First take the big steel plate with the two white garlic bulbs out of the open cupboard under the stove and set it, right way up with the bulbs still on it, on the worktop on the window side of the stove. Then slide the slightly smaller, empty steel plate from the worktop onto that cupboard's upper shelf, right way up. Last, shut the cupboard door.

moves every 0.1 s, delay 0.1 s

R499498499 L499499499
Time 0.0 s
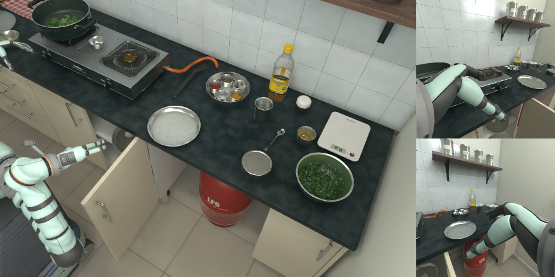C552 R416703402517563576595470504081t513490603i518589604m503590605e401748336 L330700501570563466442522422080t513510603i518411604m503411605e235721531

R499499500
R500501501498498500500
R502503503496496499500
R505506506493494498500
R508510509490491498500e512504513 L499498500
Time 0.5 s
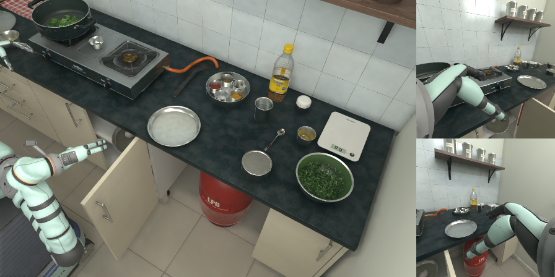C552 R416704403515565574595469508081t513490603i518589604m503590605e402749337 L330700501570563466442522422080t513510603i518411604m503411605e235721531

R509512512488489497500e515506516
R510515515485486495500e515506517
R511517518482482493500e516505519
R512519522481479492500e517504522 L498499499
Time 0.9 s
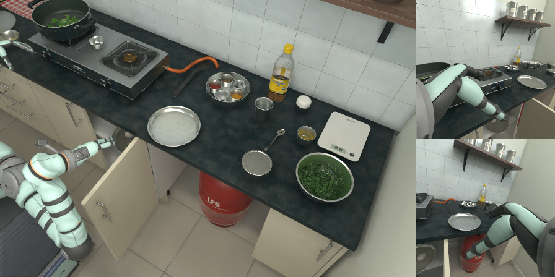C552 R420711409506578563590468530081t513490603i518589604m503590605e407751343 L331700501570563466442522422080t513510603i518411604m503411605e235721531

R512520525480476490500e519503527
R511521527479473488500e519503529
R512521529479471486500e519502532
R512519531480467484500e519502535
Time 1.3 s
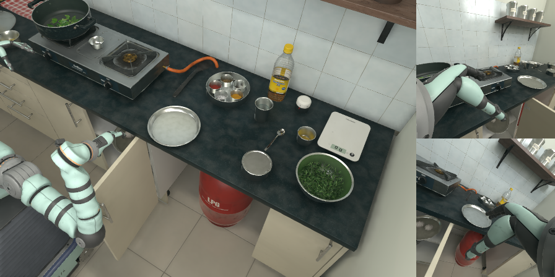C552 R426721419500593537567472569081t513490603i518589604m503590605e415753354 L330700501570563466442522422080t513510603i518411604m503411605e235721531

R512519534481464482500e518501537
R512518537482462481500e516498537
R511516539483460480500e515495538
R510513539484459478500e513492539
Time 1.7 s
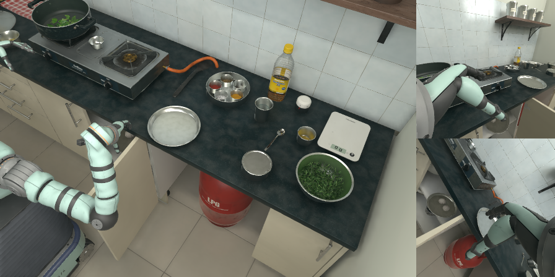C552 R433731433514599510514488598081t513490603i518589604m503590605e423752369 L331700501570563466442522422080t513510603i518411604m503411605e235721531

R509511539484458478500e512490540
R508509539485457478500e510486539
R508507538486457478500e507485535
R508503536487458479500e505483533
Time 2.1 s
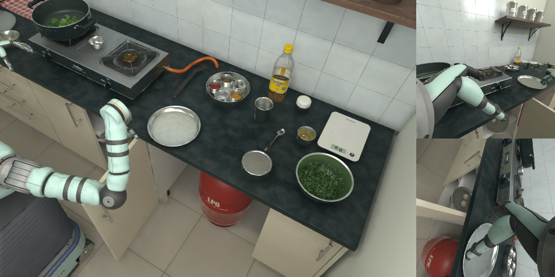C552 R438737451541591503452519586081t513490603i518589604m503590605e428746385 L330700501570563466442522422080t513510603i518411604m503411605e235721531

R507501533488459480500e503482532
R507500530488461481500e502482528
R507497526488463482500e500480525
R508496522488466484500e499480522
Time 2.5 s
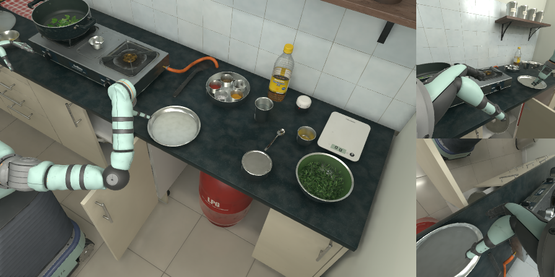C552 R443738467561577519423552537081t513490603i518589604m503590605e429737398 L330700501570563466442522422080t513510603i518411604m503411605e235721531

R509493517489469485500e498480518
R509493513489472487500e498482516
R509492510490475489500e497483513
R508493507491479491500e497485510
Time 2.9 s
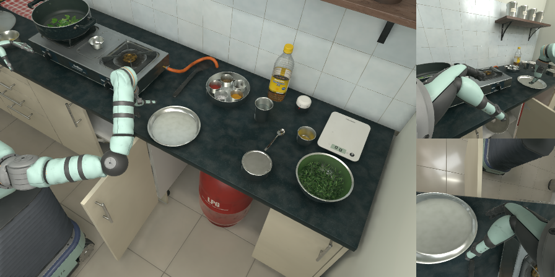C552 R447736476564568536430571488081t513490603i518589604m503590605e428727405 L330700501570563466442522422080t513510603i518411604m503411605e235721531

R507492503492482493500e497486508
R506494501493486494500e498492509
R505493501495489495500e498492506
R504495500496492497500e498492504
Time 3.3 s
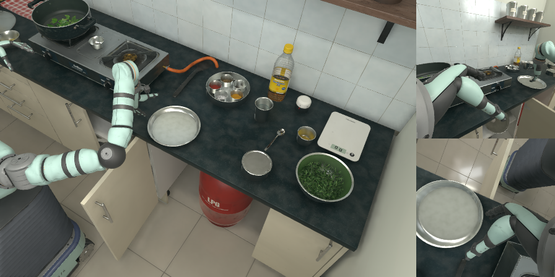C552 R451734478560567544446575461081t513490603i518589604m503590605e427721408 L330700501570563466442522422080t513510603i518411604m503411605e235721531

R502496499497495498500
hold
hold
hold
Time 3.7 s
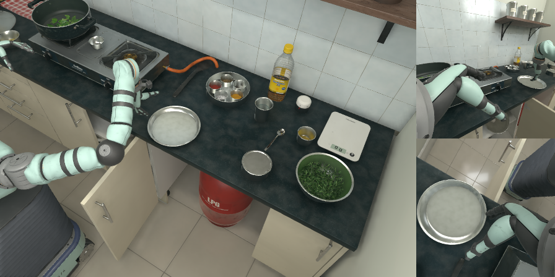C552 R452733478558567546452574453081t513490603i518589604m503590605e427718408 L330700501570563466442522422080t513510603i518411604m503411605e235721531

hold
hold
R498497499
R498496498
hold
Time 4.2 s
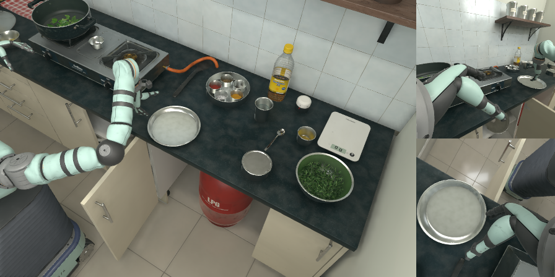C552 R452732478558567546452574453081t513490603i518589604m503590605e427718408 L330700501570563466442522422080t513510603i518411604m503411605e235721531

hold
hold
R505505500500500501500
R511513500499500502500e501506504
R517521500499500503500e501508503
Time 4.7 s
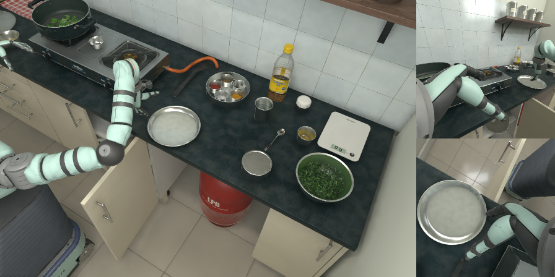C552 R453733478558567546451574453081t513490603i518589604m503590605e427719408 L330700501570563466442522422080t513510603i518411604m503411605e235721531

R520524500499500503500e502514506
R516525499
R509524499499500500500
R500517499
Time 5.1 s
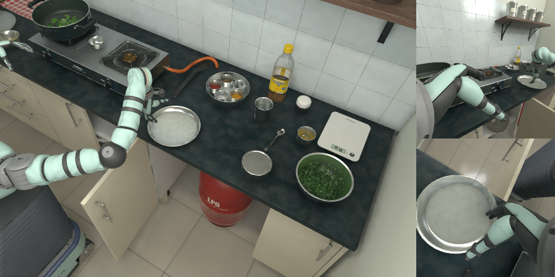C552 R461745479555571545448571452081t513490603i518589604m503590605e428724408 L330700501570563466442522422080t513510603i518411604m503411605e235721531

R492511499500500500500
R487505499
R482501499
R476499499
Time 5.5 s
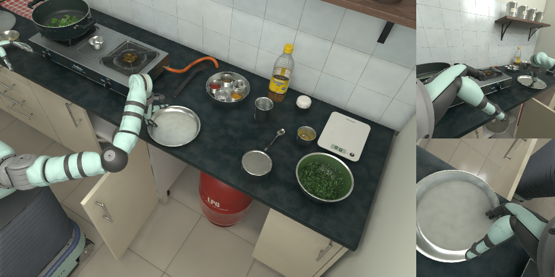C552 R458751478555571545449571452081t513490603i518589604m504589605e428726406 L330700501570563466442522422080t513510603i518411604m503411605e235721531

R472499500
R473498500
R475498499
R476498499
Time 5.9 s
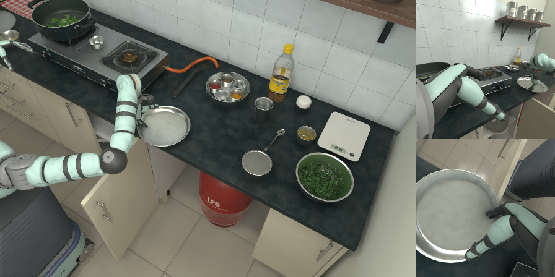C552 R448751479555570545449571452081t513490603i518589604m504589605e428725404 L330700501570563466442522422080t513510603i518411604m503411605e235721531

R477498500
R477498500
R478497499
R485490499
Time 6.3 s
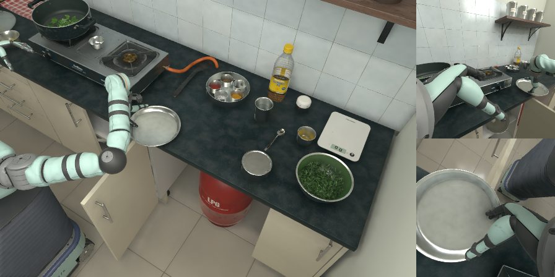C552 R437751478555570545449571452081t513490603i518589604m504589605e428723403 L330700501570563466442522422080t513510603i518411604m503411605e235721531

R492482499
R492480500
R491483500
R493489499
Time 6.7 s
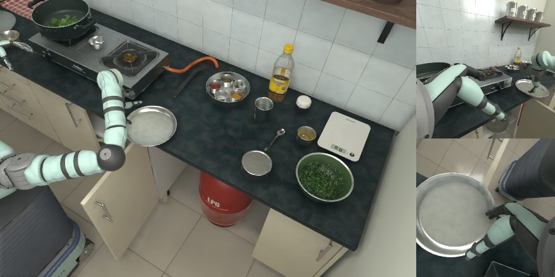C552 R432744478555571545448571452081t513490603i518589604m504589605e427719405 L330700501570563466442522422080t513510603i518411604m503411605e235721531

hold
hold
hold
hold
R490499500501500498500t500502501i500498501m500497500
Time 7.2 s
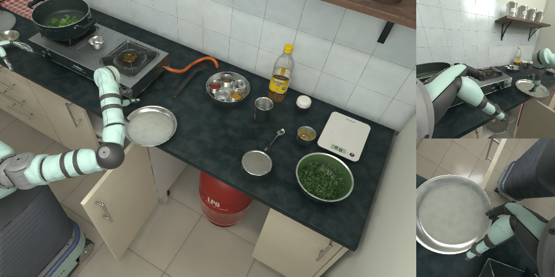C552 R431743478555571545448571452081t513490603i518589604m504589605e427719405 L330700501570563466442522422080t513510603i518411604m503411605e235721531

R478500501503500496500t500508501i500492501m500492500
R467501501504501495500t500511501i500489501m500488500
R458502501505501493500t500512500i500488500m500488500
R452506503506501491500t500512500i500489500m500488500
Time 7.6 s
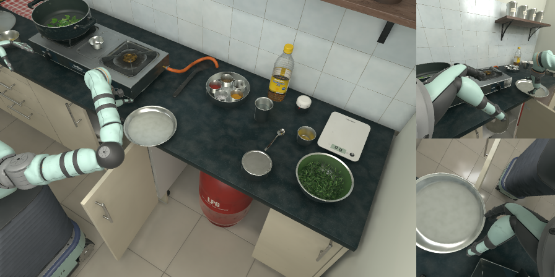C552 R423744479559566547452575455072t513497605i518581606m504582605e427718406 L330700501570563466442522422080t513510603i518411604m503411605e235721531

R450511505506501491500t500512500i500489500m500488500
R450516505506500491500t500512500i500488500m500488500
R451520505506500491500t500506500i500498500m500499500
R453524504507500491500t501516498i500492499m500497499
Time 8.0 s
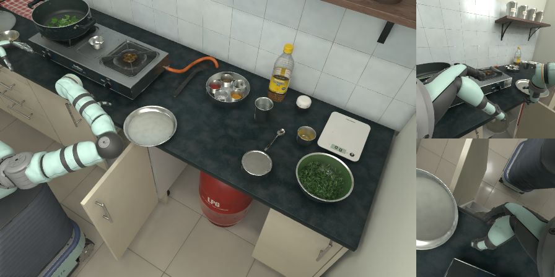C552 R399750481569550552465586464041t513512605i518566606m504566605e424717420 L330700501570563466442522422080t513510603i518411604m503411605e235721531

R456528503507499490500t500502500i500497500m500497500
R459532501508499489500t500505499i500494499m500496499
R462536500509498489500t501514497i500488498m500491499e476512549
R466540498510497490500t500497500i500501500m500499500e471519548
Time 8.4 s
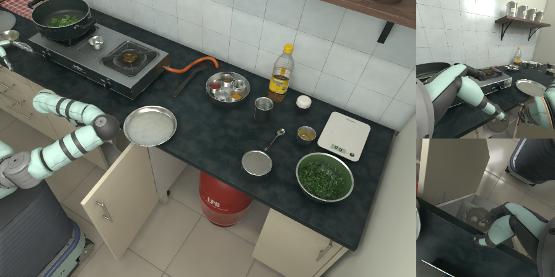C552 R383761483575533557479594473031t513519604i518562605m504564605e417717436 L330700501570563466442522422080t513510603i518411604m503411605e235721531

R471543495511497490500e468522545
R477546494512496491500e464521541
R481548493511495492500e460520538
R487550492510494493500e459525532
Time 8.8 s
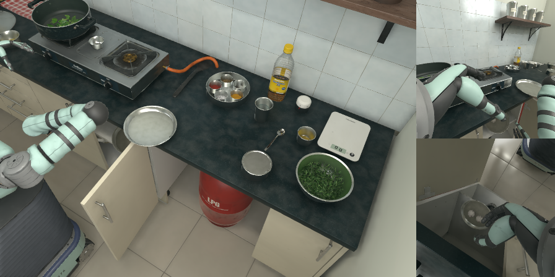C552 R370780482576510565496599489032t513518604i518562605m504562605e401723457 L330700501570563466442522422080t513510603i518411604m503411605e235721531

R493551492510493495500e466534523
R497551492509493497500e482546511
R501551493507493499500
R506551496504493501500
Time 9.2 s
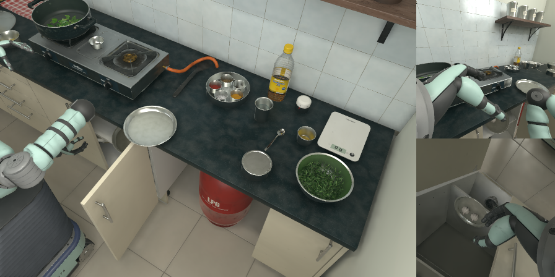C552 R366802480569492572506600506034t513516604i518562605m504563605e385737468 L330700501570563466442522422080t513510603i518411604m503411605e235721531

R509550498502493502500
R513547502498494504500e514528486
R515545508494496505500e515516486
R516539515490497507500e519507486
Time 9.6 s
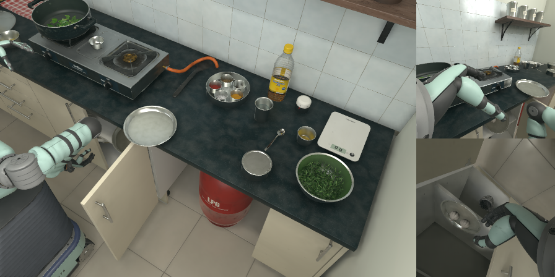C552 R370828481561492579502600509034t513516604i518562605m504563605e390758462 L330700501570563466442522422080t513510603i518411604m503411605e235721531

R518532519486499508500e522499486
R520525521484500508500e522493487
R522519520484501509500e519489489
R522514517485501509500e517488491
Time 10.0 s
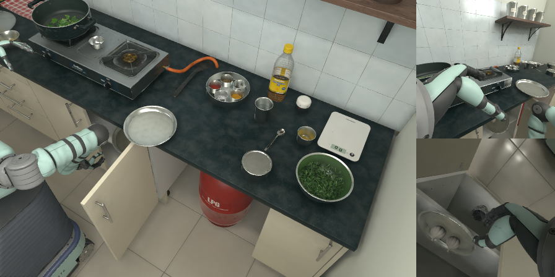C552 R379843490561514578492599488034t513516604i518563605m504563605e399757456 L330700501570563466442522422080t513510603i518411604m503411605e235721531

R522510513486501509500e517490489
R519506509489500507500e512492491
R513504506493500505500
R506501502496500503500
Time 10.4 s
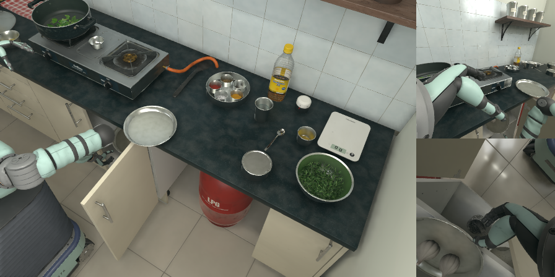C552 R387848495559534573481594472034t513516604i518562605m504563605e404753453 L330700501570563466442522422080t513510603i518411604m503411605e235721531

R502499500
hold
hold
hold
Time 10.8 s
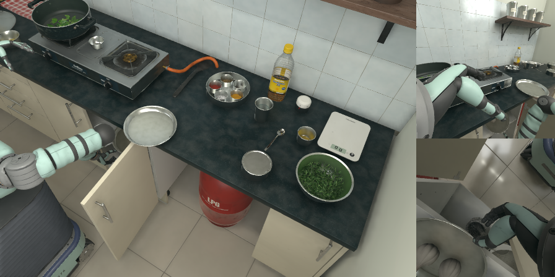C552 R389849496558538572479593468034t513516604i518562605m504563605e404752453 L330700501570563466442522422080t513510603i518411604m503411605e235721531

hold
R501499499
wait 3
R505498504
R510497510
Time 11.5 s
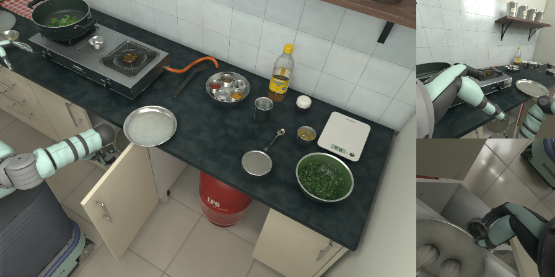C552 R389849496558538572479593468034t513516604i518562605m504563605e405752453 L330700501570563466442522422080t513510603i518411604m503411605e235721531

R511497513
R510498512
R506498507
hold
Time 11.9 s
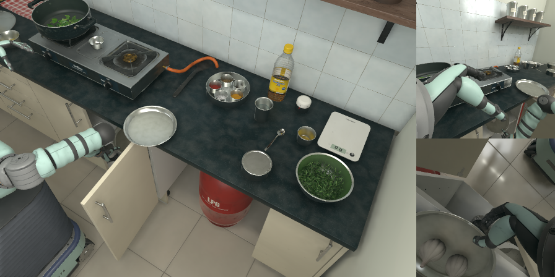C552 R393848501558538572479593468034t513516604i518562605m504563605e405751453 L330700501570563466442522422080t513510603i518411604m503411605e235721531

hold
hold
R501500501501500498500t500504500i500496500m500496500
R502502504502500497500
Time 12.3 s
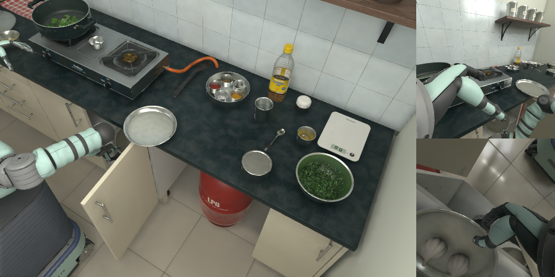C552 R394848502559537572480593469033t513516604i518562605m504562605e404751453 L330700501570563466442522422080t513510603i518411604m503411605e235721531

R504502505504500496500i500495500m500496500
R505501505505500496500t500503500i500496500m500496500
R504501505504500497500t500503500i500496500m500496500
R504501504503500498500i500495500m500496500
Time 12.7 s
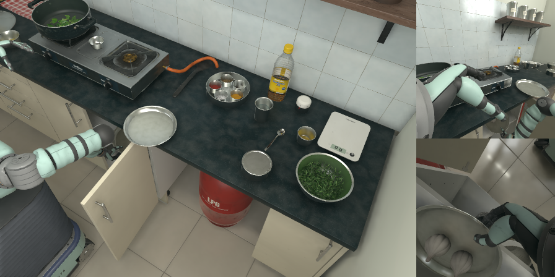C552 R396850505560529574485596474023t513521604i518556605m504557605e403755453 L330700501570563466442522422080t513510603i518411604m503411605e235721531

R503500502503500498500t500503500i500495500m500496500
R502500501503500498500t499503500i500495500m500496500
R501500501503500498500t499503500i500495500m500496500
R500500500502500498500t500503500i500495500m500496500
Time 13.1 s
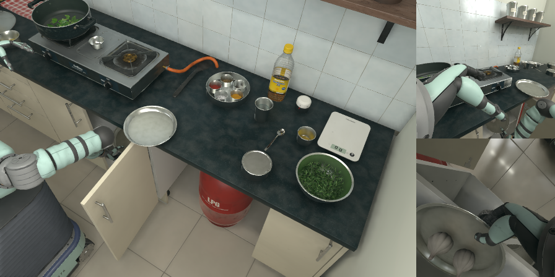C552 R397850506561525575487597478016t513523604i518551605m504553605e403756453 L330700501570563466442522422080t513510603i518411604m503411605e235721531

R500500500t500504500i500495500m500496500
R500500500i500495500m500495500
Rt500504500i500495500
Rt500504500i500496500m500495500
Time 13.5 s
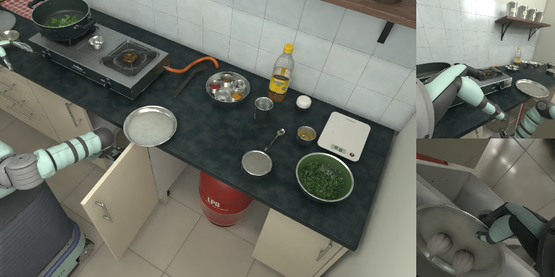C552 R397851506561524575489597479007t513527604i518545606m504549605e402758453 L330700501570563466442522422080t513510603i518411604m503411605e235721531

Rt500499500m500495500
Rm500495500
Rt500501500
R501497501t501514496i499491496m500496497
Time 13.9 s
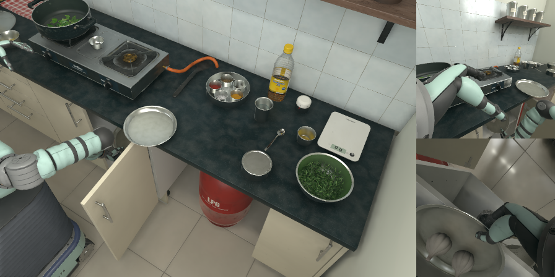C552 R397851506561524575489597479006t513526604i518543606m504547606e402758453 L330700501570563466442522422080t513510603i518411604m503411605e235721531

R501496501t503525490i498484492m500493495
R501495501501500499500t504531484i498478488m500491494
R500494500t503527486i497477487m500493496
R500492500t503525487m501493497
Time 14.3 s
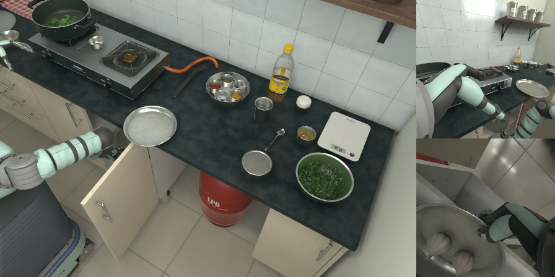C552 R397850506561523575489597479000t513533603i518543606m503544604e402758453 L330700501570563466442522422080t513510603i518411604m503411605e235721531

R500492500501500500500i497476487
R500493499502500499500
R500494499
hold
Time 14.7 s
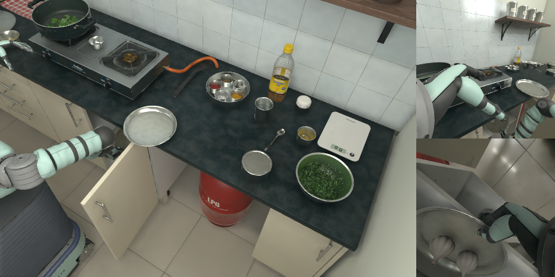C552 R397848506561522576489597480000t513533603i518543606m504545604e403756453 L330700501570563466442522422080t513510603i518411604m503411605e235721531

R500497499
hold
hold
R498495498503500500500
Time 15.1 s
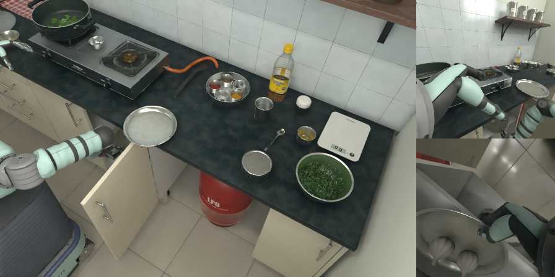C552 R397848506561522576489597480000t513533603i518543606m504545604e404756452 L330700501570563466442522422080t513510603i518411604m503411605e235721531

R496491496504501502500
R494489493504501503500
R493488491505501504500
R492489490505501503500e505496497
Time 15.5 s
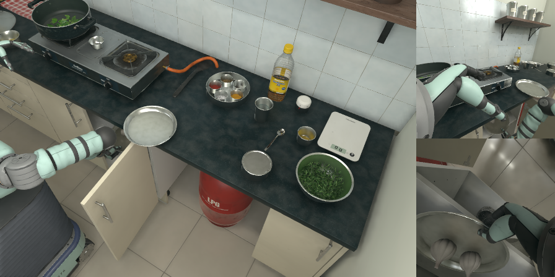C552 R395845504561522576485598484000t512533603i518543606m504545605e405755451 L330700501570563466442522422080t513510603i518411604m503411605e235721531

R493491491503501501500t505523488i497475486m500490495e502497499
R496494495
R499497498501500500500
hold
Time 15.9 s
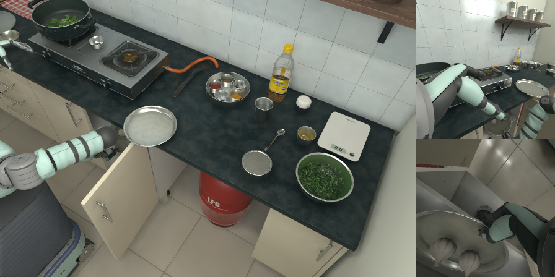C552 R393842501561521576482598487000t512533603i518543606m505545605e407753450 L330700501570563466442522422080t513510603i518411604m503411605e235721531

hold
R500497500 L499497498
R500489500502500499500e505504487 L498491497e492489495
R500479500e507504473 L498481496501500499500e484475489
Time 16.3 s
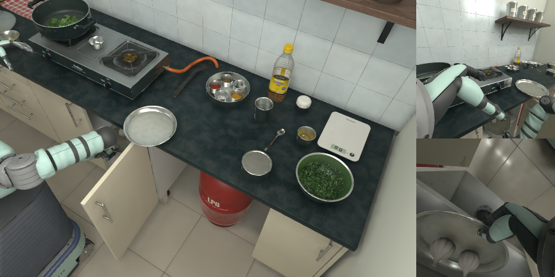C552 R393842501561522576482597487000t513533603i518543606m505545605e407753450 L330700501570563466442522422080t513510603i518411604m503411605e235720531

R500473499502500499500e503500469 L498474494e483468486
R499475498e498500470 L498476496e486470487
R499483498e494503472 L500483500e489476490
R499492499e493509475 L502491504499500501500e493484493
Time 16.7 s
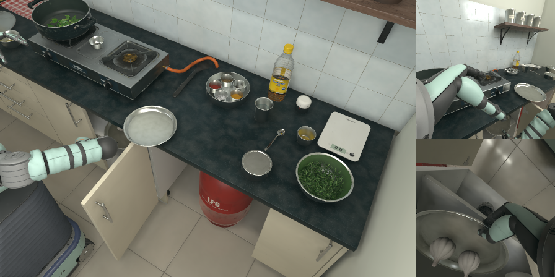C552 R393831502562520576482598488000t513533603i518543606m505545605e410752437 L329689500570563467442524422080t513510603i518411604m503411605e228707525

R499500498e495516481 L503499504e497495497
R499503498500500500500e499513490
Re501506498
L499497499
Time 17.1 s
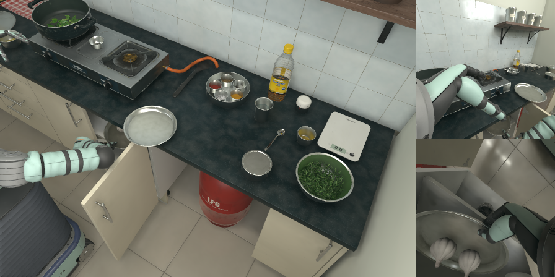C552 R393831501562522576482597487000t513533603i518543606m505545605e408756429 L330689501570563466442522422080t513510603i518411604m503411605e226703523

R500498499 L500500498
R500498499
hold
hold
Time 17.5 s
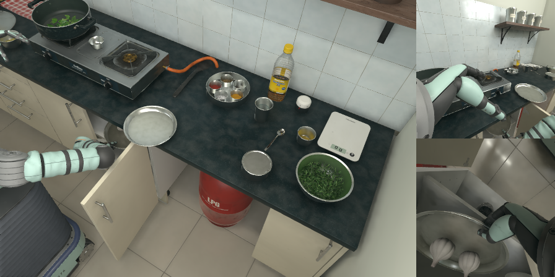C552 R393831501562521576482598487000t513533603i518543606m505545605e408756429 L330689502570563466442522422080t513510603i518411604m503411605e226703523

Rt506523489i497475485m499491495
R499497498
R492492495501499500500e500494504
R481484488502497500500e503483510
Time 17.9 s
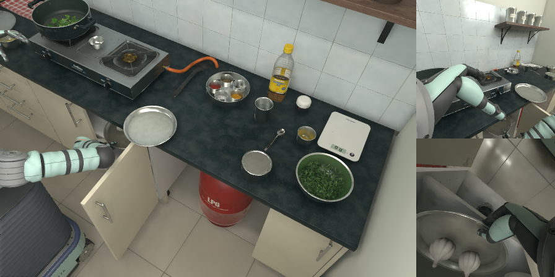C552 R392831501562522576482597487000t513533603i518542605m505545604e408756429 L330690502570563466442522422080t513510603i518411604m503411605e226703523

R474475477503495500500e505473513
R473472466502495500500e506467514 L499498499
R480472461501496500500e504465513
R489478466500498500500e503472509
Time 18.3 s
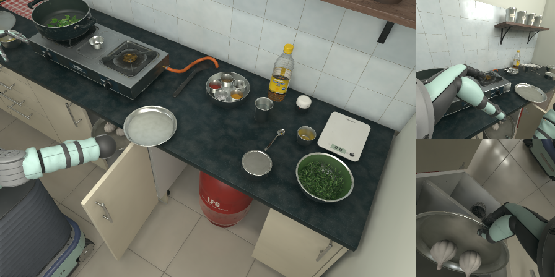C552 R382821489556521581481597488000t513533603i518542605m505545604e410745434 L330689501570563466442522422080t513510603i518411604m503411605e226703523

R495486479e501483506
R499494491e500494503
Re500499501
hold
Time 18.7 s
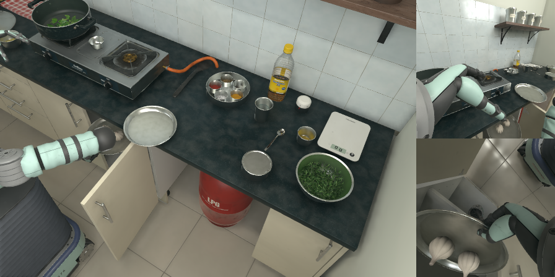C552 R380817482555522581481597487000t513533603i518542605m505545604e411737436 L330689501570563466442522422080t513510603i518411604m503411605e226703523

hold
R498496496501498500500
R496494493501496500500
R495493490501495499500
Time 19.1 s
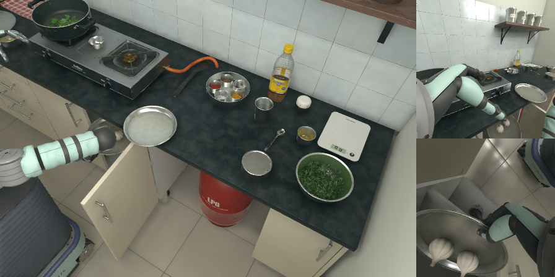C552 R380817481553522582481597486000t513533603i518542605m505544604e411737436 L330689502570563466442522422080t513510603i518411604m503411605e226703523

R495492487501493499500
R494492485501491499500
R493491484501489499500
R492491483501487499500
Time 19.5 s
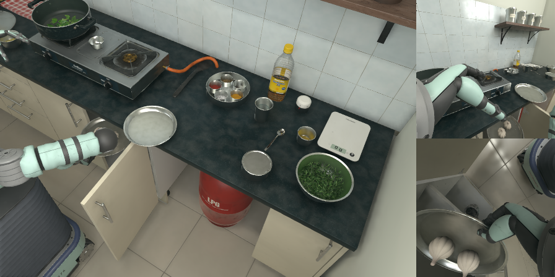C552 R376813475541522589484597484000t513533603i518542605m505545604e414734432 L330689501570563466442522422080t513510603i518411604m503411605e226703523

R490492482501486500500
R490492481501484500500e509494485
R489492482502483499500e512495481
R489492484502483499500e510497480
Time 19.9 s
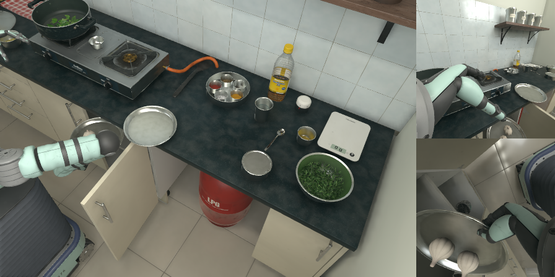C552 R371811467518521596488597480000t513533603i518542605m505544604e418732426 L330689501570563466442522422080t513510603i518411604m503411605e226703523

R488493485501483500500e509496480
R487495486501483500500e509495482
R487496488501483500500e507496483
R487496490501483500500e505496485
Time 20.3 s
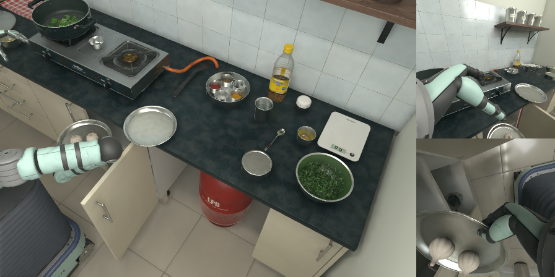C552 R366809462496522598493597478000t513533603i518542605m505544604e421731419 L330689501570563466442522422080t513510603i518411604m503411605e226703523

R487497492501484500500e504497487
R487498494501487500500e503501490
R488498496502489500500e503502492
R490499497502490500500e502501494
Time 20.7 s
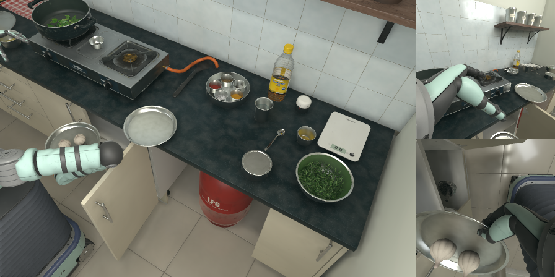C552 R359809459473522594499597477000t513533603i518542605m505545604e423730413 L330689501570563466442522422080t513510603i518411604m503411605e226703523

R491499498501492500500e501501497
R492499498501494500500e502501498
R494498499501495501500e501501497
R497498499e501500497
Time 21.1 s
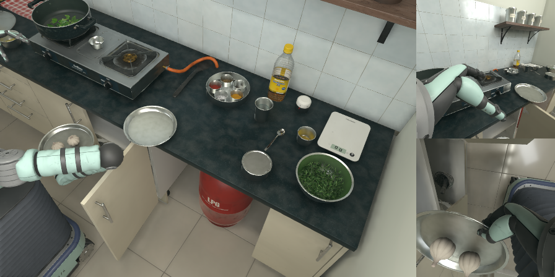C552 R356809458464522591501597477000t513533603i518542605m505545604e423731413 L330689501570563466442522422080t513510603i518411604m503411605e226703523

Rt505523490i497474485m499492496e500500498
hold
R499498500501500501500
Rt505523489i497474484m501494497
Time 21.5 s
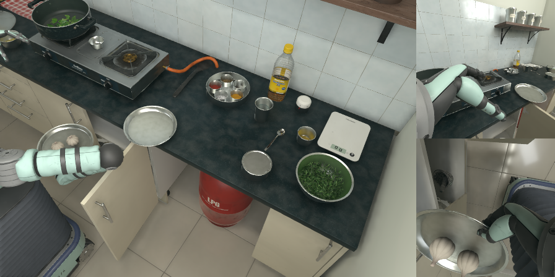C552 R355809458463521590501597477000t513532603i518542606m502544604e423730412 L330689501570563466442522422080t513510603i518411604m503411605e226703523

hold
hold
hold
hold
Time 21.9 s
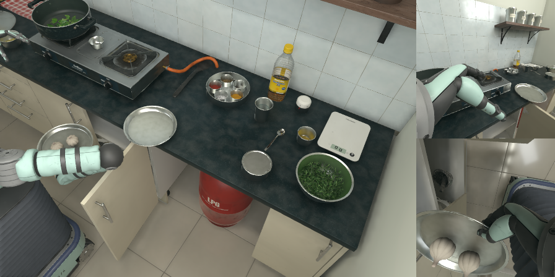C552 R355809458463521590501597477000t513532603i518542605m503545605e423730412 L330689501570563466442522422080t513510603i518411604m503411605e226703523

R500497502501498501500
R502496506502493501500
R504493509502489501500e502485498
R506490512502485501500e502480497
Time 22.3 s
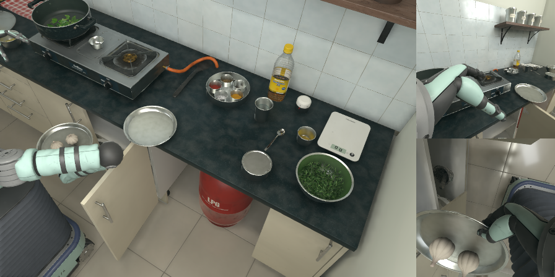C552 R356808460454520586502598478000t513532603i518542605m503545605e424726412 L330689501570563466442522422080t513510603i518411604m503411605e226703523

R509487513503481501500e501475496
R511483512502478500500e501472493
R513480509501477500500e500473492
R516477506501477500500e500474489
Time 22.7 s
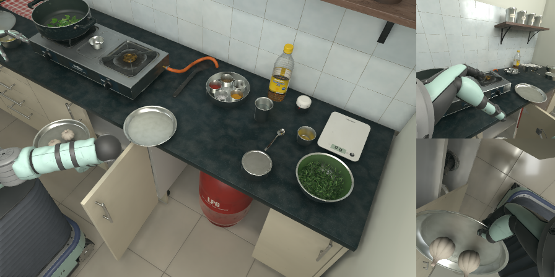C552 R360802465429519568509598482000t513532603i518542605m503545605e424714410 L330689501570563466442522422080t513510603i518411604m503411605e226703523

R518475502500478500500e499477488
R516472500500480501500e498480490
R515476497499484500500e498485491
R513480497499488500500t504522490i497473484m501492496e499491491
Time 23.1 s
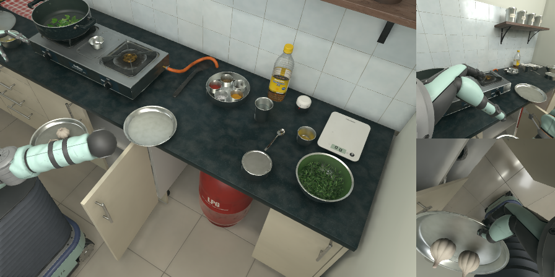C552 R367793465414521546515598484000t513533603i518542605m503545605e423705407 L331689501570563466442522422080t513510603i518411604m503411605e226703523

R508485497500492501500e500496494
R503491498500496501500e500500498
Re501502500
hold
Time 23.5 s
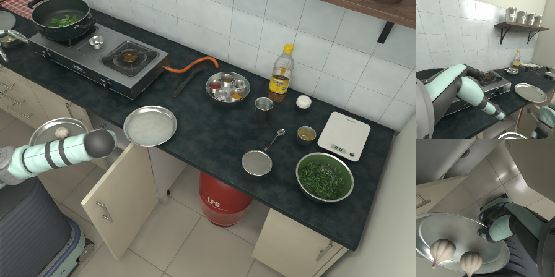C552 R370788464409522536517597484000t513532603i518542606m504545605e423701404 L331689501570563466442522422080t513510603i518411604m503411605e226703523

R499498499
hold
R499498499500500502500
R500497499
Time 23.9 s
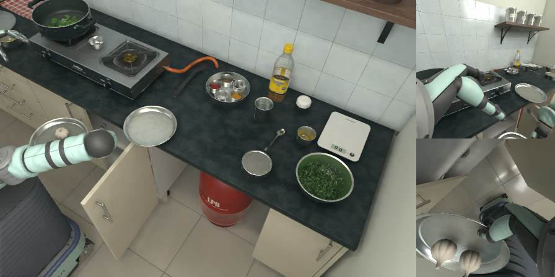C552 R370789464409521536516597484000t512532603i518542605m504545605e423701404 L330689501570563466442522422080t513510603i518411604m503411605e226703523

R502494496500501501500
R505490493500502501500e501499487
R507485490500504501500e501498477
R510481488501505501500e500498470
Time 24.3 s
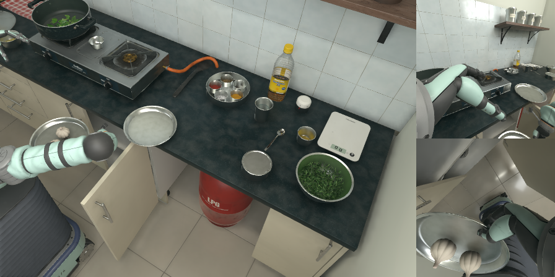C552 R372785462411521539516597483000t512532603i518542605m504545605e423700397 L331689501570563466442522422080t513510603i518411604m503411605e226703523

R514477485501506501500e498500461
R518474483500507501500e496503451
R523470481500509501500e492508443
R528467479500511501500e486508443
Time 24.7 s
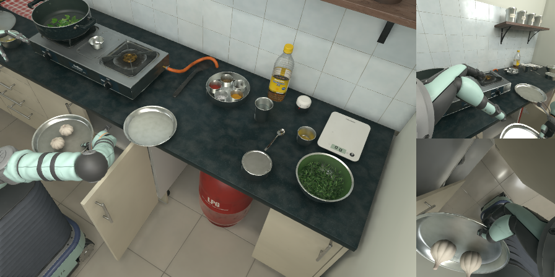C552 R380776456415521548514597482000t512532603i518542606m504545605e422700382 L331689501570563466442522422080t513510603i518411604m503411605e226703523

R532466477500512501500
R534465478500513501500
R537466480500514501500
R538468480500515502500
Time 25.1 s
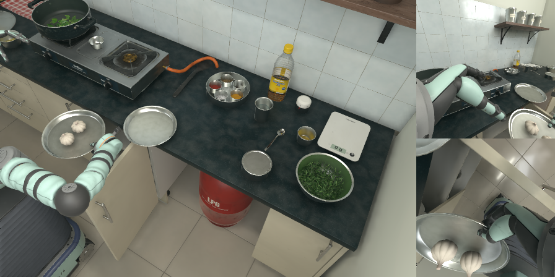C552 R395762447426522564511597478000t512532603i518542605m504545605e413703357 L331689501570563466442522422080t513510603i518411604m503411605e226703523

R540470481501515502500
R541472482501516501500e486506482
R543474483501516501500e490504488
R544476484501516501500e493502492
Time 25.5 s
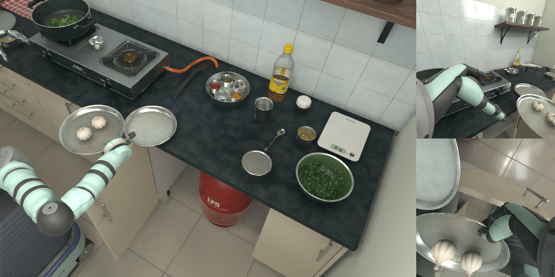C552 R414750439443522579505597476000t512532603i518542605m504545605e405705344 L331689501570563466442522422080t513510603i518411604m503411605e226703523

R545480485501517501500e496501496
R547483485501518501500e499500499
R548485486500518500500e502499502
R548488487500518500500e505498505
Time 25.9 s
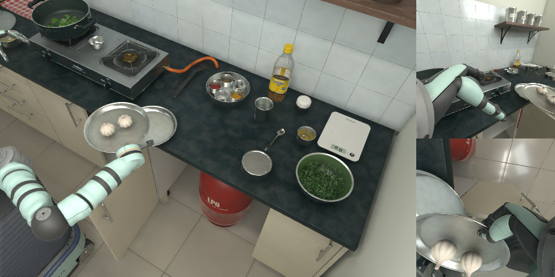C552 R439742431469523592497597475000t512532603i518542605m504545605e402706341 L331689501570563466442522422080t513510603i518411604m503411605e226703523

R548492487501518500500e507498508
R549494488501518500500t505522490i497473483e509497510
R549498489501518500500e511499512
R547501490501519500500
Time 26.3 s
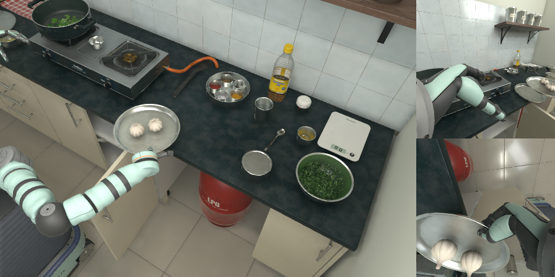C552 R459741426491523597491597476000t512532603i518542605m504545605e404705343 L331689501570563466442522422080t513510603i518411604m503411605e226703523

R546506491501519499500
R545509491501519499500
R541512492500519499500
R536515494500518499500
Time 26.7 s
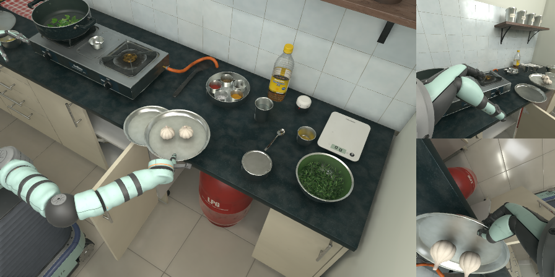C552 R482746421522524595484597480000t513532603i518542605m504545605e410703351 L331689501570563466442522422080t513510603i518411604m503411605e226703523

R528516497501516499500
R522516499501514499500
R515516501501513499500
R510515502501512499500
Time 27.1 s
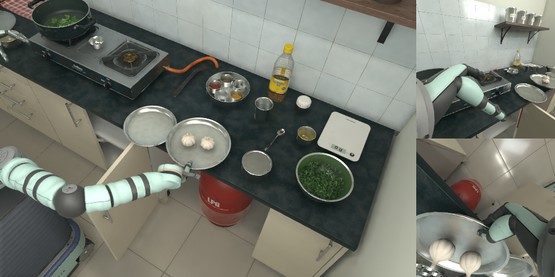C552 R493754420540524589480597483000t513532603i518542605m504545605e413703356 L331689501570563466442522422080t513510603i518411604m503411605e226703523

R504514504501510499500
R500513505500508500500
R498509504500506500500
R498507504501505499500
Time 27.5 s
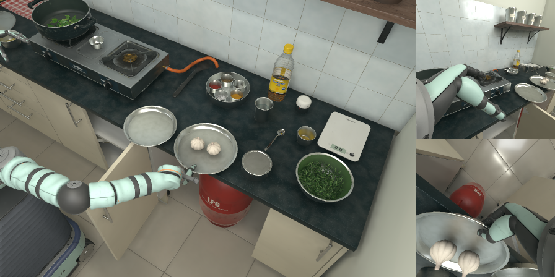C552 R496761422552524582477596486000t513532603i518542605m504545605e415703359 L331689501570563466442522422080t513510603i518411604m503411605e226703523

R497505503501504499500
R497504502501504499500
R498502501
R498501501t506524489m500495497
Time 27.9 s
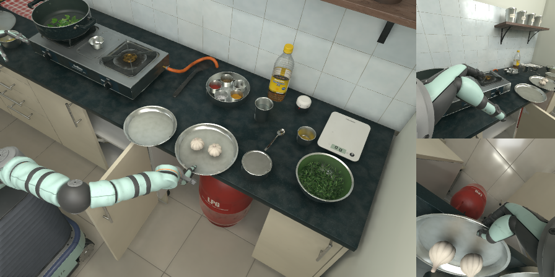C552 R496764422557523579478597488000t513531604i518540605m504543604e415703359 L330689501570563466442523422080t513510603i518411604m503411605e226703523

hold
hold
R500500499500500501500t504521492i497479488m500497499
R501500497t502508497i499492496m500499499
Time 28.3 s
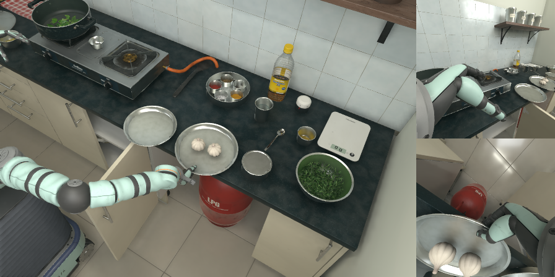C552 R496764422557523579478597488000t513530604i518540605m504543604e415703359 L330689501570563466442522422080t513510603i518411604m503411605e226703523

R501500497t501500500i500501500m500501500
R501499497t501499500i500501500m500501500
R500498497499500500500t501500500i500502500m500502500
R498498497498500500500t501500500i500503500m500503500
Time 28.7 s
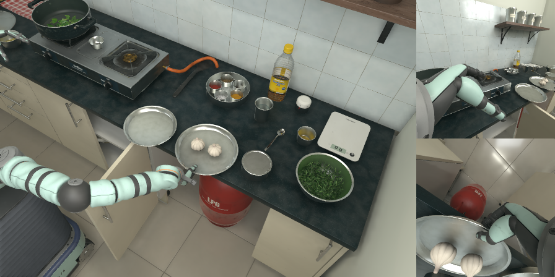C552 R496764422557524579477596488004t512526604i518541605m504544604e415703360 L330689501570563466442522422080t513510603i518411604m503411605e226703523

R496497497t501497500i500507500m500507500
R494496498498499499500t501490500i500514501m500512501
R491495496495499500500t501485500i500517501m500514501
R489493493492499503500t501489500i500515500m500512501
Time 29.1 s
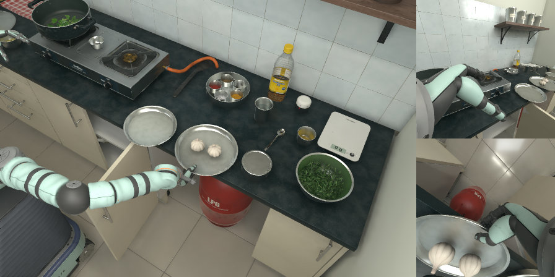C552 R494764420556528578477596482024t513518604i518554605m504555605e414703357 L331689501570563466442522422080t513510603i518411604m503411605e226703523

R489489494490499504500t500497500
R490487495489499505500t500502500i500504500
R492484496489499505500
R494481499490499504500
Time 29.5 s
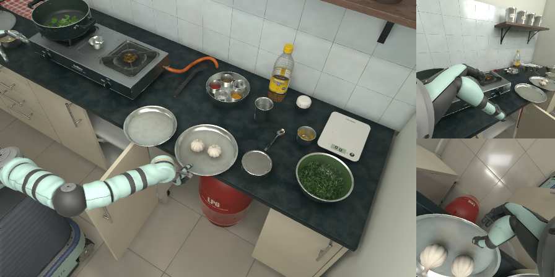C552 R490760418553542573471591469035t513515604i518562605m504562605e413702356 L331689501570563466442522422080t513510603i518411604m503411605e226703523

R496483501492498503500
R500488503494498501500
R504493508497499500500
R507496512
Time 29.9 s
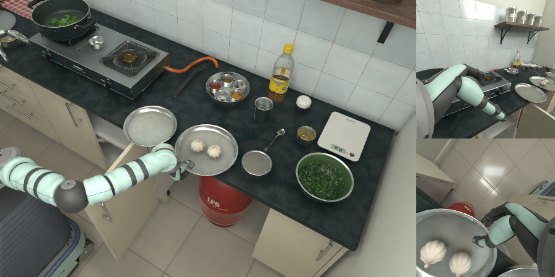C552 R490755419550552569469585458034t513516604i518563605m504563605e414701358 L331689501570563466442522422080t513510603i518411604m503411605e226703523

R510498515
R512498517
R512498518
R511498517
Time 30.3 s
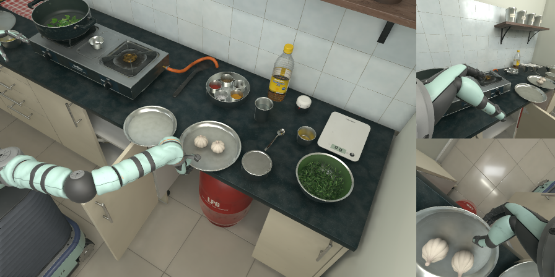C552 R495755426550552569469585458035t513516604i518563605m504563605e418701366 L331689501570563466442522422080t513510603i518411604m503411605e226703523

R509498514
R506498511
R503498506
hold
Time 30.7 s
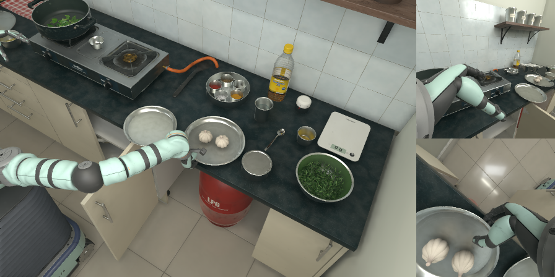C552 R499755432550552569469585458035t513516604i518563605m504563605e421702374 L331689501570563466442522422080t513510603i518411604m503411605e226703523

hold
Ri500499500
hold
hold
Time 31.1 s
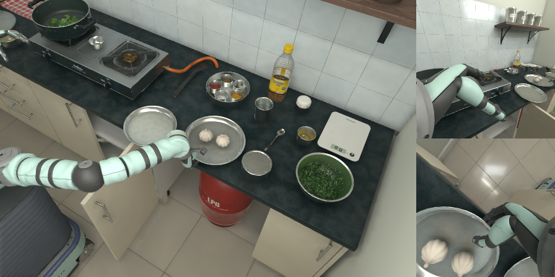C552 R499755432550552569469585458034t513516604i518563605m504563605e421702375 L331689501570563466442522422080t513510603i518411604m503411605e226703523

R498497500
hold
hold
hold
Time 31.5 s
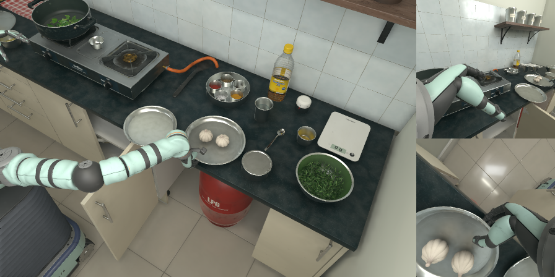C552 R499755432550552569469585458034t513516604i518562605m504563605e421702375 L331689501570563466442522422080t513510603i518411604m503411605e226703523

hold
hold
hold
hold
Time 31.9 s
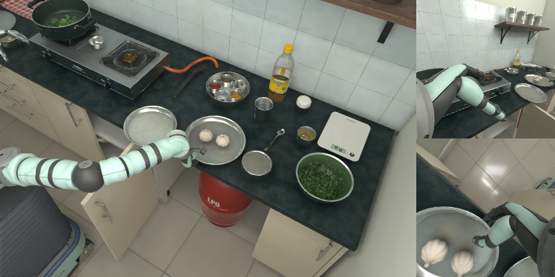C552 R499755432550552569469585458034t513516604i518562605m504563605e421702375 L331689501570563466442522422080t513510603i518411604m503411605e226703523

hold
hold
hold
hold
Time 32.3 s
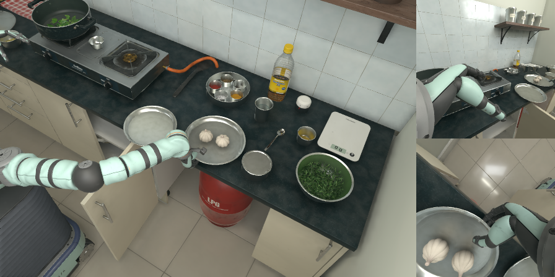C552 R499755432550552569469585458034t513516604i518562605m504563605e421702375 L331689501570563466442522422080t513510603i518411604m503411605e226703523

hold
hold
R491497493500499500500
R482496486500498500500
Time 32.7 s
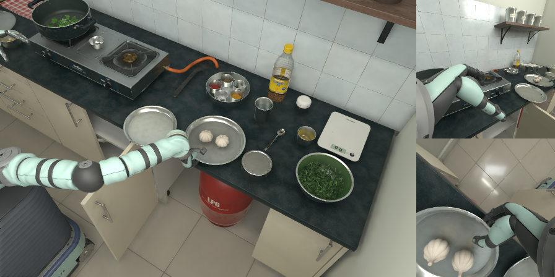C552 R498755431549552570469585458034t513516604i518562605m504563605e420702373 L331689501570563466442522422080t513510603i518411604m503411605e226703523

R471496482501496499500
R461497483501494498500
R453499489502493498500
R447501495503492498500
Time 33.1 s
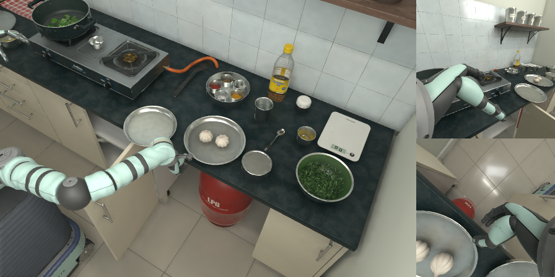C552 R482754424546549574475587457034t513516604i518562605m504563605e412700356 L331689501570563466442523422080t513510603i518411604m503411605e226703523

R446501499504492498500
R446502502504492498500e478503472
R449504511503491498500
R452506520503491498500
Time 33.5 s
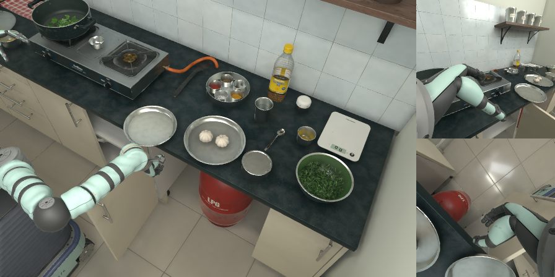C552 R462756425540544581483590459034t513516604i518562605m504563605e404700345 L331689501570563466442522422080t513510603i518411604m503411605e226703523

R456507528504492498500
R461507532504493499500
R471505533502495499500e515502515
R482503531501497499500
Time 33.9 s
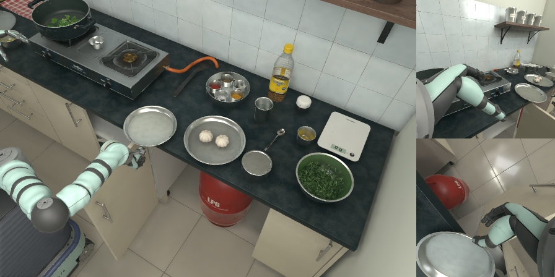C552 R444759438532539586490592462034t513516604i518562605m504563605e403700344 L331689501570563466442522422080t513510603i518411604m503411605e226703523

R491502525501498500500
R497501518
R499499509
R499498502
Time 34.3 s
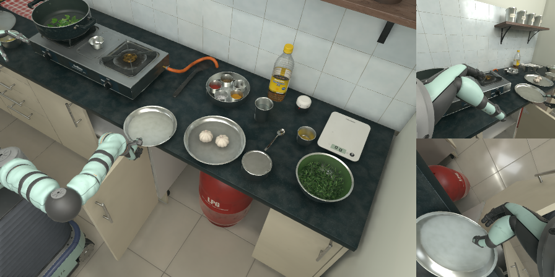C552 R441760448530538587491592463034t513516604i518562605m504563605e409700352 L331689501570563466442522422080t513510603i518411604m503411605e226703523

hold
hold
R500501501502501501500t500503500i500497500m500497500
R501503503505501502500t500505500i500494500m500495500
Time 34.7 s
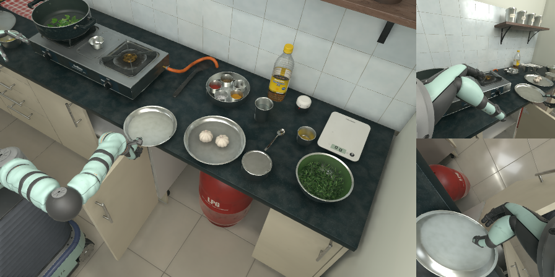C552 R441760448530538588491593464034t513516604i518562605m504563605e410700352 L331689501570563466442523422080t513510603i518411604m503411605e226703523

R502503505506501500500m500495500
R502502507507500498500t500504500i500494500m500495500
R502501508508500497500t499504500i500494500m500495500
R502501507509500497500t499504500i500494500m500495500
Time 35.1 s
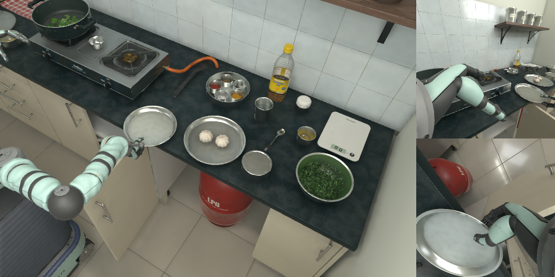C552 R442762452531529591491596473023t513521604i518555606m504557605e411701353 L331689501570563466442522422080t513510603i518411604m503411605e226703523

R501501505507500498500t500504500i500494500m500495500
R500501503504500498500t500504500i500494500m500495500
R499500502503500499500t500504500i500494500m500495500
R499500500503500499500t500505500i500493500m500495500
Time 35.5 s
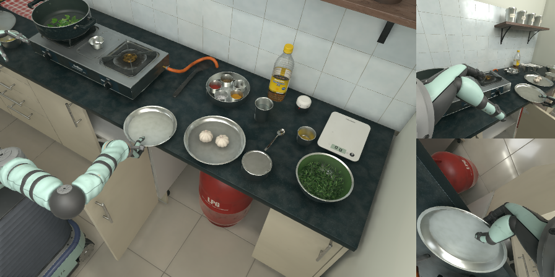C552 R443763454532519593494598482012t513525605i518548606m504550605e411701354 L331689501570563466442522422080t513510603i518411604m503411605e226703523

Rt500505500m500495500
R499499499t500505500i500496499m500495500
Rt500505500i500498499m500495500
Rt501507498i499494498m500499499
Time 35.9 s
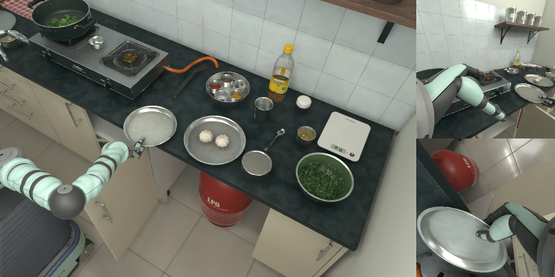C552 R443763454532517593495599484002t513529605i518544606m504544606e411701354 L331689501570563466442522422080t513510603i518411604m503411605e226703523

Rt502518492i498486494m500496496
Rt504528485i498479489m500492494
Rt504529484i496478488m501491495
Rt503530484m501491496
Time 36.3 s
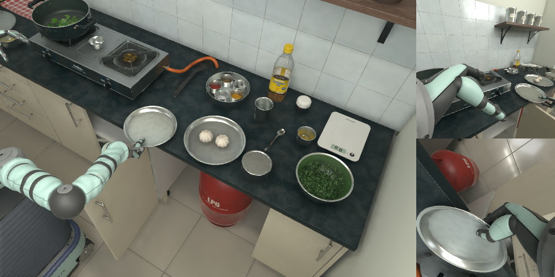C552 R443763454532517593494598484000t514532604i520542605m503543604e411701354 L331689501570563466442522422080t513510603i518411604m503411605e226703523

R499496499i496478488
R499494499
R499490499501500501500t504529485i497477487
R498488499
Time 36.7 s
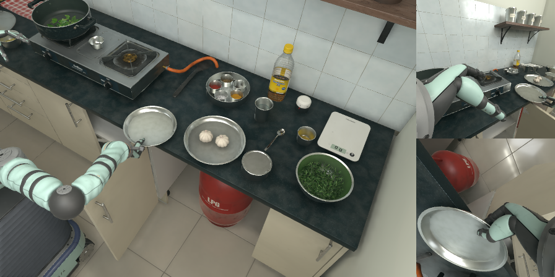C552 R443762454532518593494598483000t513533603i518543606m504544605e411701354 L331689501570563466442522422080t513510603i518411604m503411605e226703523

R496488498502500501500
R496489497502500501500
R496491497
R496494497501500500500
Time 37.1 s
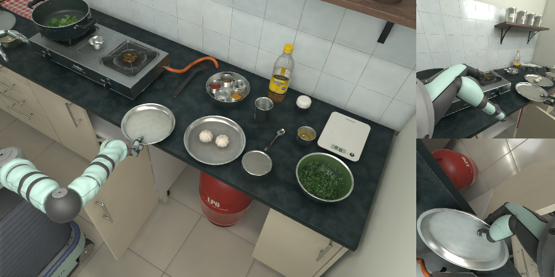C552 R442758453532517593492599485000t512532604i518542606m504544605e409701351 L331689501570563466442522422080t513510603i518411604m503411605e226703523

hold
R499497499501500500500
hold
hold
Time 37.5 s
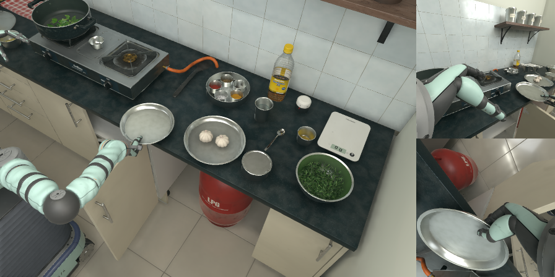C552 R441757452532516593492599486000t512532604i518542606m504544605e408701350 L331689501570563466442522422080t513510603i518411604m503411605e226703523

R492496498501498500500
R484494496501495500500
R476491494501491499500
R470489492500488499500e489504486
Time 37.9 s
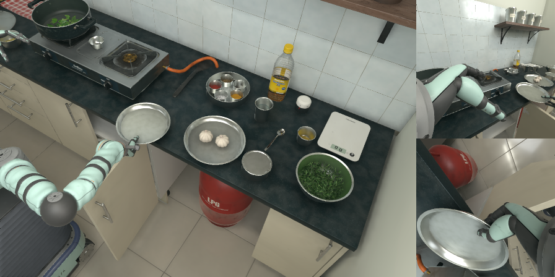C552 R437756451527516595492599486000t512532604i518542606m504544605e407700348 L331689501570563466442522422080t513510603i518411604m503411605e226703523

R465491492500485500500
R463493494501483500500
R464496495501483500500
R465498496500482500500
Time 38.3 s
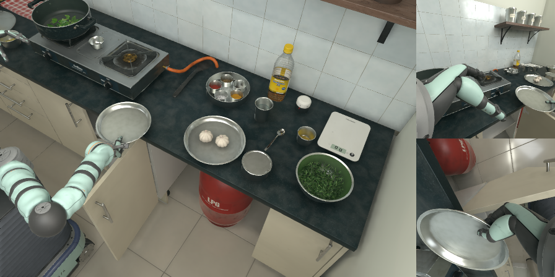C552 R419754448502516599497599484000t512532604i518542606m504544605e400702341 L331689501570563466442522422080t513510603i518411604m503411605e226703523

R466500498500481500500
R468502498500481501500
R470504499500482501500t506528485i497477487m500490494e505507502
R472506501501482500500
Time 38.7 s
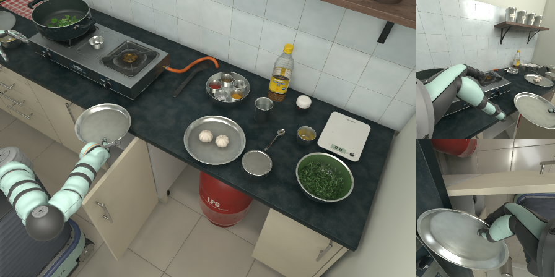C552 R406755447478517596500599483000t512532604i518542605m504544605e400703340 L331689501570563466442522422080t513510603i518411604m503411605e226703523

R473508502501482500500
R474510503500482500500
R475511504500482500500
R476512505500482500500
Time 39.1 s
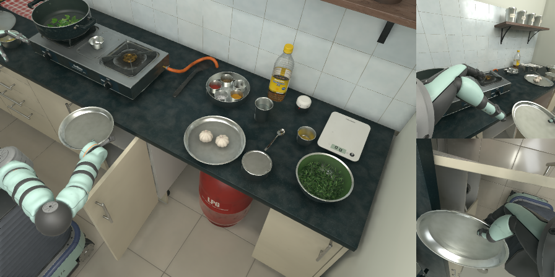C552 R394760448453517587505599484000t513532604i518542605m507544605e404704344 L331689501570563466442522422080t513510603i518411604m503411605e226703523

R477514506500482500500m497489494
R479515508500483500500
R480517509500483500500
R480518510500483500500
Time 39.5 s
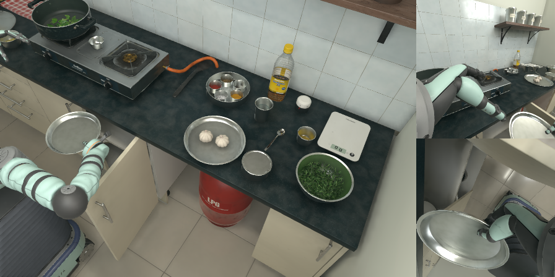C552 R382768452429517568510598486000t512532604i518542605m504544605e415703359 L331689501570563466442522422080t513510603i518411604m503411605e226703523

R483517509500485500500
R485514508500488500500
R488510506500491500500t507529485m500490495
R492507504500493500500
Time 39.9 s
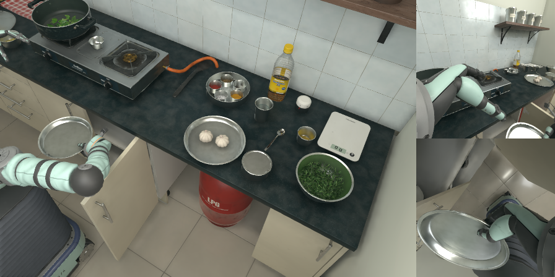C552 R376775455418517554513598487000t512532604i518542605m504544605e420702372 L331689501570563466442522422080t513510603i518411604m503411605e226703523

R495503501
hold
hold
hold
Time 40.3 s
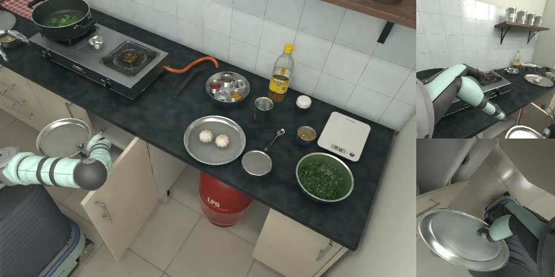C552 R374777456415518550513598488000t513532604i518542606m501544605e422703377 L331689501570563466442522422080t513510603i518411604m503411605e226703523

R499498501
R498501505500503500500
R496506511500507500500
R495511516501511501500e504501526
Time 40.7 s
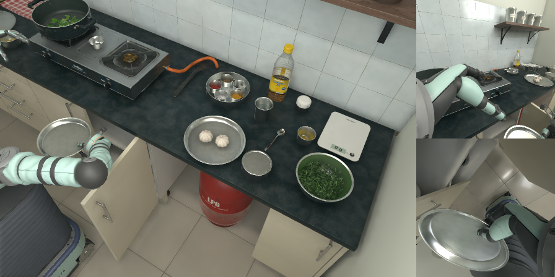C552 R374778458417518553513598487000t513532604i518542606m501544605e422703378 L331689501570563466442522422080t513510603i518411604m503411605e226703523

R495516519501515501500e504498535
R496519521500518500500e503498541
R497522520500521500500
R500526518500523500500e500507546
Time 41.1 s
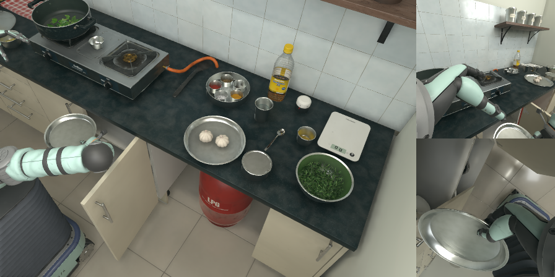C552 R373787469435517574508599485000t513532604i518542606m501543605e424702397 L331689501570563466442522422080t513510603i518411604m503411605e226703523

R504529515500524500500e499517542
R507529510500524499500e499522534
R508525505500521499500e498522527
R507518501500515500500e498515519
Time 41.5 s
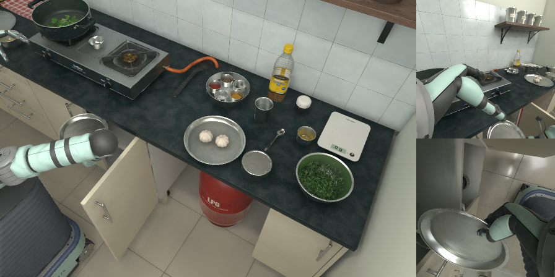C552 R376799474460517590504598483000t513532604i518542606m501543605e423708410 L331689502570563466442522422080t513510603i518411604m503411605e226703523

R504509499500509500500
R501502499t505528485i497476486m503490494
hold
hold
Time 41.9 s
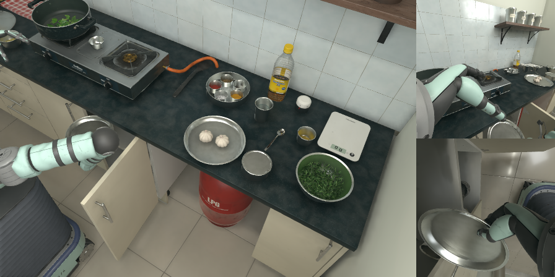C552 R378803475470518594502598482000t512532604i518542605m501543605e422712415 L330689501570563466442523422080t513510603i518411604m503411605e226703523

R503498503501503500500
R507498506501506500500e501504499
R512497510501508500500e501504498
R516497515501511500500e501506499
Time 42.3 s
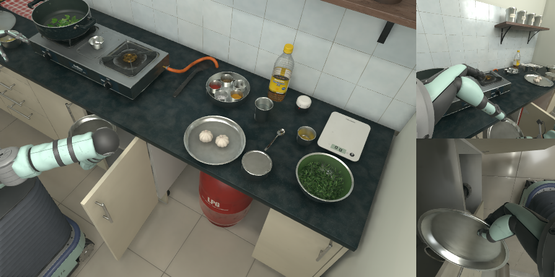C552 R382803478478517596501598483000t512532604i518542605m502544605e423713415 L330689501570563466442522422080t513510603i518411604m503411605e226703523

R517499520501514500500e500511502
R517502524501516500500e499514508
R515505526501517500500e496515516
R512509526500517500500e492516524
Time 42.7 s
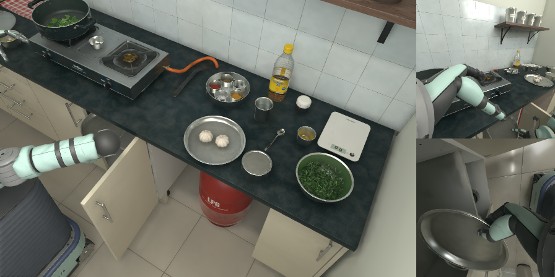C552 R390805488500517599496599483000t512532604i518542605m502544605e422718418 L331689501570563466442522422080t513510603i518411604m503411605e226703523

R509512525500517500500
R506516523500518500500
R504521521501518500500
R502526519501518500500
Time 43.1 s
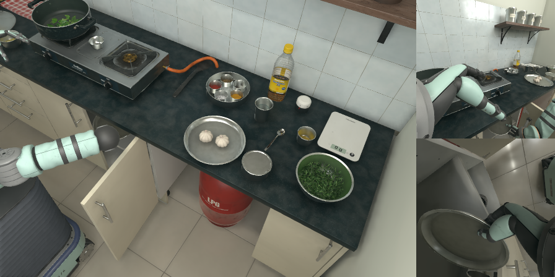C552 R394813499526517595492598485000t512532604i518542605m502543605e417727429 L330689501570563466442522422080t513510603i518411604m503411605e226703523

R500532515500518500500
R498537512500517500500
R496541509501517500500
R495543506501516500500m503489493
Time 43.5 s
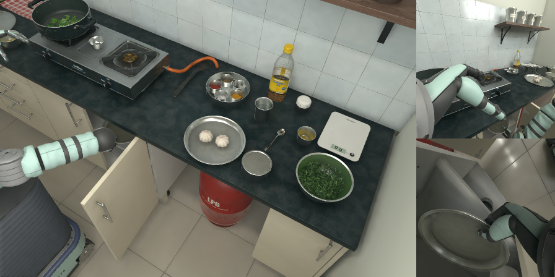C552 R395827504548517586488598487000t512532604i518542605m502543605e410739437 L330689501570563466442522422080t513510603i518411604m503411605e226703523

R495540503500513500500e471538513
R496534500500510499500e473531510
R496526499501508499500
R497518499501506500500
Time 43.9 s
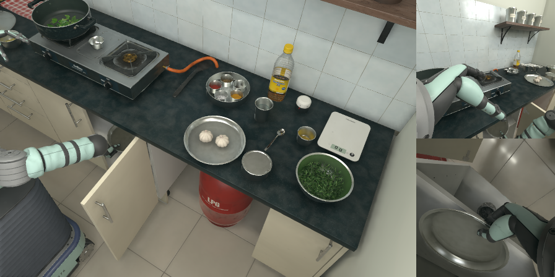C552 R394844506563517576487599489000t512532604i518542605m501543605e398755442 L330689502570563466442522422080t513510603i518411604m503411605e226703523

R498512499500504500500
R498508499500502500500
R499504499501501500500
hold
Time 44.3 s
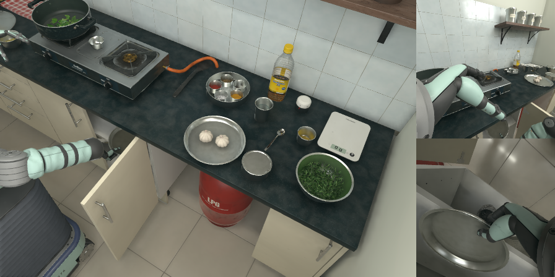C552 R393850505567517572486599491000t512532604i518542605m501543605e393762442 L330689502570563466442522422080t513510603i518411604m503411605e226703523

hold
hold
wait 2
R501498500
Rt504528486i497475486m503488493
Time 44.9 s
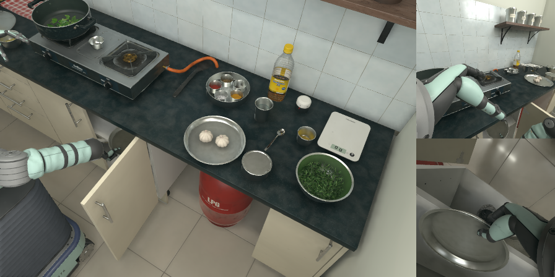C552 R394850505567517572486599491000t512532604i518542605m501543605e393762442 L330689502570563466442522422080t513510603i518411604m503411605e226703523

hold
hold
R500499497500500500500t502515494i498487494m500494497
R500500496t500501500i500501500m498499500
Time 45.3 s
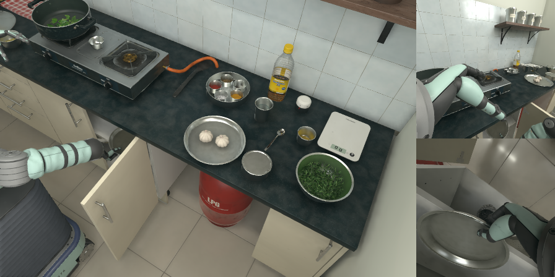C552 R394851505567517572485598490000t512532604i519542605m504543605e393762442 L330689501570563466442522422080t513510603i518411604m503411605e226703523

Rt500499500m498501500
Rt500499500i498502500m499502500
R500497498499500500500t500499499i500502499m499502499
R498497497498500501500t500498499i500502499m500502499
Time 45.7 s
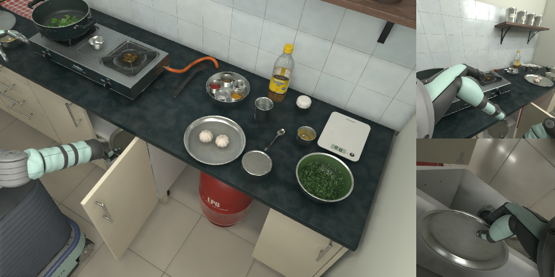C552 R394851505567518572485598490003t512530604i518545606m502546605e393762442 L330689501570563466442522422080t513510603i518411604m503411605e226703523

R495496496497500503500t500492500i500512500m500510500
R493495494495500504500t500487501i499518499m501514500
R492495492493500505500t500487501i499516500m501514500
R491493492492500506500t500493500i499508500m501509500
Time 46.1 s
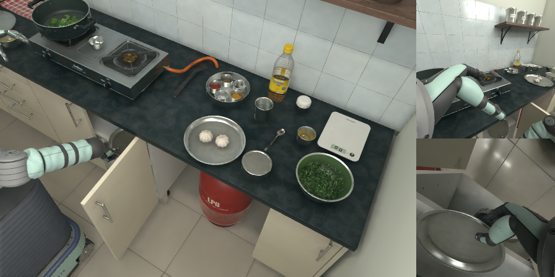C552 R391850502566527570480596482028t512519604i518560605m502559605e395759442 L330689501570563466442522422080t513510603i518411604m503411605e226703523

R490491493492500506500
R491489493494500505500
R493484494495500503500
R495482496496499502500m501500500
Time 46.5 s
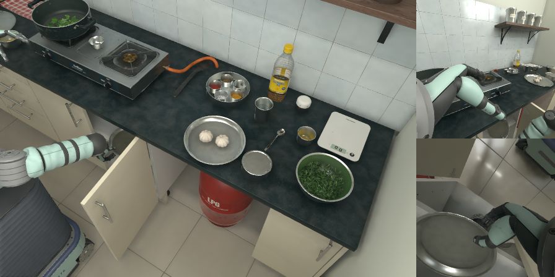C552 R387847500563538567473593474033t512517604i517563605m503563605e397755443 L330689502570563466442522422080t513510603i518411604m503411605e226703523

R498485499497499501500
R500489501
R505493505
R509496509
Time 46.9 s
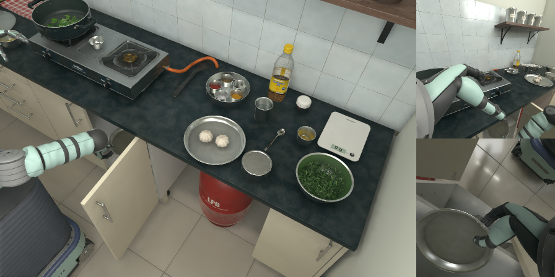C552 R387841500562541567472591470034t512517604i517563605m504563605e400750444 L330689501570563466442522422080t513510603i518411604m503411605e226703523

R512498512501500499500
R514498513
R514498514
R514498515
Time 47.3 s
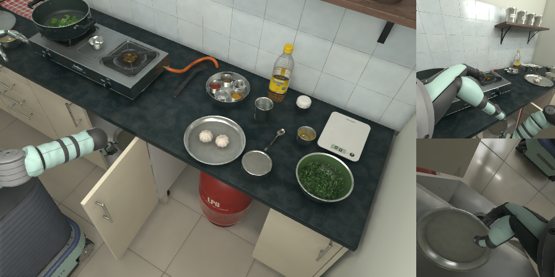C552 R392841505563540567473592470034t512517604i517563605m504563605e399749445 L330689501570563466442522422080t513510603i518411604m503411605e226703523

R513498514501500500500e493499506
R513498513e493500506
R511498511
R508498507
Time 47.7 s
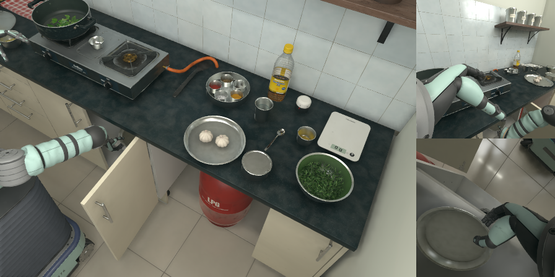C552 R398841512563540567473592471034t512517604i517563605m504563605e397748447 L330689501570563466442522422080t513510603i518411604m503411605e226703523

R504498504
R501498501
hold
R500498498
R500497497t501502500i500497500m500498500
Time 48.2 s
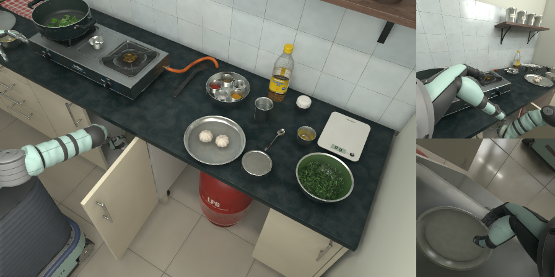C552 R400841514563540567473592471034t512517604i517563605m504563605e396749447 L330689501570563466442522422080t513510603i518411604m503411605e226703523

R498493491500499500500t501504500i500495500m500496500
R497487484500498501500i500495500m500496500
R498478477500497503500t500503500i500495500m500496500
R499470471500497504500t500503500i500495500m500496500
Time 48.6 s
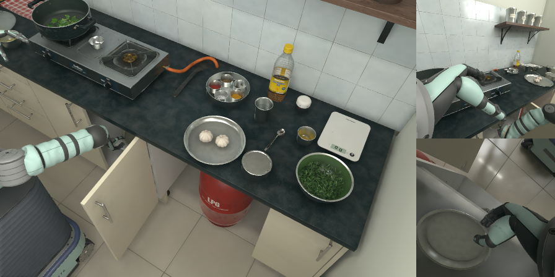C552 R399838510561540568473592471027t513519604i517559605m504560605e400746445 L330689502570563466442522422080t513510603i518411604m503411605e226703523

R501463469499497505500i500495500m500496500
R504459469498496505500t500503500i500495500m500496500
R506457469498495505500i500495500m500496500
R505458467498495506500t500503501i500495500m500496501
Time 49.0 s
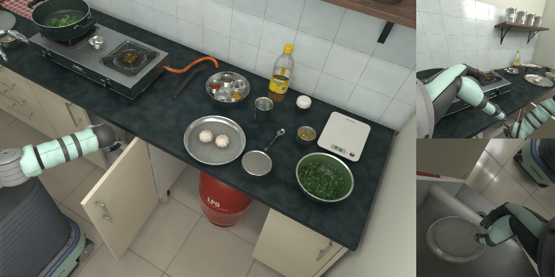C552 R399824498555545571468589468019t513522604i517553605m504555605e413732435 L330689501570563466442522422080t513510603i518411604m503411605e226703523

R504458466498496506500t500503501i500494500m500496501
R504459466498496505500t500504500i500494500m500495500
R505459467497496505500t500506500i500494500m500494500
R507458467497496505500t500506500i500495500m500494500
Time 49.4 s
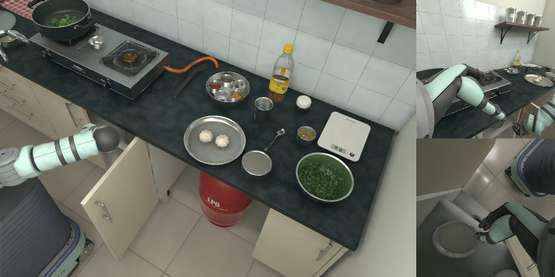C552 R401806483545551573464585463010t513525605i517546606m504550606e422715418 L330689501570563466442522422080t513510603i518411604m503411605e226703523

R508458467497496505500t500505500m500494500
R509458468497496505500t500506500
R510458469497496505500t499506500m500497499
R511459468497496505500
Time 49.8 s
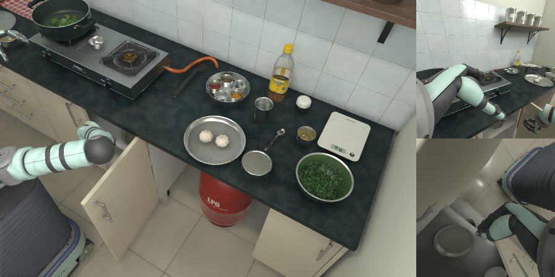C552 R404788469537557573460581457000t513531605i517542605m504543606e423701396 L330689501570563466442522422080t513510603i518411604m503411605e226703523

R513460468497496505500t501509497i500494498m500496499
R515462467497496505500t501510496i500493497m500496498
R516465464497495505500t500503499i500497499m500499500
R518469462496495505500t500503499
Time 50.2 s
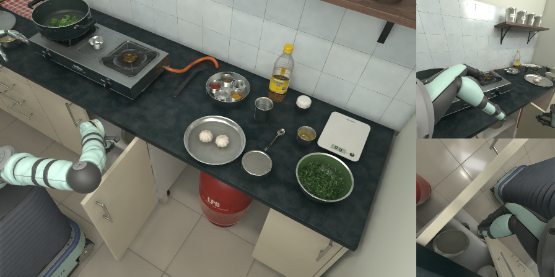C552 R410771454527563573457576451000t513535605i518542605m504541605e418699369 L330689501570563466442522422080t513510603i518411604m503411605e226703523

R521477460495494506500t501504499i499497499e482518461
R523486458495493506500t501504499
R523501457496493505500m500499499
R521514458495493504500
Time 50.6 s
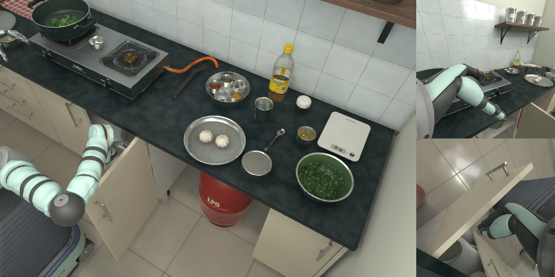C552 R418762437515569571456569442000t512535605i518542606m504541605e409707349 L331689501570563466442522422080t513510603i518411604m503411605e226703523

R513524466495493504500t501503499i500497499
R504530475496494503500e496506494
R496526487497496502500
R490517496498497501500t500504499
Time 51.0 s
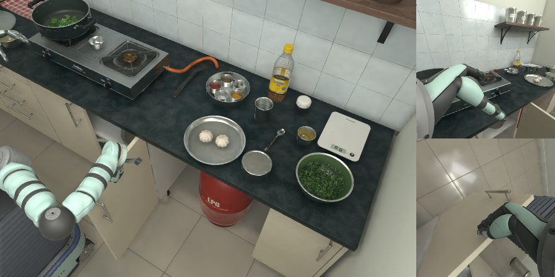C552 R424774421502574567458562433000t513534605i518542606m504541605e404711343 L331689501570563466442522422080t513510603i518411604m503411605e226703523

R492508499
hold
hold
R499498499
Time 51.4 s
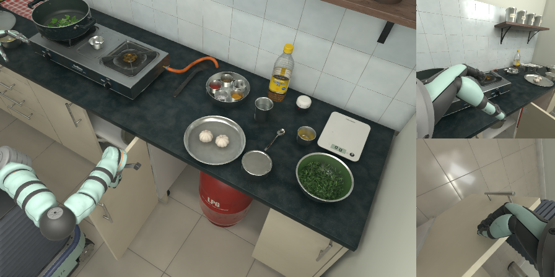C552 R422778421501575566459561432000t512535605i518542606m504541605e405711343 L331689501570563466442522422080t513510603i518411604m503411605e226703523

Rt501503499
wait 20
R493498504
R487499509500501501500
R484501509501502502500
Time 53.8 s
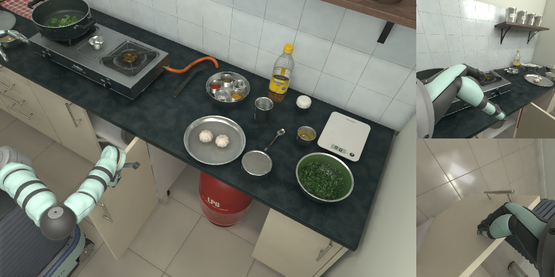C552 R420778422501575566459560432000t513534605i518542606m504541605e405710343 L331689501570563466442522422080t513510603i518411604m503411605e226703523

R482504508502505502500
R479507510502508503500t500504498
R477508511503509504500e507490511
R477509513503511504500e509486514
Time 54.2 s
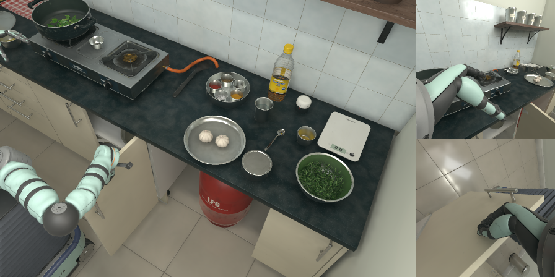C552 R412781427504574568450560437000t512534605i518542606m504541605e407709345 L331689501570563466442522422080t513510603i518411604m503411605e226703523

R477509515503511504500e511488518
R478508516502511505500i499497499e513492520
R479507517502512505500e514494523
R480506519502512505500
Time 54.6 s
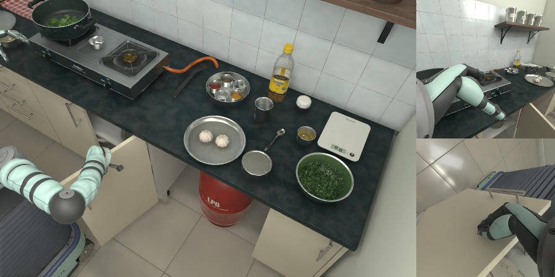C552 R403785434511572569436558449000t512534604i518542606m504541604e411704352 L331689501570563466442522422080t513510603i518411604m503411605e226703523

R481506519502511505500
R483505520501511505500i500497499
R484504521501512505500
R485504522502512505500
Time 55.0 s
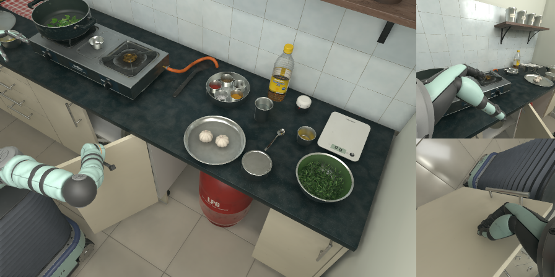C552 R394789444519572567423553465000t512534604i518542605m504540604e418702367 L331689501570563466442522422080t513510603i518411604m503411605e226703523

R486504522502511505500
R488503523502511505500
R489503524502512505500
R490503524502512505500
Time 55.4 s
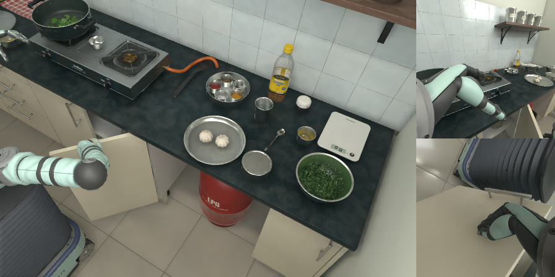C552 R390791453525571566415549479000t512534604i518542605m504541604e422703377 L331689501570563466442522422080t513510603i518411604m503411605e226703523

R491502525502511505500
R493502525502511505500
R494502525503512504500
R496503526504512504500
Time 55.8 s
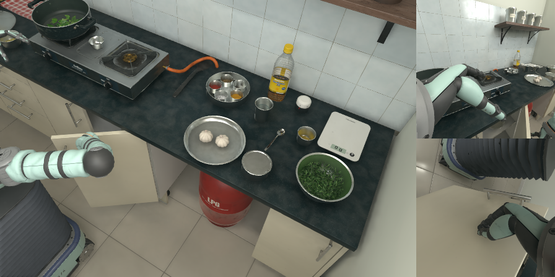C552 R387793465531572563409542496000t512534604i518542605m504541604e424705390 L331689501570563466442522422080t513510603i518411604m503411605e226703523

R497502526505512504500
R498502527506512503500
R500503527506511502500
R502503527506511502500
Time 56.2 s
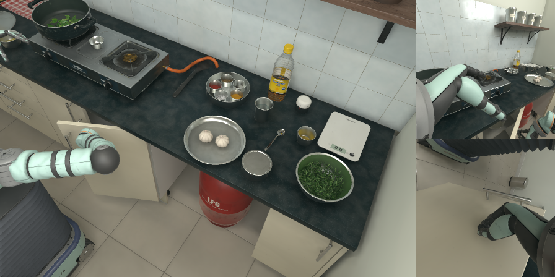C552 R386795479539568562409537517000t512534604i518542605m504541605e426716399 L330689501570563466442522422080t513510603i518411604m503411605e226703523

R503503526507511501500
R504503524508510500500
R505503522508509500500
R505503519507507499500
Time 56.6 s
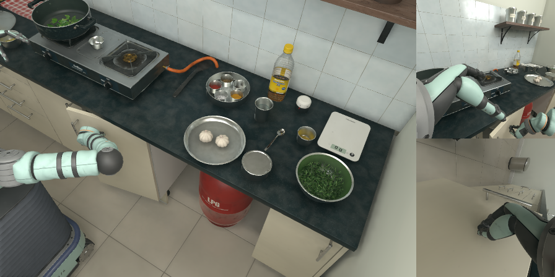C552 R387796489547563562412533533000t512534604i518542605m504541605e425724403 L330689501570563466442522422080t513510603i518411604m503411605e226703523

R504502515506505498500
R503501512505504498500
R503501509505503499500
R503501508504503499500i500498499
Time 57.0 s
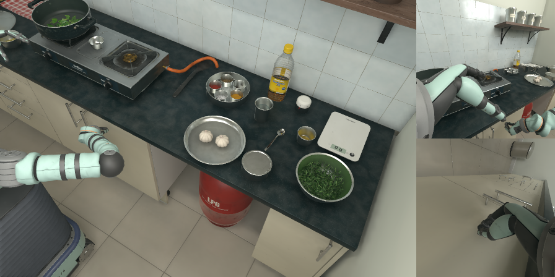C552 R390798496553557563415531543000t512534604i518542605m504541605e424733405 L330689501570563466442522422080t513510603i518411604m503411605e226703523

R503501508504503498500
R503501507503503498500
R502500506503502499500
R502499504t501504499
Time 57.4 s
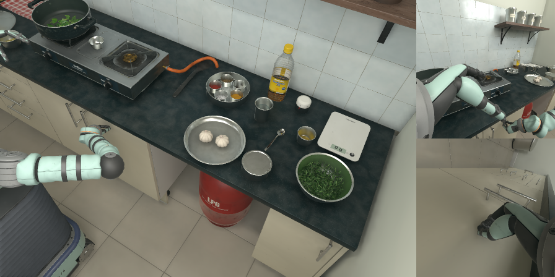C552 R391798499556553564417530548000t512534604i518540605m504540604e424736406 L330689501570563466442523422080t513510603i518411604m503411605e226703523

hold
hold
hold
R497497493t500500499i501505502m499506503
R490497482500500499500t500482502i502523504m499522506
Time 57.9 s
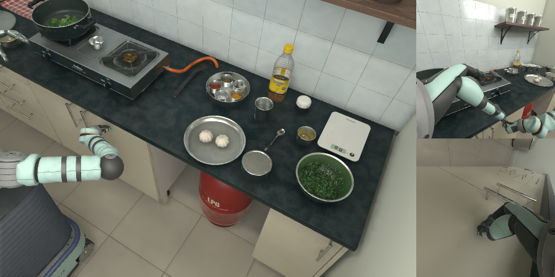C552 R391799499556552564418530548000t512533605i518540605m504539603e423738406 L330689501570563466442523422080t513510603i518411604m503411605e226703523

R481500470t500464501i501542501m499537504
R477502463t500459498i501544497m500542499e501508483
R475502460t501470496i499531495e500509482
R476503461m501516497e499511482
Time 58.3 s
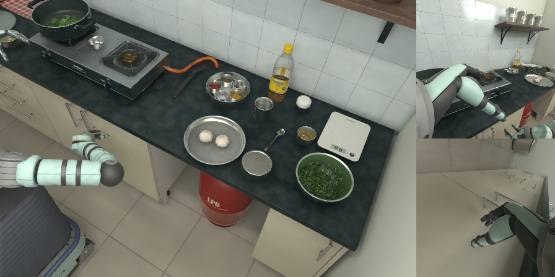C552 R384799488557552564418530548057t512504607i519573608m503573609e424740400 L330689501570563466442522422080t513510603i518411604m503411605e226703523

R481502469e498509486
R486501478
R492500488t500501500m500501499
Rt500501500
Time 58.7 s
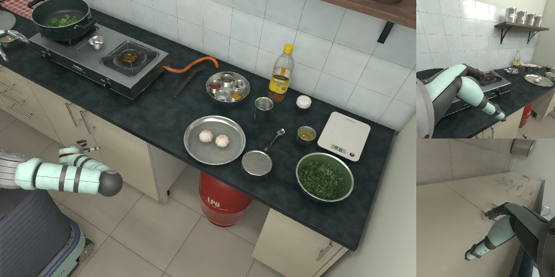C552 R376800474557552564418530548081t513489603i518586605m504589606e423744393 L330689501570563466442523422080t513510603i518411604m503411605e226703523

hold
hold
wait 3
R499499500
hold
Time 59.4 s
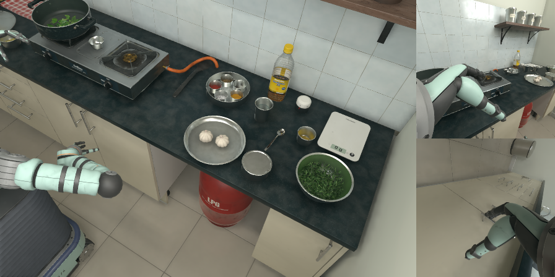C552 R375801473557552564418530548081t513490603i518586605m504590605e423744392 L330689501570563466442522422080t513510603i518411604m503411605e226703523

R499499499
hold
hold
hold
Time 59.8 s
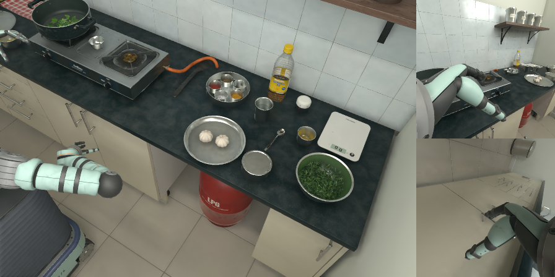C552 R375801473557552564418530548081t513490603i518586605m504590605e423745393 L330689501570563466442522422080t513510603i518411604m503411605e226703523

hold
hold
hold
hold
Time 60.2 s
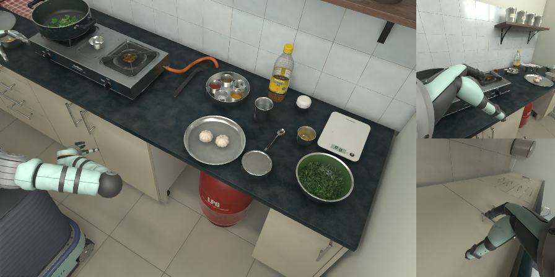C552 R375801473557552564418530548081t513490603i518586605m504590605e423745393 L330689501570563466442522422080t513510603i518411604m503411605e226703523

hold
hold
hold
hold
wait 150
done
